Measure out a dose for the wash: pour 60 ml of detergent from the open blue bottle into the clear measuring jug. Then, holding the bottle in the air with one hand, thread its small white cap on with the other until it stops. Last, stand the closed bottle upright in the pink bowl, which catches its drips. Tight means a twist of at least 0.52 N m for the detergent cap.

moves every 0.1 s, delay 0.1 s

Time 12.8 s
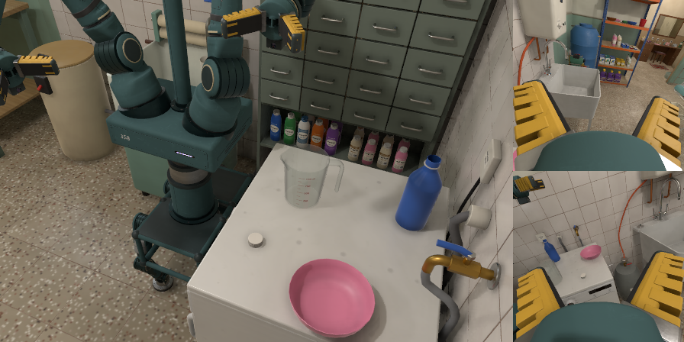C541 R385605435582507443442510419087e359556532 L500571414458507409409500542087e484551533

hold
R502501500498499501500 L503502501
R505502500496498503500 L507506504500499500500
R512503501490495508500 L515515508501497500500
R518505501484493513500 L524523513501494500500
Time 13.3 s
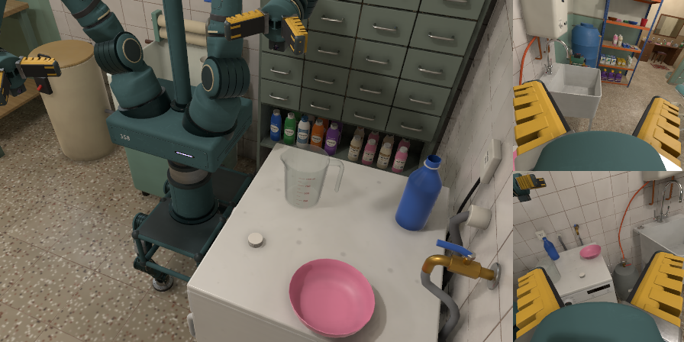C541 R386606435583507444444504417087e359556531 L502573415459507409409500541087e484551533

R524506501480491516500 L532529517501493500500
R527507501478489518500 L536533519502492500500
R528508502477488519500 L538535519502492500500
R528508502476488519500 L539536520502492500500e505497488
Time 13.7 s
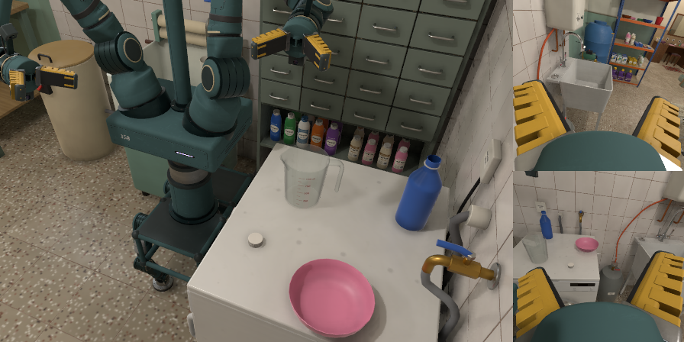C541 R397608435588513454460467415087e359556529 L515586423469509405405499531087e484551533

R529508502475488519500 L539535520502492499500
R529508501475489519500 L539536520502492499500
R529508501476489519500 L538536520502492500500
R528508502476488519500 L539536520502491500500
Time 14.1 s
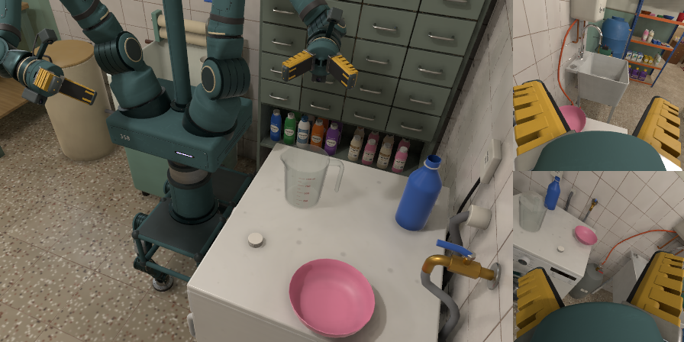C541 R409612436590522462488430429087e361556526 L532601431481511403402499519087e487550528

R528508502476488519500 L538534520502492500500
R528508501475488519500 L538535520502492500500
R529508501475488518500 L539536520502491500500
R529509501476487517500 L539536520502491500500
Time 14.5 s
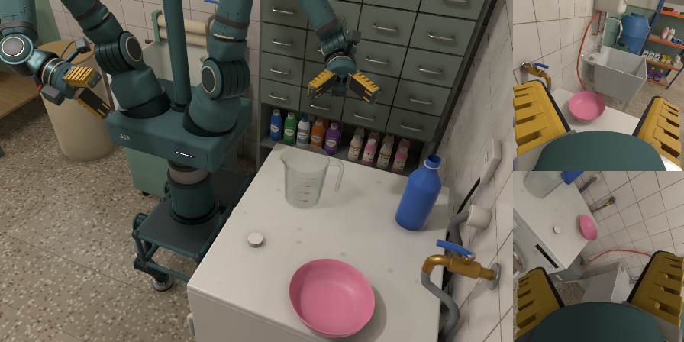C541 R421615436588535468520411460087e363555523 L548616440493514401400498507087e497550518

R528510502476486517500 L537535520502492500500
R528510501476485516500 L537535519502492500500
R528511501476484515500 L538535519502492499500
R529511501476484514500 L538536520502492499500
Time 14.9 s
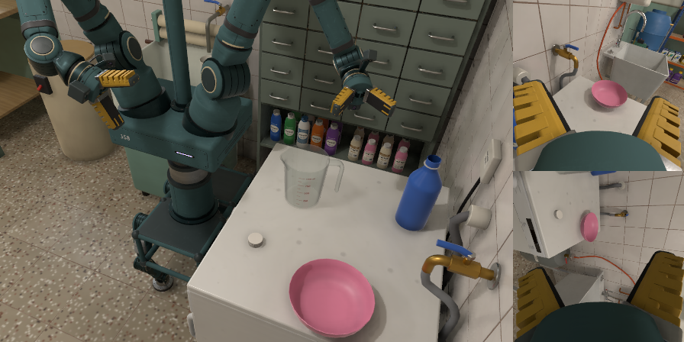C541 R433620437585545472547411500087e366555520 L564631449504516401400498495087e511553501

R529511502476483514500 L538536520502491500500
R529512502477482514500 L538535520501491500500e541534464
R529513502477480513500 L538536520501492500500
R529513502478480512500 L538537518501492500500
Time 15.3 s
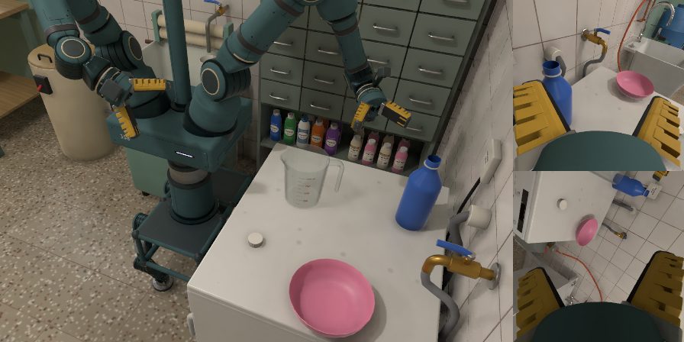C541 R446625438581553477558430542087e369556513 L581646457516519403401499483087e528565482

R528513501478479511500 L535539513499492499500
R529514502478478511500 L531544508495493498500
R529515502480478511500 L522546499492495498500e538548499
R529515501480477511500 L513545490489497497500e535543512
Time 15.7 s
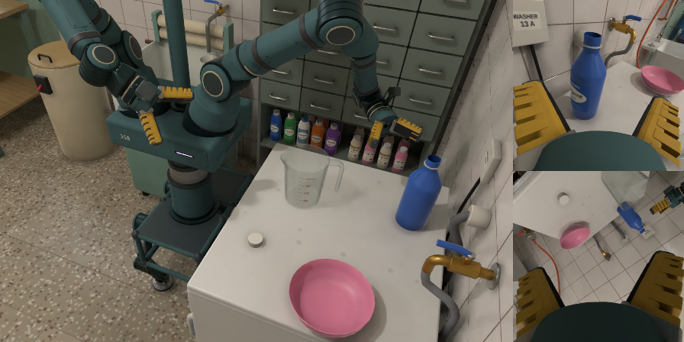C541 R458631438578560484547459578087e373558504 L595663462526515405403500474087e546585474

R527515502481476511500 L506534488489499497500e526532517
R527515502481475510500 L503523490492499498500e517522515
R527515501481476510500 L501511494496500499500e509512510
R528515501481475510500 L500504497498500499500
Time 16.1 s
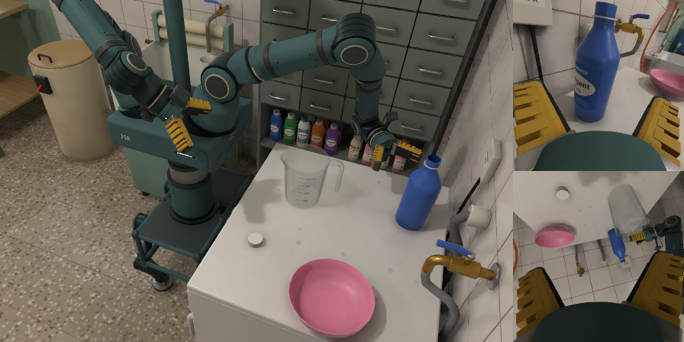C541 R470637439572569493519490598087e382561495 L598676458528501404404500472087e557599479

R528515502481475511500
R528516502481476511500
R528516502481476510500
R528515501482476510500
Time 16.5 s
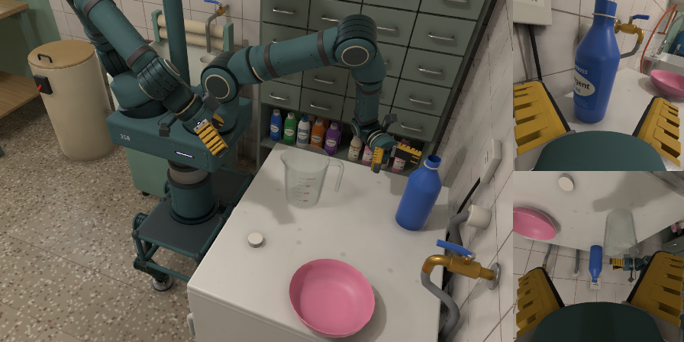C541 R482644439562578497482518597087e394564489 L598677458528500404404500472087e558601480

R527514501482476510500
R525514501483478509500e533504499
R519511501487483507500e526503501
R513506501491489505500e517502501
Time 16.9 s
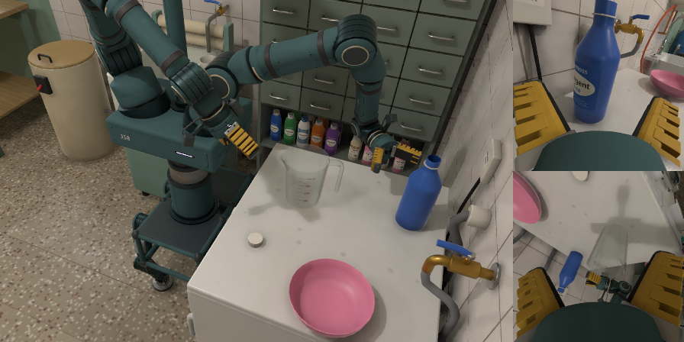C541 R493650440552585496448535578087e407566486 L598677458528500404404500472087e558600480

R506503501495495503500
R502501500498498501500
hold
hold
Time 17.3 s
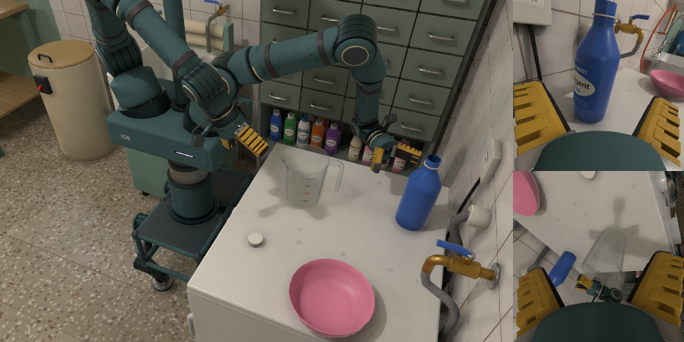C541 R495651440550587495441538571087e412567486 L598677458528500404404500472087e558600480

hold
hold
R500503500 L501500495
R500507500 L503500489
R500513500 L507500480500499500500
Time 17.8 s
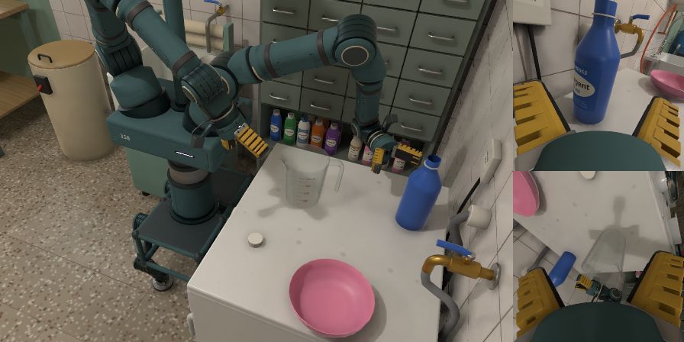C541 R495652440550587495441538571087e412567486 L598677457528500404404500472087e558600480

R500518500 L510499474500498500500
R500523500 L510499471
R500526500 L509500471500498500500
R500527500 L508500475
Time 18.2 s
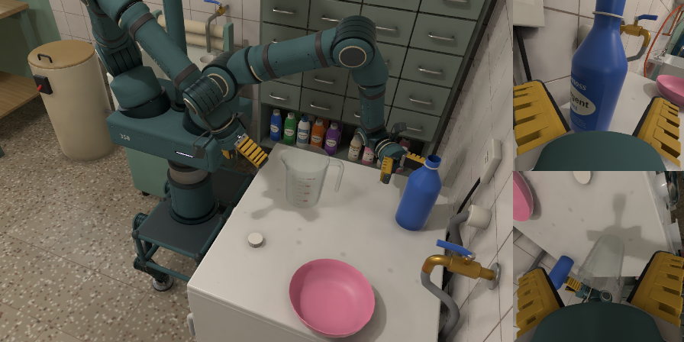C541 R495660440550587495441538571087e413570483 L602677446529499404404500471087e557600476

R500526500 L507500480
R500524500 L506500484
R500521500 L504500487
R500515500 L503500490
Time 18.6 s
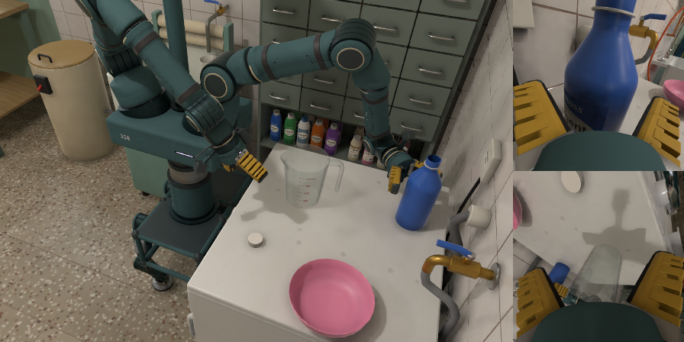C541 R495671440550587495441538571087e415575478 L605677437530499405405500470087e556600473

R500509500 L502500494
L501500497
R500501500
hold
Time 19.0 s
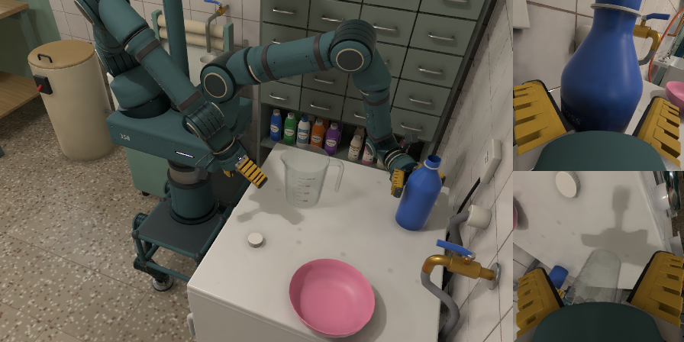C541 R495674440550587495441538571087e416577476 L605677435530499405405500470087e555601472

L500500500500500500460
L500500500500500500460
L500500500500500500460
L500500500500500500460
L500500501500500500490
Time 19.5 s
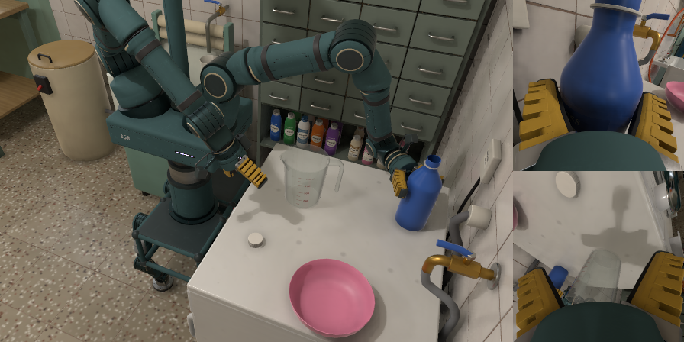C541 R495674440550587495441538571087e416577476 L605677435530499405405500470071e555601472

L500500501501500500490
L500499500501500500490
L499495500
L498489501
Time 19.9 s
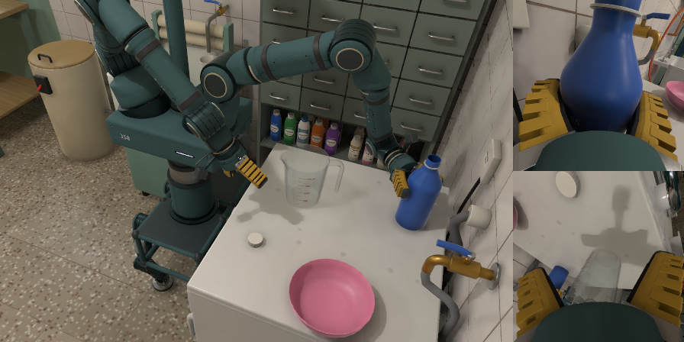C541 R495674440550587495441538571087e416577476 L605677435530500405405500470070e555600472

L497479503
L496471504
L495466504
L495467504
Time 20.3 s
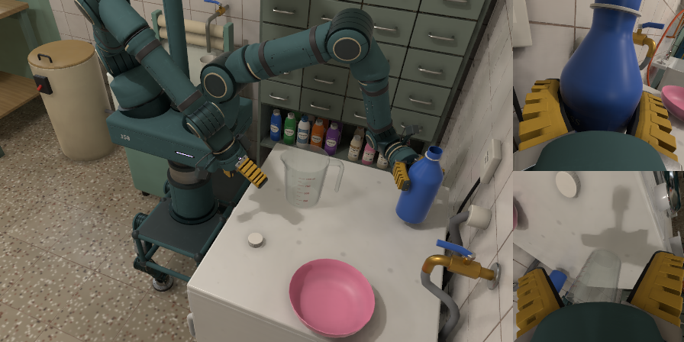C541 R496674440550587495441538571087e416577476 L604669436531501405405500469070e552593474

L496476503
L498484501499500500500
L499493500
hold
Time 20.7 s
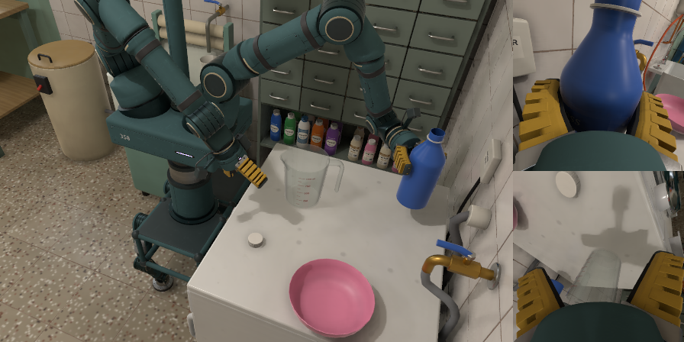C541 R495674440550587495441538571087e416577476 L602658437531500405405500469070e547585476

hold
hold
hold
L497498502500501498500
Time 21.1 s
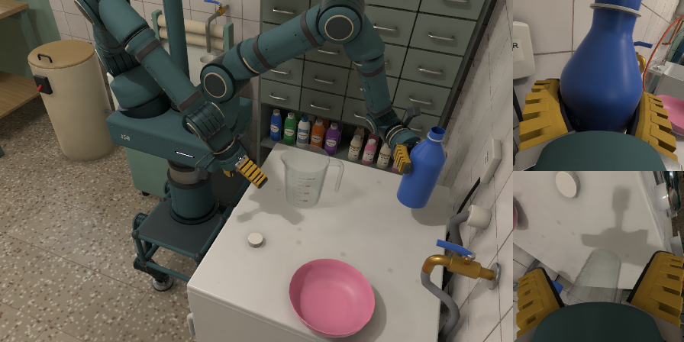C541 R495674440550587495441538571087e416577476 L602658437531500405405500469070e547584476

L494495504501503496500
L489492508501505493500
L484489512501507490500
L480487515501509487500
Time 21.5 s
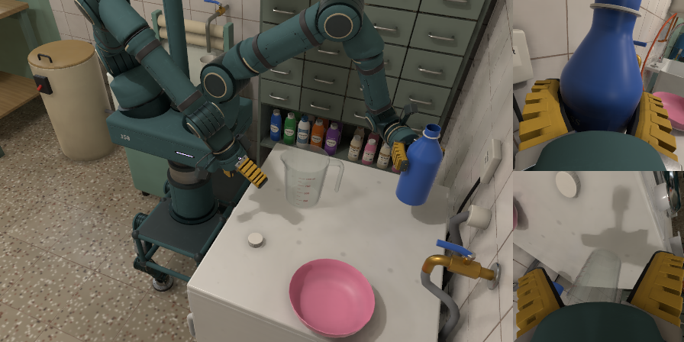C541 R496674440550587495441538571087e416577476 L600656439527499404404506473070e546583477

L478486516502511486500
L478486516502511485500
L478486515501511484500
L478489514501510484500
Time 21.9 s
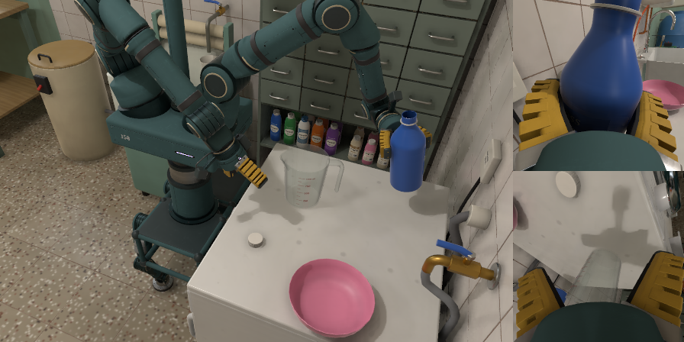C541 R496674440550587495441538571087e416577476 L591651446513498401404526487070e544579480

L478490513501509483500
L480493511501508483500
L481496509501506483500
L482498508500505482500
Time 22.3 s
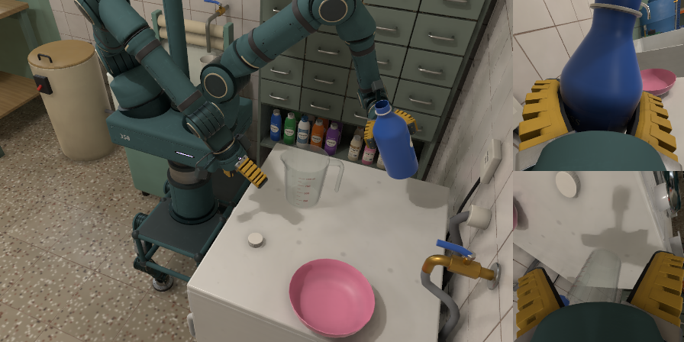C541 R495674440550587495441538571087e416577476 L582647451500498400412548499070e541576482

L483500506500504481500
L484502505500503481500
L485504503500502482500
L486505502499502482500
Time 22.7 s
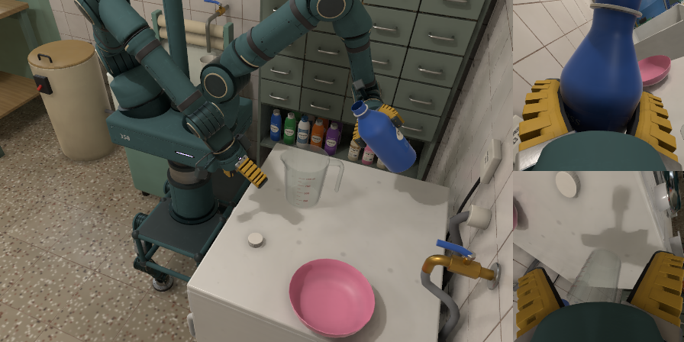C541 R496674440550587495441538571087e416577476 L575647454494499400428570504070e540574483

L487506501499501481500
L487507501499500481500
L487508501499500482500
L488508501499501482500
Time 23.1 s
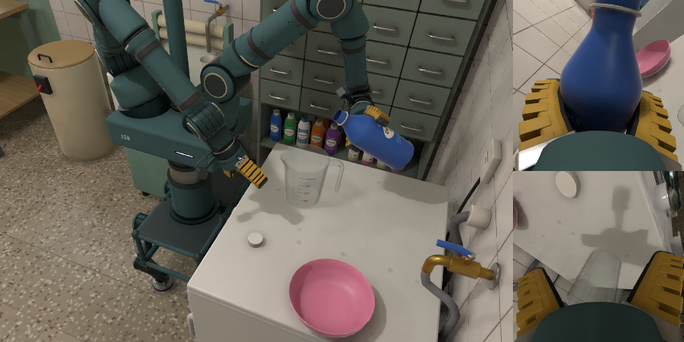C541 R496674440550587495441538571087e416577476 L569650455493500400450586503070e540574483

L489507501499501482500
L491505501499500482500
L493504501499500484500
L496502500499500486500e501500506
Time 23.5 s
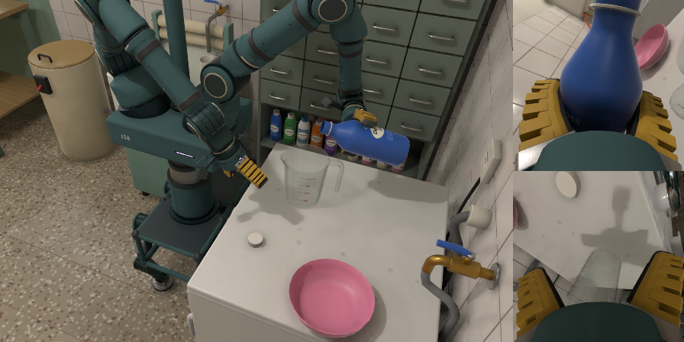C541 R496674440550587495441538571087e416577476 L564653455493500400474596502070e541576482

L498501500499500487500
L499499501499500490500
L500499500500500494500
L500500500
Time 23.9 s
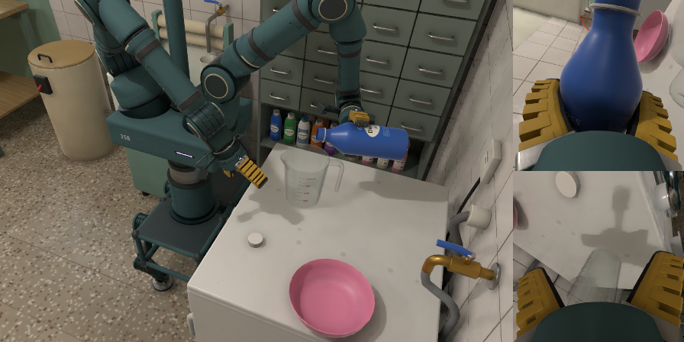C541 R495674440550587495441538571087e416577476 L563653455493500400492600500070e541575483

L500500500
hold
hold
L500499500499500498500
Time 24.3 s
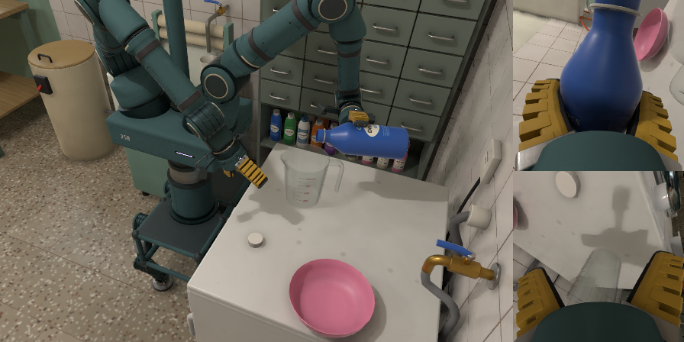C541 R496674440550587495441538571087e416577476 L563653455493500400494600501070e541575483

L499499500499500496500
L499500500500500494500
L499500500500500492500
L499500501499501491500
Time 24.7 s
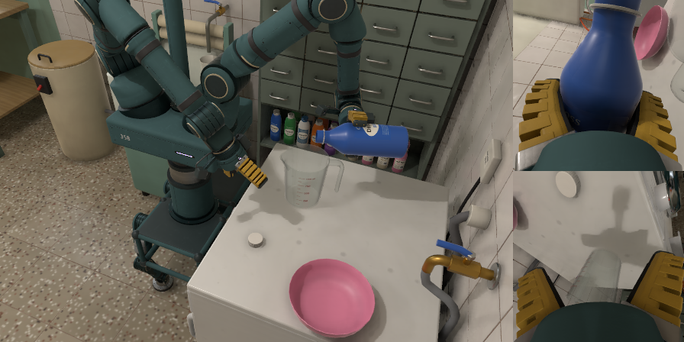C541 R496674440550587495441538571087e416577476 L563653455493500400499600500070e541575483

L499499501499501491500
L499499500499500493500
hold
L499500500500500498500
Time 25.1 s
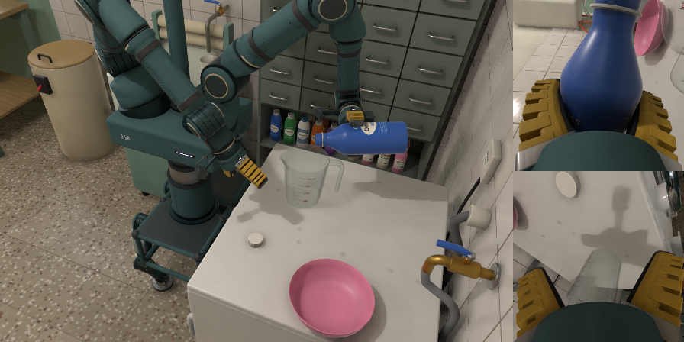C541 R496674440550587495441538571087e416577476 L563653455492500400510599499070e541575483

hold
hold
hold
hold
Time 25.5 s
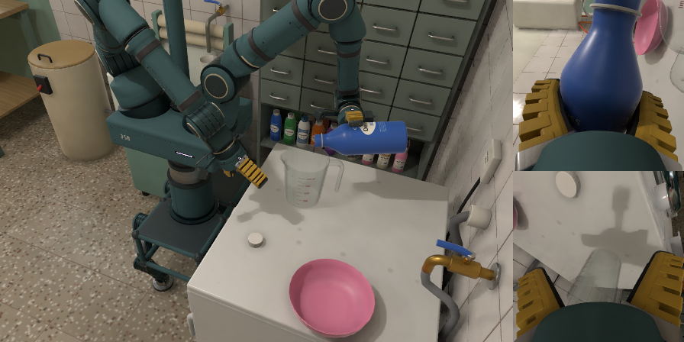C541 R496674440550587495441538571087e416577476 L562653455492500400512599499070e541575483

hold
hold
L500499500500500499500
L499499500500500498500
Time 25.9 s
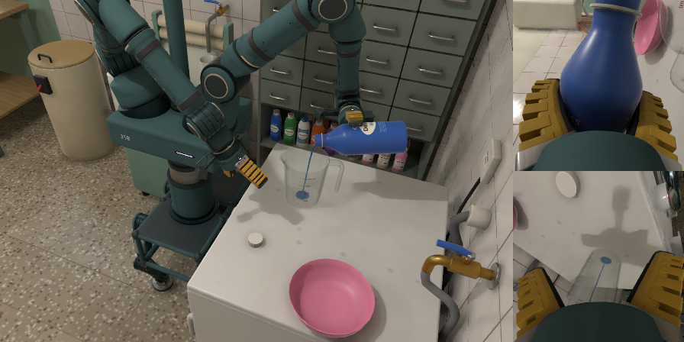C541 R496674440550587495441538571087e416577476 L562653455492500400512599499070e541575483

hold
hold
hold
hold
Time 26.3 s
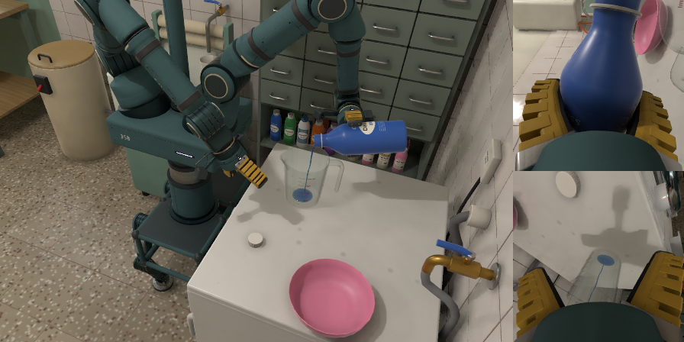C541 R495674440550587495441538571087e416577476 L562653455492500400514599499070e541575483

L500500500
L500500500499500499500
L500500500499500498500
hold
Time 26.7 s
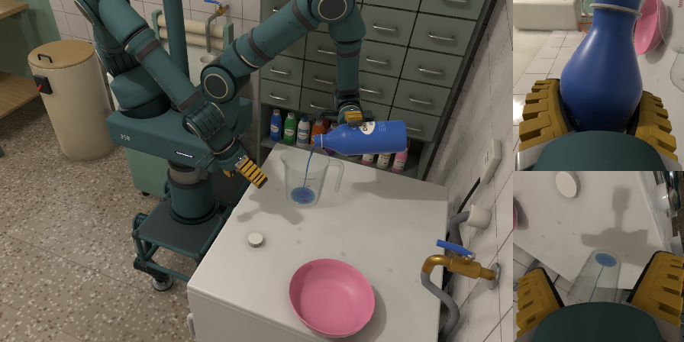C541 R495674440550587495441538571087e416577476 L562653455492500400514599499070e541575483

hold
hold
hold
hold
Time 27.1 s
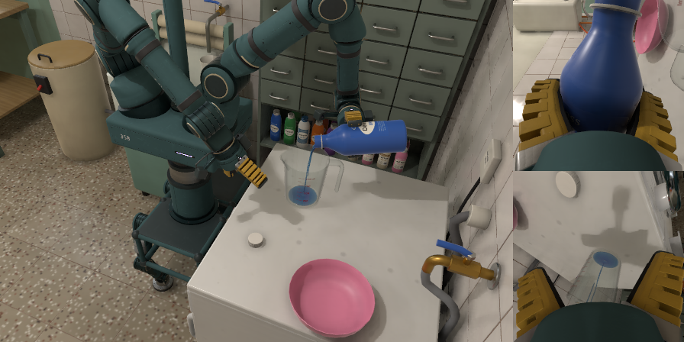C541 R495674440550587495441538571087e416577476 L562653455492499400515599498070e541576483

hold
hold
hold
hold
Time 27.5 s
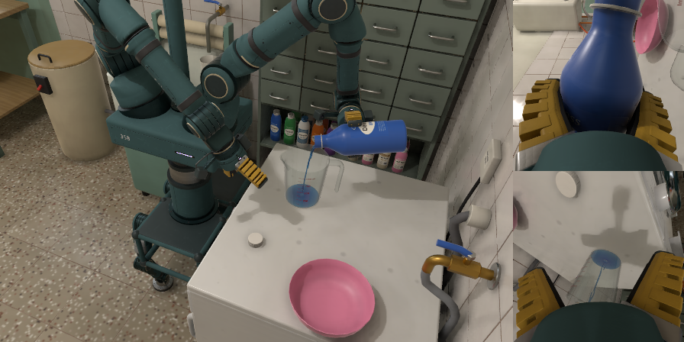C541 R495674440550587495441538571087e416577476 L562653455492499400515599498070e541576483

hold
hold
hold
L500500500501500499500
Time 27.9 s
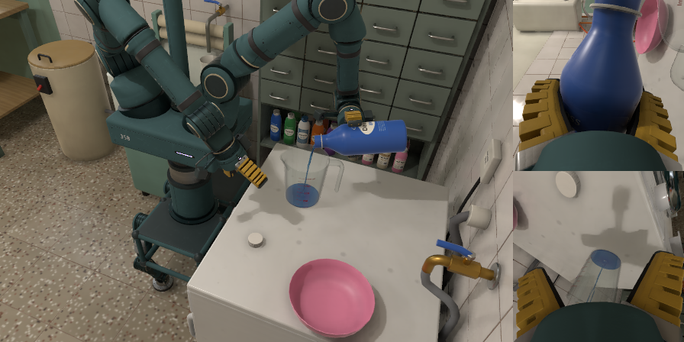C541 R495674440550587495441538571087e416577476 L562653455492499400515599498070e541576483

hold
hold
hold
hold
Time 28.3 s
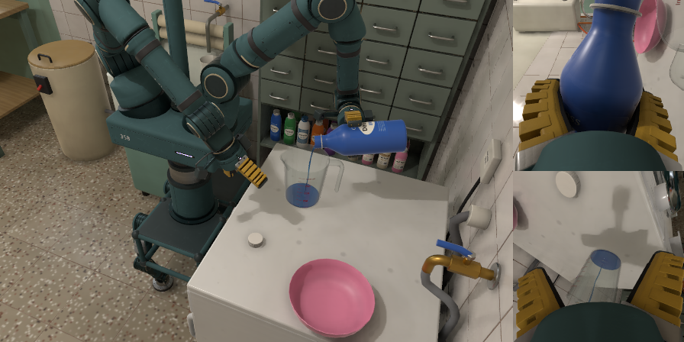C541 R495674440550587495441538571087e416577476 L562653455492500400516599499070e541575483

hold
hold
hold
hold
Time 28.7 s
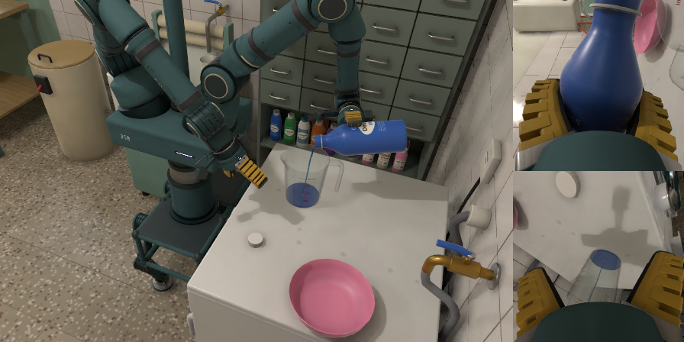C541 R495674440550587495441538571087e416577476 L562653455492500400516599499070e541575483

hold
hold
hold
hold
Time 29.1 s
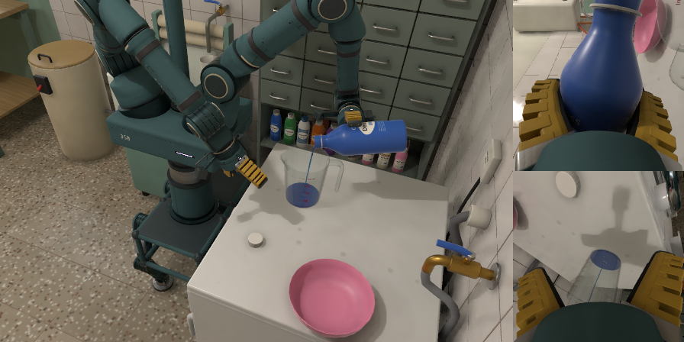C541 R495674440550587495441538571087e416577476 L562653455492500400516599499070e541575483

hold
L501499500500500508500
L503499500501500516500
L503500500501500520500
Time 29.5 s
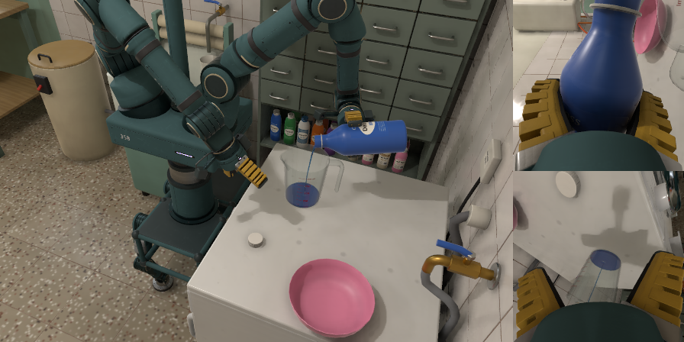C541 R495674440550587495441538571087e416577476 L562653455492500400512599499070e541575483

L502500500501499519500
L501500500501499519500
L499499501501500520500
L498499501501500520500
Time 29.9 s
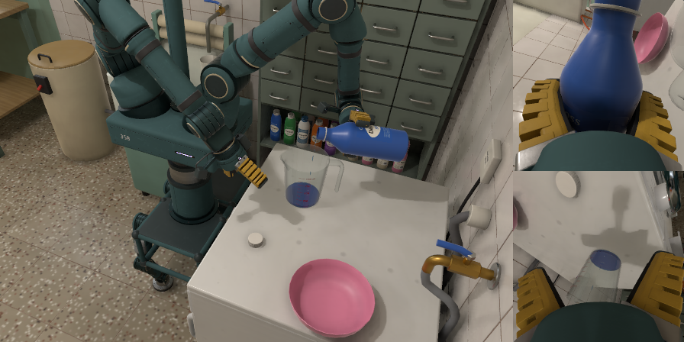C541 R495674440550587495441538571087e416577476 L563653455493500400483599501070e541576483

L497500500501500518500
L497500500501500514500
L497500500501501511500
hold
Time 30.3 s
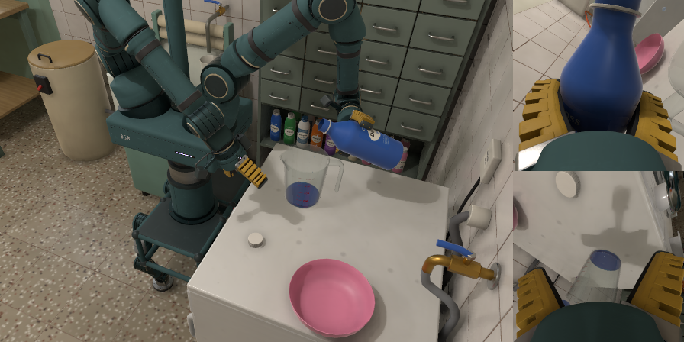C541 R495674440550587495441538571087e416577476 L562653455493499400458591502070e541576483

L500499500500500501500
hold
hold
hold
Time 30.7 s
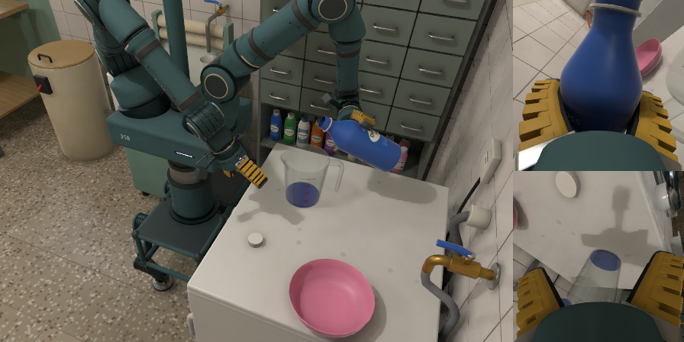C541 R495674440550587495441538571087e416577476 L562653455492500400453588503070e541575483

hold
hold
hold
hold
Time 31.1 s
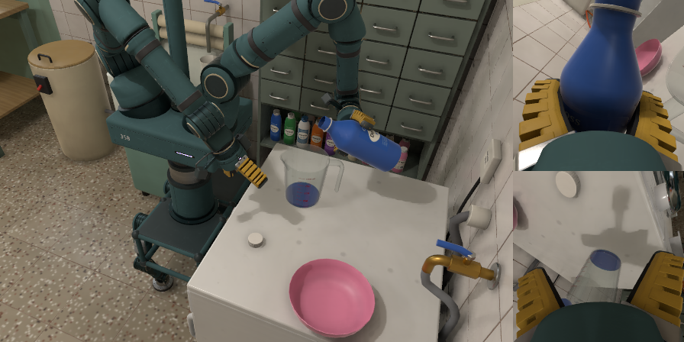C541 R495674440550587495441538571087e416577476 L562653455493500400453588503070e541575483

hold
hold
hold
hold
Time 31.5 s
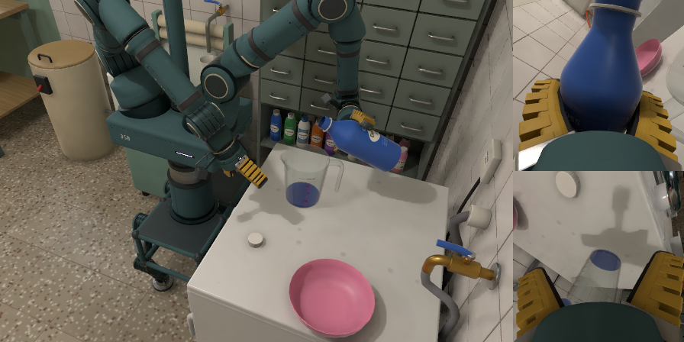C541 R495674440550587495441538571087e416577476 L562653455493500400453588503070e541575483

R500501498499499501500 L499500497501500502500
R501502496499497502500 L498499494501501504500
R502503492499493505500 L497499488502503508500
R502504488498490507500 L496499483503503512500
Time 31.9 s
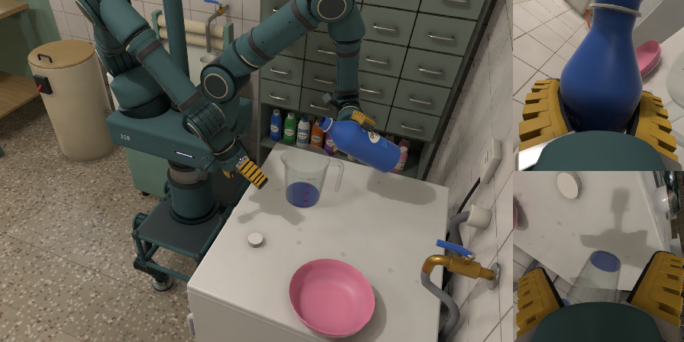C541 R496675439548587495439538570087e417578476 L562653454492500400450587504070e540575483

R503505485497488508500 L495498478504504515500
R504506484497486509500 L494498476504504516500
R504506484497486510500 L495500476504504517500
R504507483497486510473e521515496 L495501476504504517500
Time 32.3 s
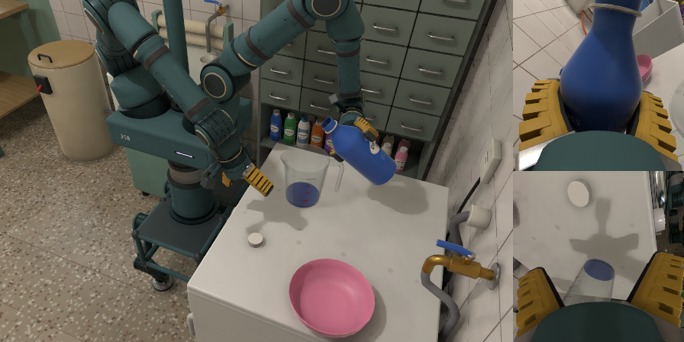C541 R497677433539592499424532557087e422582474 L559653446486503401434574512070e538573481

R504507483497485510500 L495502476504505517500
R504506483497485510500 L494503476504505517500
R503507483497486510500 L494505476504504517500
R504508484497486510500 L494506476504504517500
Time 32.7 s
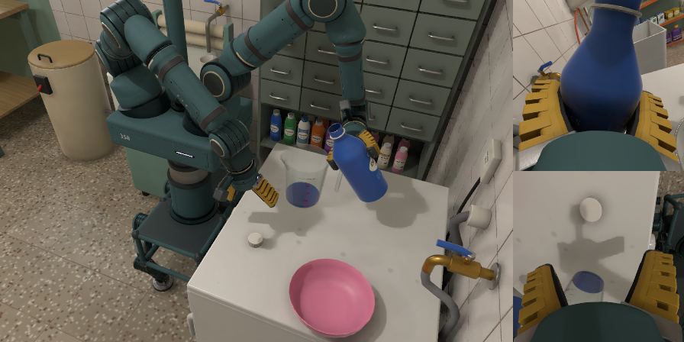C541 R499679426524597502410522538069e430590471 L557654435478504403418554521070e537573478

R504510484497486510500 L495507476504505517500
R504513484497486510500 L495507476504505517500
R503517486497487509500 L494507476504504517500
R503520489497488508500 L494507476504504517500
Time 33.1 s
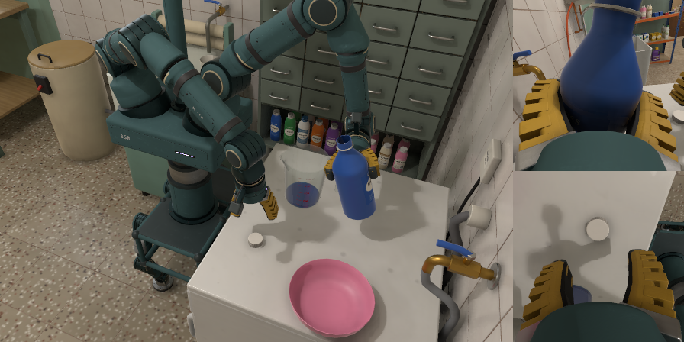C541 R500684419510600502402509517061e438600469 L555657425470503405409530530070e538577473

R502517492498492505500 L495507478504504515500
R501512495499495503500 L496506481504503514500
R500505498499498502500 L497504487502502510500
L498502492501502506500
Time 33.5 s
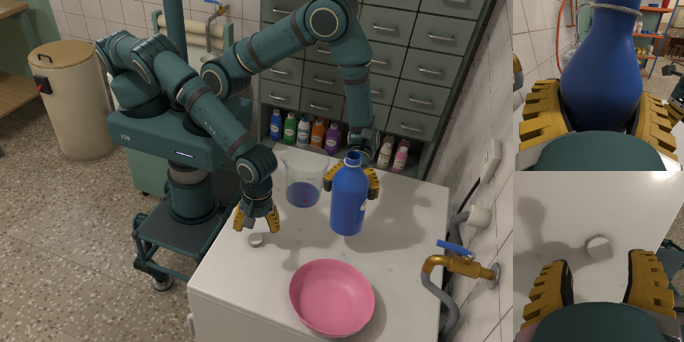C541 R501691415501600500400501504061e443609468 L553660415464501407407506536070e540581469

R500500501500500500500 L499501496
R500500500
hold
hold
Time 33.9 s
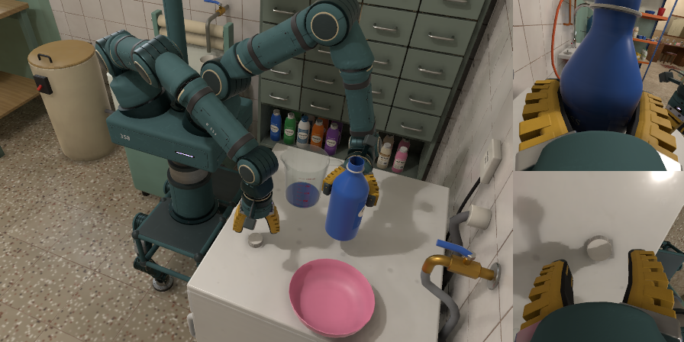C541 R501691415500600500400500504061e444609468 L552660413462500407407500538070e540582468

R500505500
R500511500
R499518500
R499520500 L500500500500500501500
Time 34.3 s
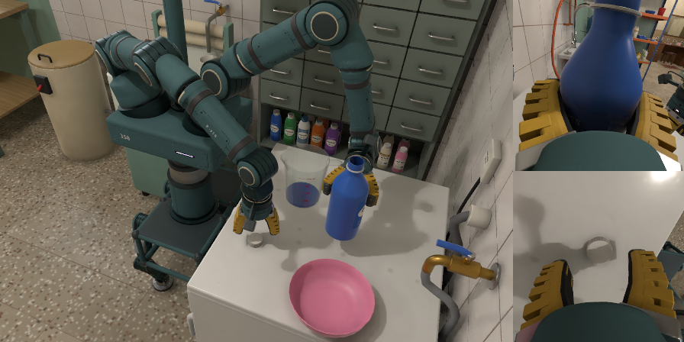C541 R501693415500600500400500504061e444611468 L552660413462500407407500538070e540582468

R499520500
R500515500
R500511500
R500506499
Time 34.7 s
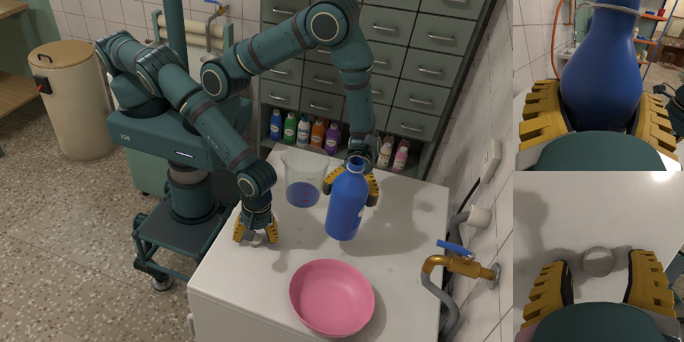C541 R501701416500600500400500504061e445615467 L552661413462500407407500538070e540582468

hold
hold
R500500501500500500460
R500500501500500500460
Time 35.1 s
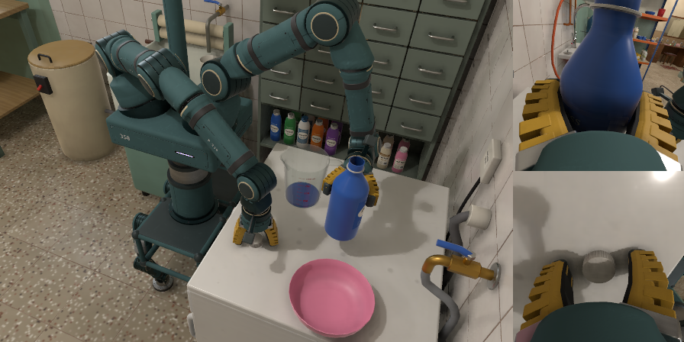C541 R501703415500600500400500504061e445616467 L552661413462500407407500538070e540582468

R500500500500500500460
hold
R500500500500500500460
R500500500500500500490
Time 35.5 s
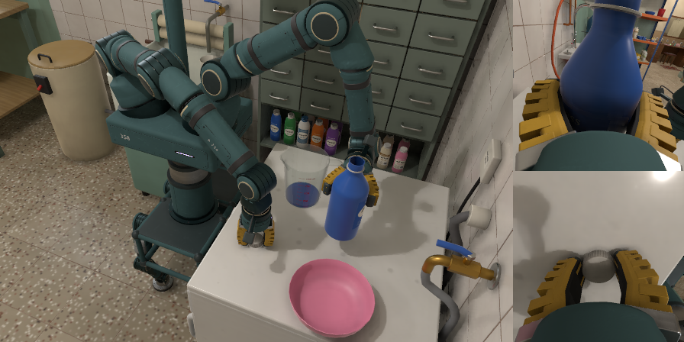C541 R501703415500600500400500504033e445616467 L552661413462500407407500538070e540582468

R500500500500500500490
R499495500500500500490
R497486500500500500490
R493472498
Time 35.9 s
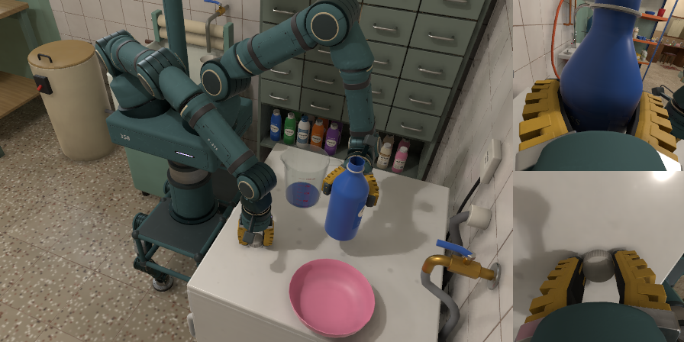C541 R501702415500600500400500504032e445616467 L552661413462500407407500538070e540582468

R490461493 L499499500
R488458481 L495496500500501500500
R486460470500501500500 L488492499500503500500
R483461465500503500500 L478486498500506500500
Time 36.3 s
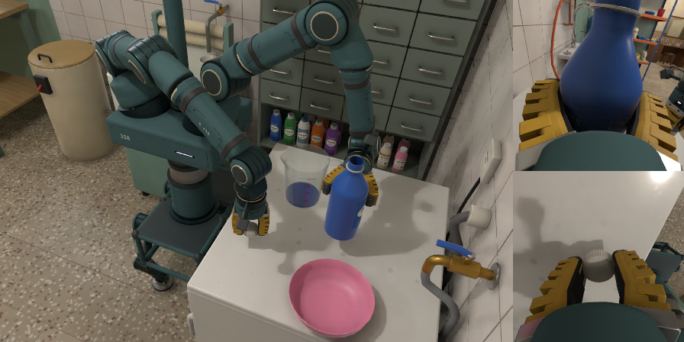C541 R497687412500600500400500504032e441608467 L552660413462500408408500538070e540582468

R481460466500503500500 L467481498500509500500
R480457475500503501500 L457482498500511500500
R478453484500504501500 L450486497500513500500
R478450492500504500500 L448490496500514500500
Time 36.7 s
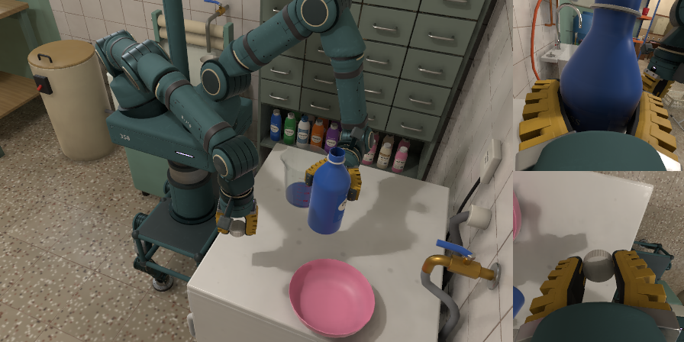C541 R489670398500600500400500508032e437610464 L538653412452500413413499548070e534575470

R477448498500504500500 L446493496500515500500
R477449505500504500500 L445497497500515500500
R478450510500504500500 L446499497499515500500
R479453518501503500500 L447501497500515500500
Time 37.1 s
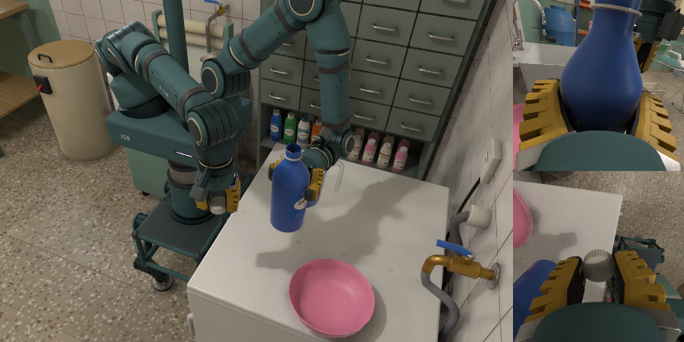C541 R480648397500600499401501514032e431598466 L516651411434500424424499566070e529571469

R481454525501503500500e480456523 L445504496500515500500
R487460534500503501500e482456528 L446507497500514500500
R493467535500503501500e485462528 L448511497500514500500
R503486514e499490509 L456516497500512499500
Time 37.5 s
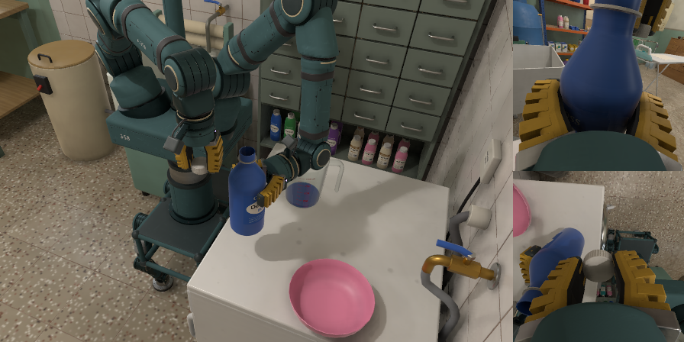C541 R472629407500600499402501519032e422580476 L493652409420500440440500580070e525572464

R511503491 L463519497500510499500
R510512485 L474517497500507500500
R504510493 L484511499500504500500
L492503502500502500500
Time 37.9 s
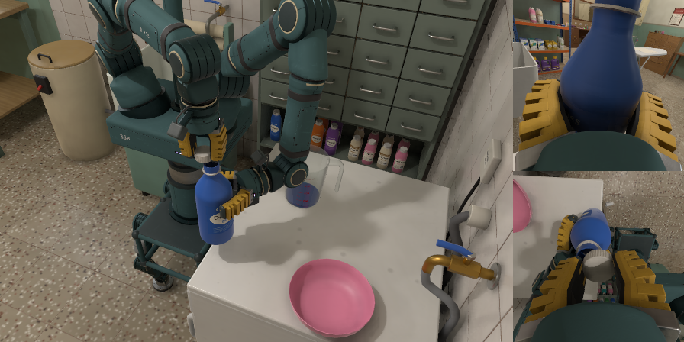C541 R474628408500600500402500520032e423581476 L477659408412500453453500588070e524578454

L497500501
hold
R501501499
hold
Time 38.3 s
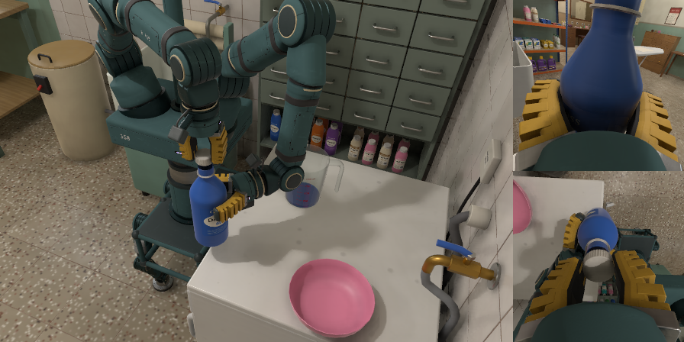C541 R474629408500600500402500520032e423581476 L474661408411500454454500589070e524579453

R500502500
R501505499
R501508499
R500508499
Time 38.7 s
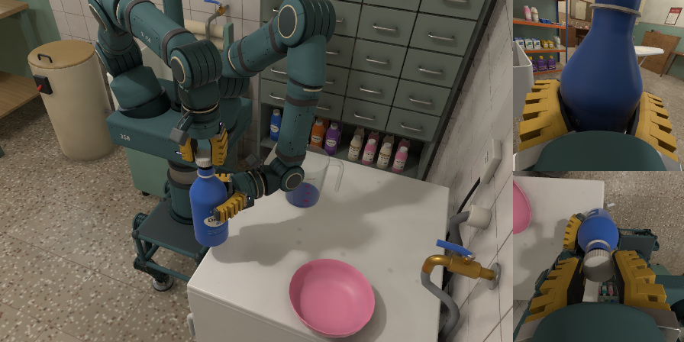C541 R474630408500600500402500520032e424581475 L475660408411500454454500589070e524579453

R500507500
R500507500
R500506500
R500505500
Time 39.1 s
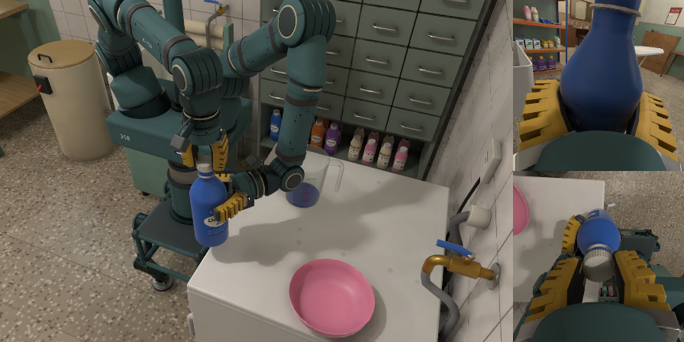C541 R474633407500600500402500520032e423582475 L475660408411500454454500589070e524579453

hold
R500501500
hold
hold
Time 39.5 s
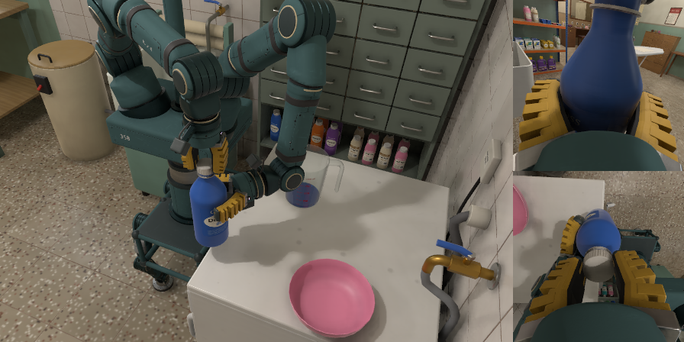C541 R474634407500600500402500520032e423582475 L475661408411500454454500589070e524579453

R500500500500507500500
R500501500500520500500
R500502500500532500500
R500502500500540500500
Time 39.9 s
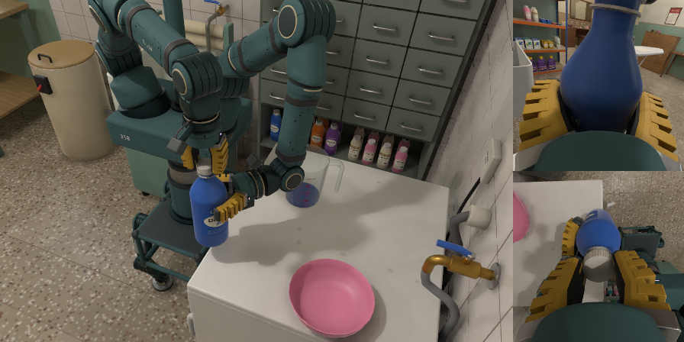C541 R474634407500600500405500532032e424582475 L475661408411500454454500589070e524579453

R500502500500543500500
R500502500500543500500
R500502500500543500500
R500501500500544500500
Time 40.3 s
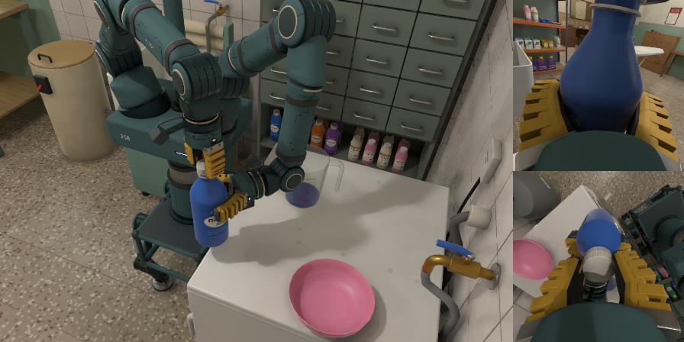C541 R474634407500600500440500580032e426581477 L475661408411500454454500589070e524580453

R501502500500544500500
R501502500500544500500
R501502500500543500500
R500502500500543500500
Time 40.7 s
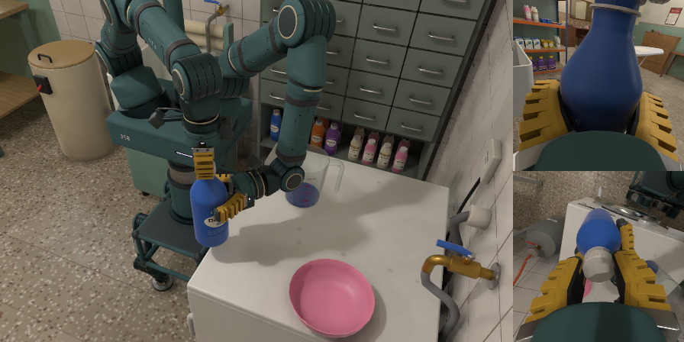C541 R474635407500600500501500600032e429581478 L475661408411500454454499589070e524580453

R500501500499545500500
R500501500499544500500
R500502500500544500500
R500502500500544500500
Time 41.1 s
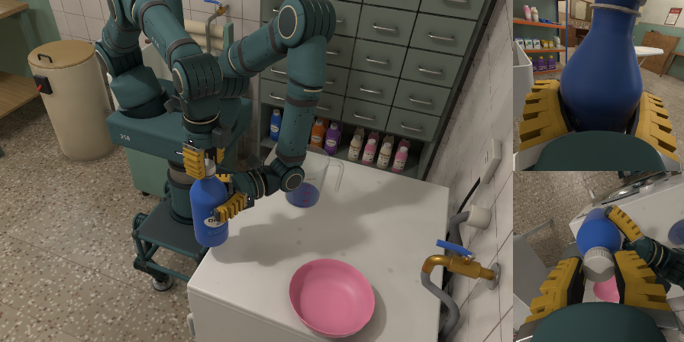C541 R474635408500600500560500580032e432580480 L475661408411500454454499589070e524579453

R500502499500544500500
R500502500500544500500
R500502500500544500500
R500502500500544500500
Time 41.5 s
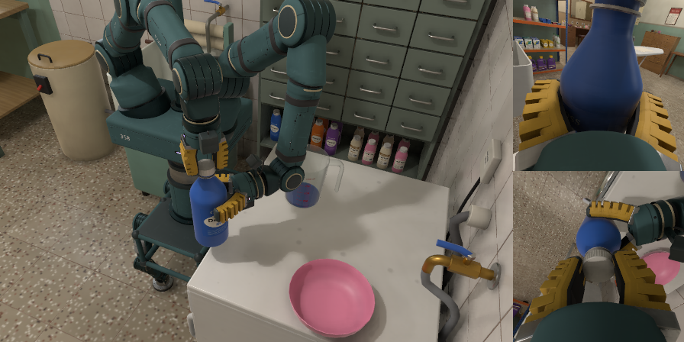C541 R474635408500600500596500528032e435580482 L475661408411500454454499589070e524579453

R500502499500544500500
R500502499500544500500
R500501500500543501500
R500501500500542501500
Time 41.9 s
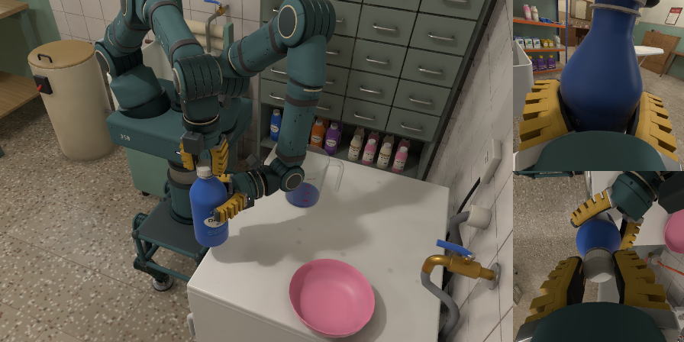C541 R474635407501600500594500465032e438581483 L475661408411500454454499589070e524579453

R500501500500539500500
R500502500500534500500
R500501500500527500500
R500501500500521500500
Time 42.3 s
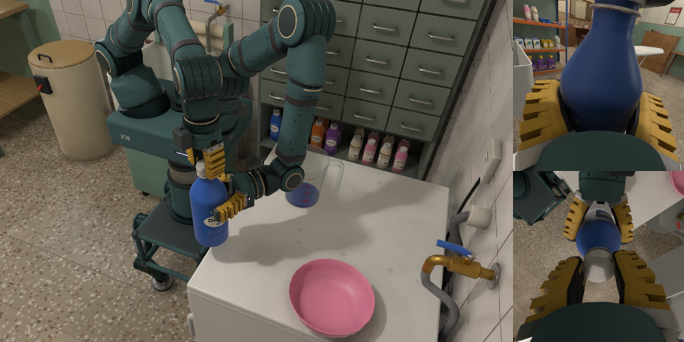C541 R474635408500600500560500420032e441582485 L474661408411500454454499589070e524579453

R500500500500516500500
R500501500500512500500
R501501500500510500500
R501501500500508500500
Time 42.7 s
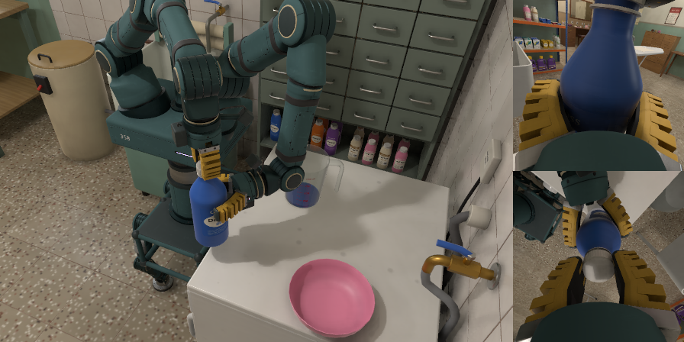C541 R474635408500600500538500407032e442582485 L474661408411500454454500589070e524579453

R501501500500507500500
R501501500500507500500
R501501500500507500500
R501500500500507500500
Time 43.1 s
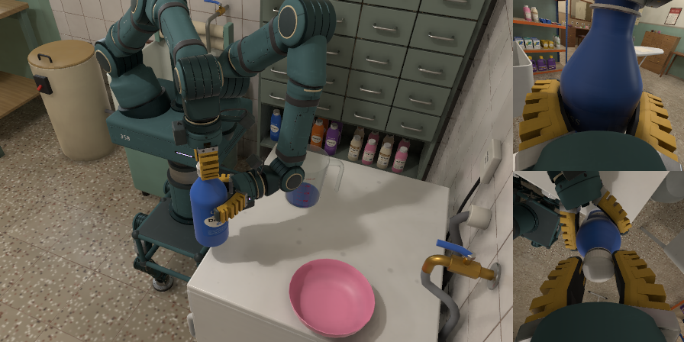C541 R475635408500600500527500404032e443583486 L475661408411500454454499589070e524580453

R500501500500507500500
R500501501500507499500
R500500501500507499500
R501500500500508500500 L500499500
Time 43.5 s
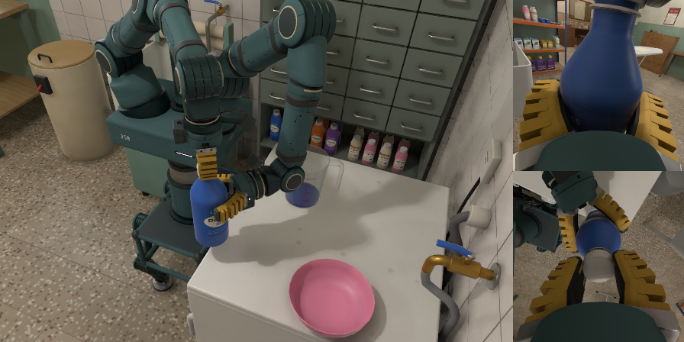C541 R475635408500600500518500402032e443583486 L475661408411500455455500589070e524580453

R501501500500508500500
R501501500500507500500
R500500500500505500500
R500500500500504500500
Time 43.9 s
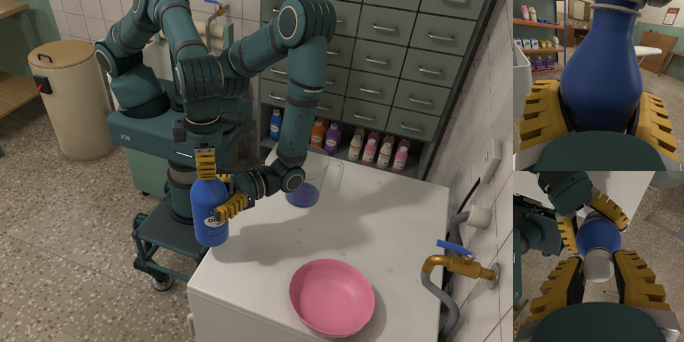C541 R475635408500600500510500400032e444583486 L475661408410500455455500590070e524580453

R500501500500504500500
R500501500500504500500
R500501500500504500500
R500501500500505500500
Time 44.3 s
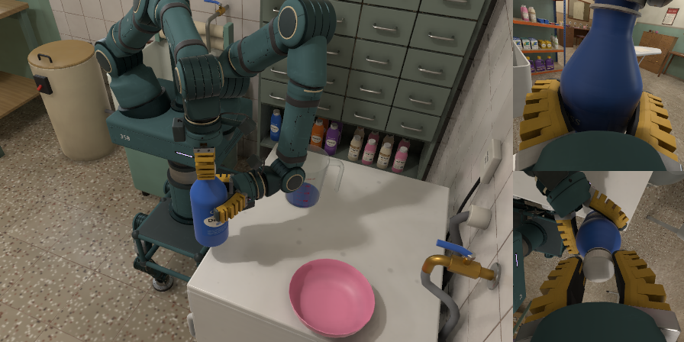C541 R475635408500600500506500400032e444583486 L475661408410499456456499590070e524580453

hold
R501500500500504499500
R500500500500504499500
R500501500500505500500
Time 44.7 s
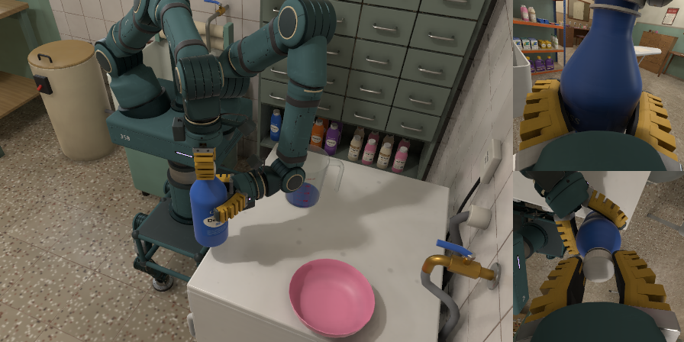C541 R475635408500600500502500400032e444583486 L475661408410499456456500590070e524580453

R500500500500500500500 L500500500500500500500
hold
hold
hold
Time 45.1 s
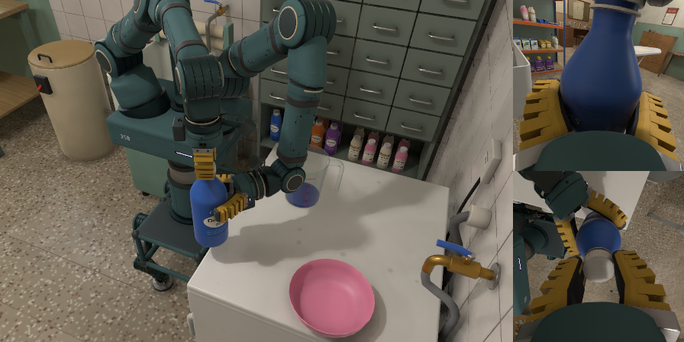C541 R475635408500600500501500400032e444583486 L475661408410500456456500590070e524580453

hold
R500500500500500500534
hold
hold
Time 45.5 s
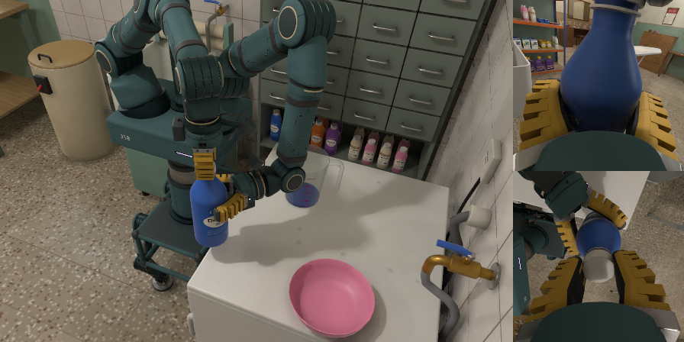C541 R475635408500600500501500400032e444583486 L475661408410500456456500590070e524580453

hold
hold
hold
R500499500
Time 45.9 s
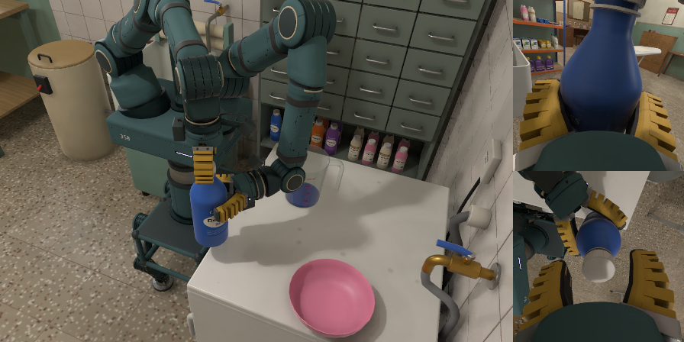C541 R475635408500600500501500400063e444583486 L475661408410500456456500590070e524580453

R500494500
R499487501
R494478504498501499500
R488471508496503498500 L500499500
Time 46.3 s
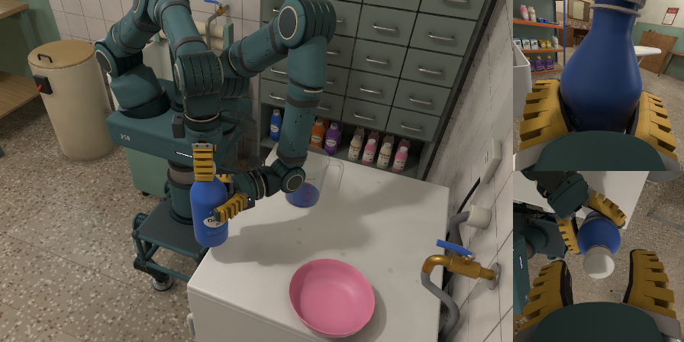C541 R475632408500600500501500400063e443583486 L475661408410500456456499590070e524580453

R478476515494506496500 L503498499500499500500
R470488521491508495500 L507497497500498500500
R464496525489509494500 L514496493500496500500
R461497528488510493500 L523493488500494500500
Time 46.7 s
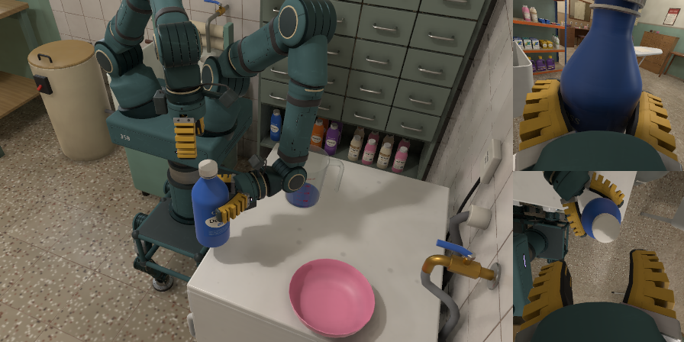C541 R466624413505599491493491401063e438569498 L476660407411500455455499589070e525579453

R457498529488511493500 L533490482500492500500
R456499530488511493500e468472549 L539488479500490500500
R457499530488511493500 L543488476500488500500
R461499527488510494500 L545490476500487500500
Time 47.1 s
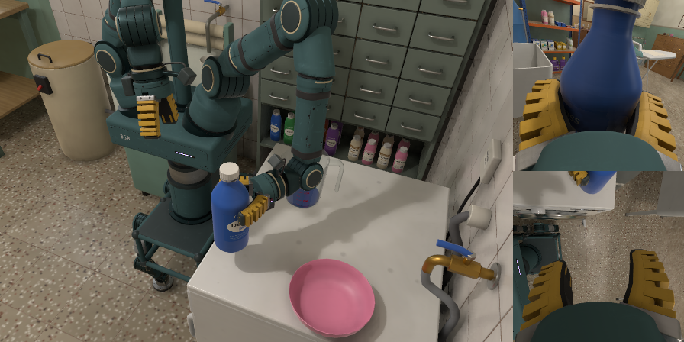C541 R448623425513595472477475406063e425555519 L489656400416500445445499584070e526577457

R468499522491508495500 L546493475500487500500
R479500515494506497500 L545496475500488500500
R488500508497504498500 L546501475500488500500
L546505475500488500500
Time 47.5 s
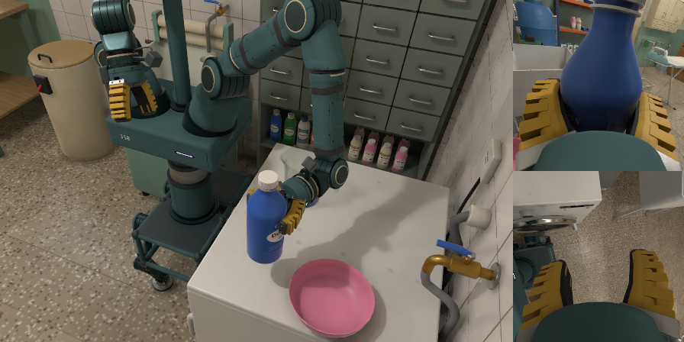C541 R435622435516589457463465414063e412549533 L508653390427500432432500573070e528578458

L546509475500487500500
L545511475500487500500
L544512477500488500500
L539512479500489500500
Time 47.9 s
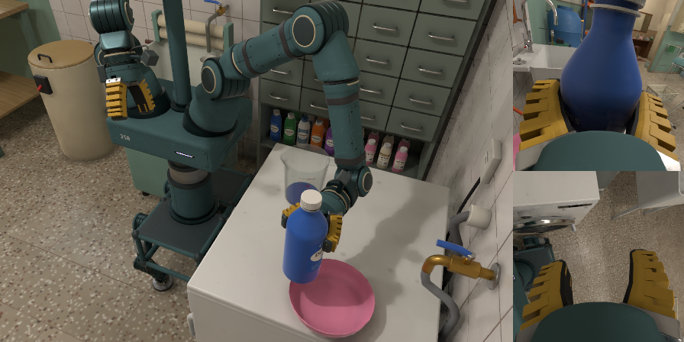C541 R434622436516588456462465415063e411549534 L527656380440500420420500560070e532584455

L531510483500491501500
L521507488500494500500
L512504494500496500500
hold
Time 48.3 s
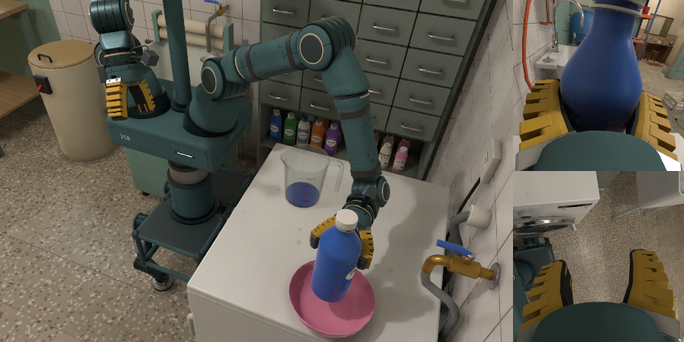C541 R434622435516588456462465415063e411549534 L541660372450500413413500550070e536591452

hold
hold
hold
L500504500
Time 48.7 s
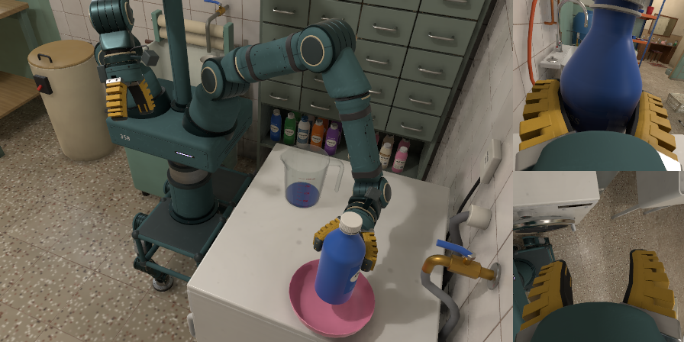C541 R434622435516588456462465415063e411549534 L542661372452500413413499548070e536591452

L500509500
L500516499
L499522499
L499525500
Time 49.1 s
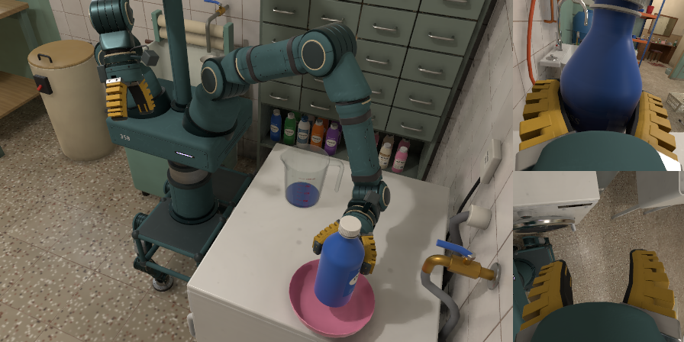C541 R434622436516588456462465415063e411549534 L542664372451500413413499549070e537594451

L500523500
L500517500
L500511500
L500506501
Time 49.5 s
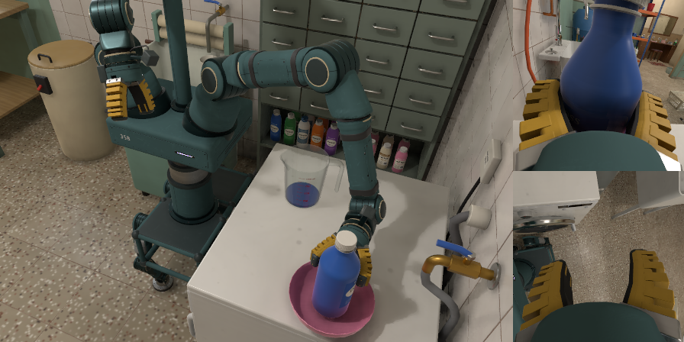C541 R434622435516588456462465415063e411549534 L542674372451499413413499549070e539601448

L500504501
hold
hold
L500501500501500500516
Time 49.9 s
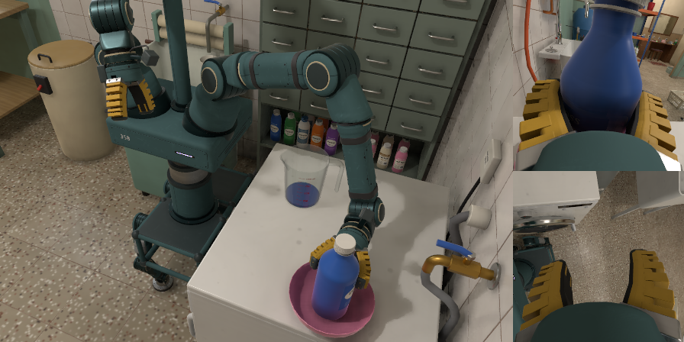C541 R434622436516588456462465415063e411549534 L542676372451499413413500549070e539603448

hold
L500501500500500500500
hold
hold
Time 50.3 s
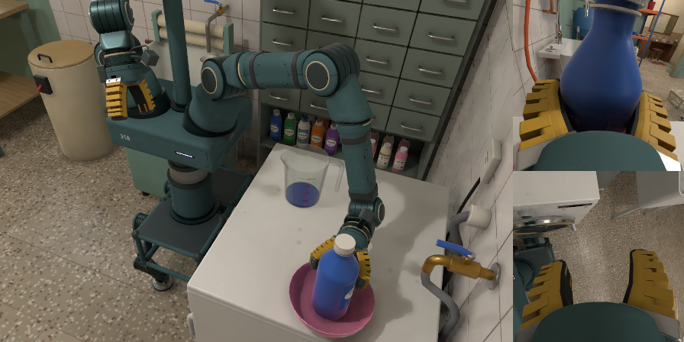C541 R434622436516588456462465415063e411549534 L542676372451500413413500549072e539603447

hold
L500499501
L502499504
L505499509
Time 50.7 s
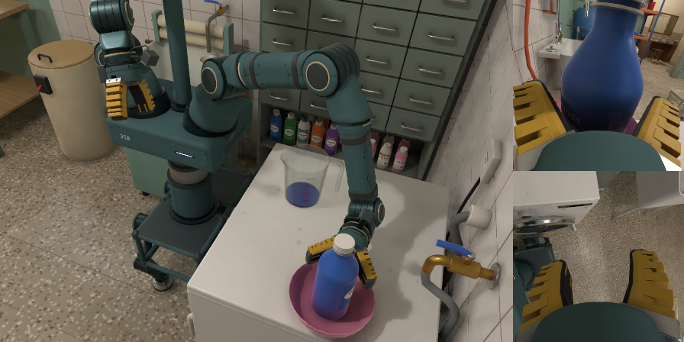C541 R434622436516588456462465415063e411549534 L542676372451500413413499549087e539603448

L510498517
L514496525
L519492533502500499500
L521488537505500497500
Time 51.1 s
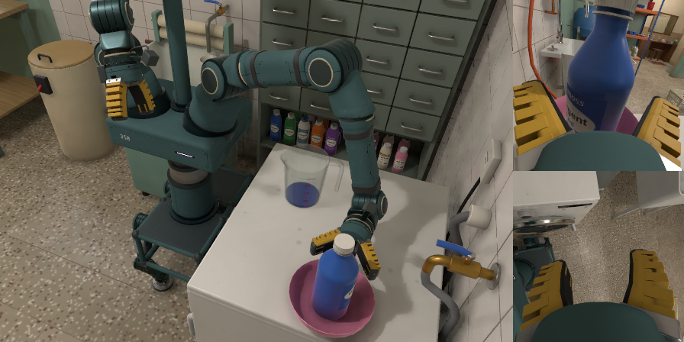C541 R434622435516588456462465415063e411549534 L545675378452500413413499548087e541601451

L521482537509500495500
L519478535513501493500
R499500500 L518476533515501492500
L518475532516500491500
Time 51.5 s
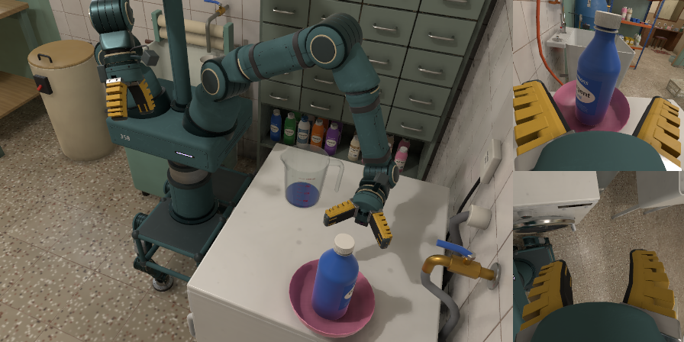C541 R434622436516588456462465415063e411549534 L554668394452514413412499548087e540589459

L516477528514500492500
L515479524512501493500
L510486517509501495500
L506492510506500497500
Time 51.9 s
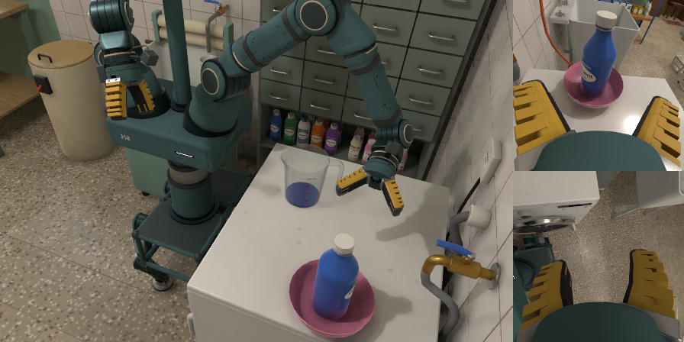C541 R434622436516588456462465415063e411549534 L561658406455536419412500548087e534576468

L503496504
hold
L500500500
hold
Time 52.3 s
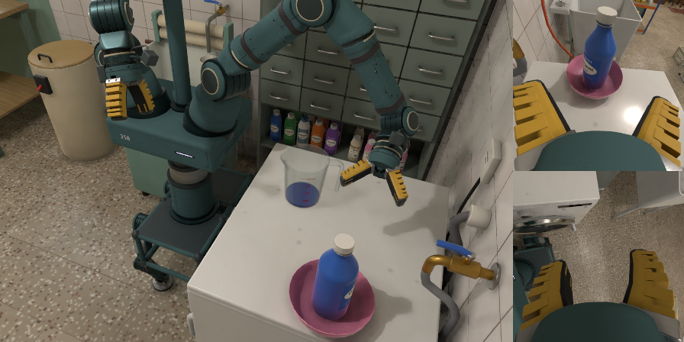C541 R434622436516588456462465415063e411549534 L563656409456542421412499548087e532573470

hold
hold
hold
hold
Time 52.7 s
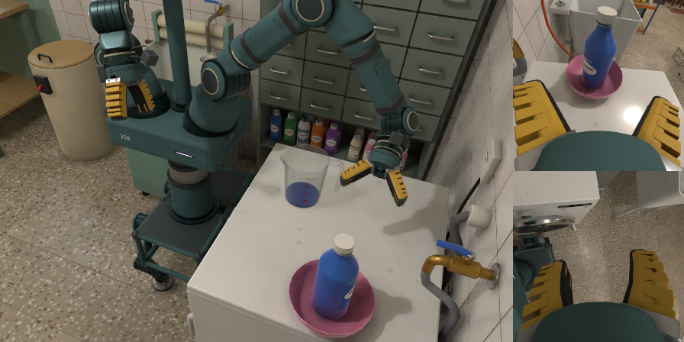C541 R434622436516588456462465415063e411549534 L563656409456542421412499548087e532573470

hold
hold
hold
hold
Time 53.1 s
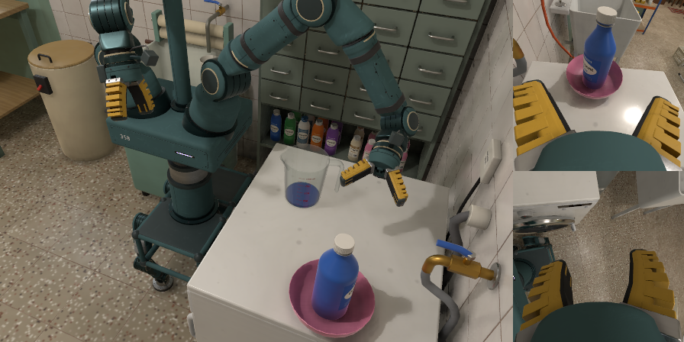C541 R434622436516588456462465415063e411549534 L563656409456542421412499548087e532573470

hold
hold
hold
hold
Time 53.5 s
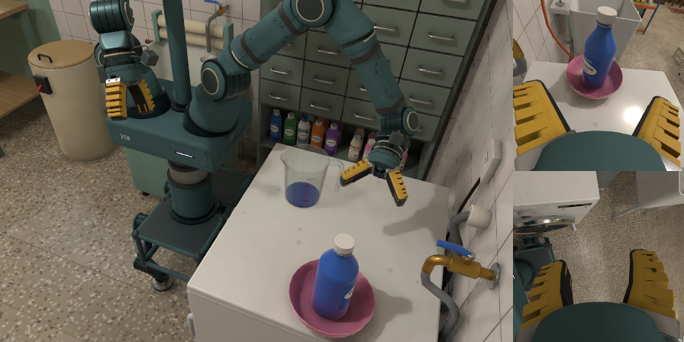C541 R434622436516588456462465415063e411549534 L563656409456542421412499548087e532573470

hold
hold
hold
hold
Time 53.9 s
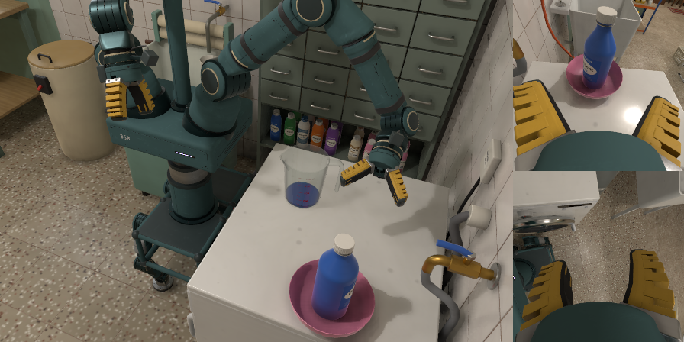C541 R434622436516588456462465415063e411549534 L563656409456542421412499548087e532573470

done
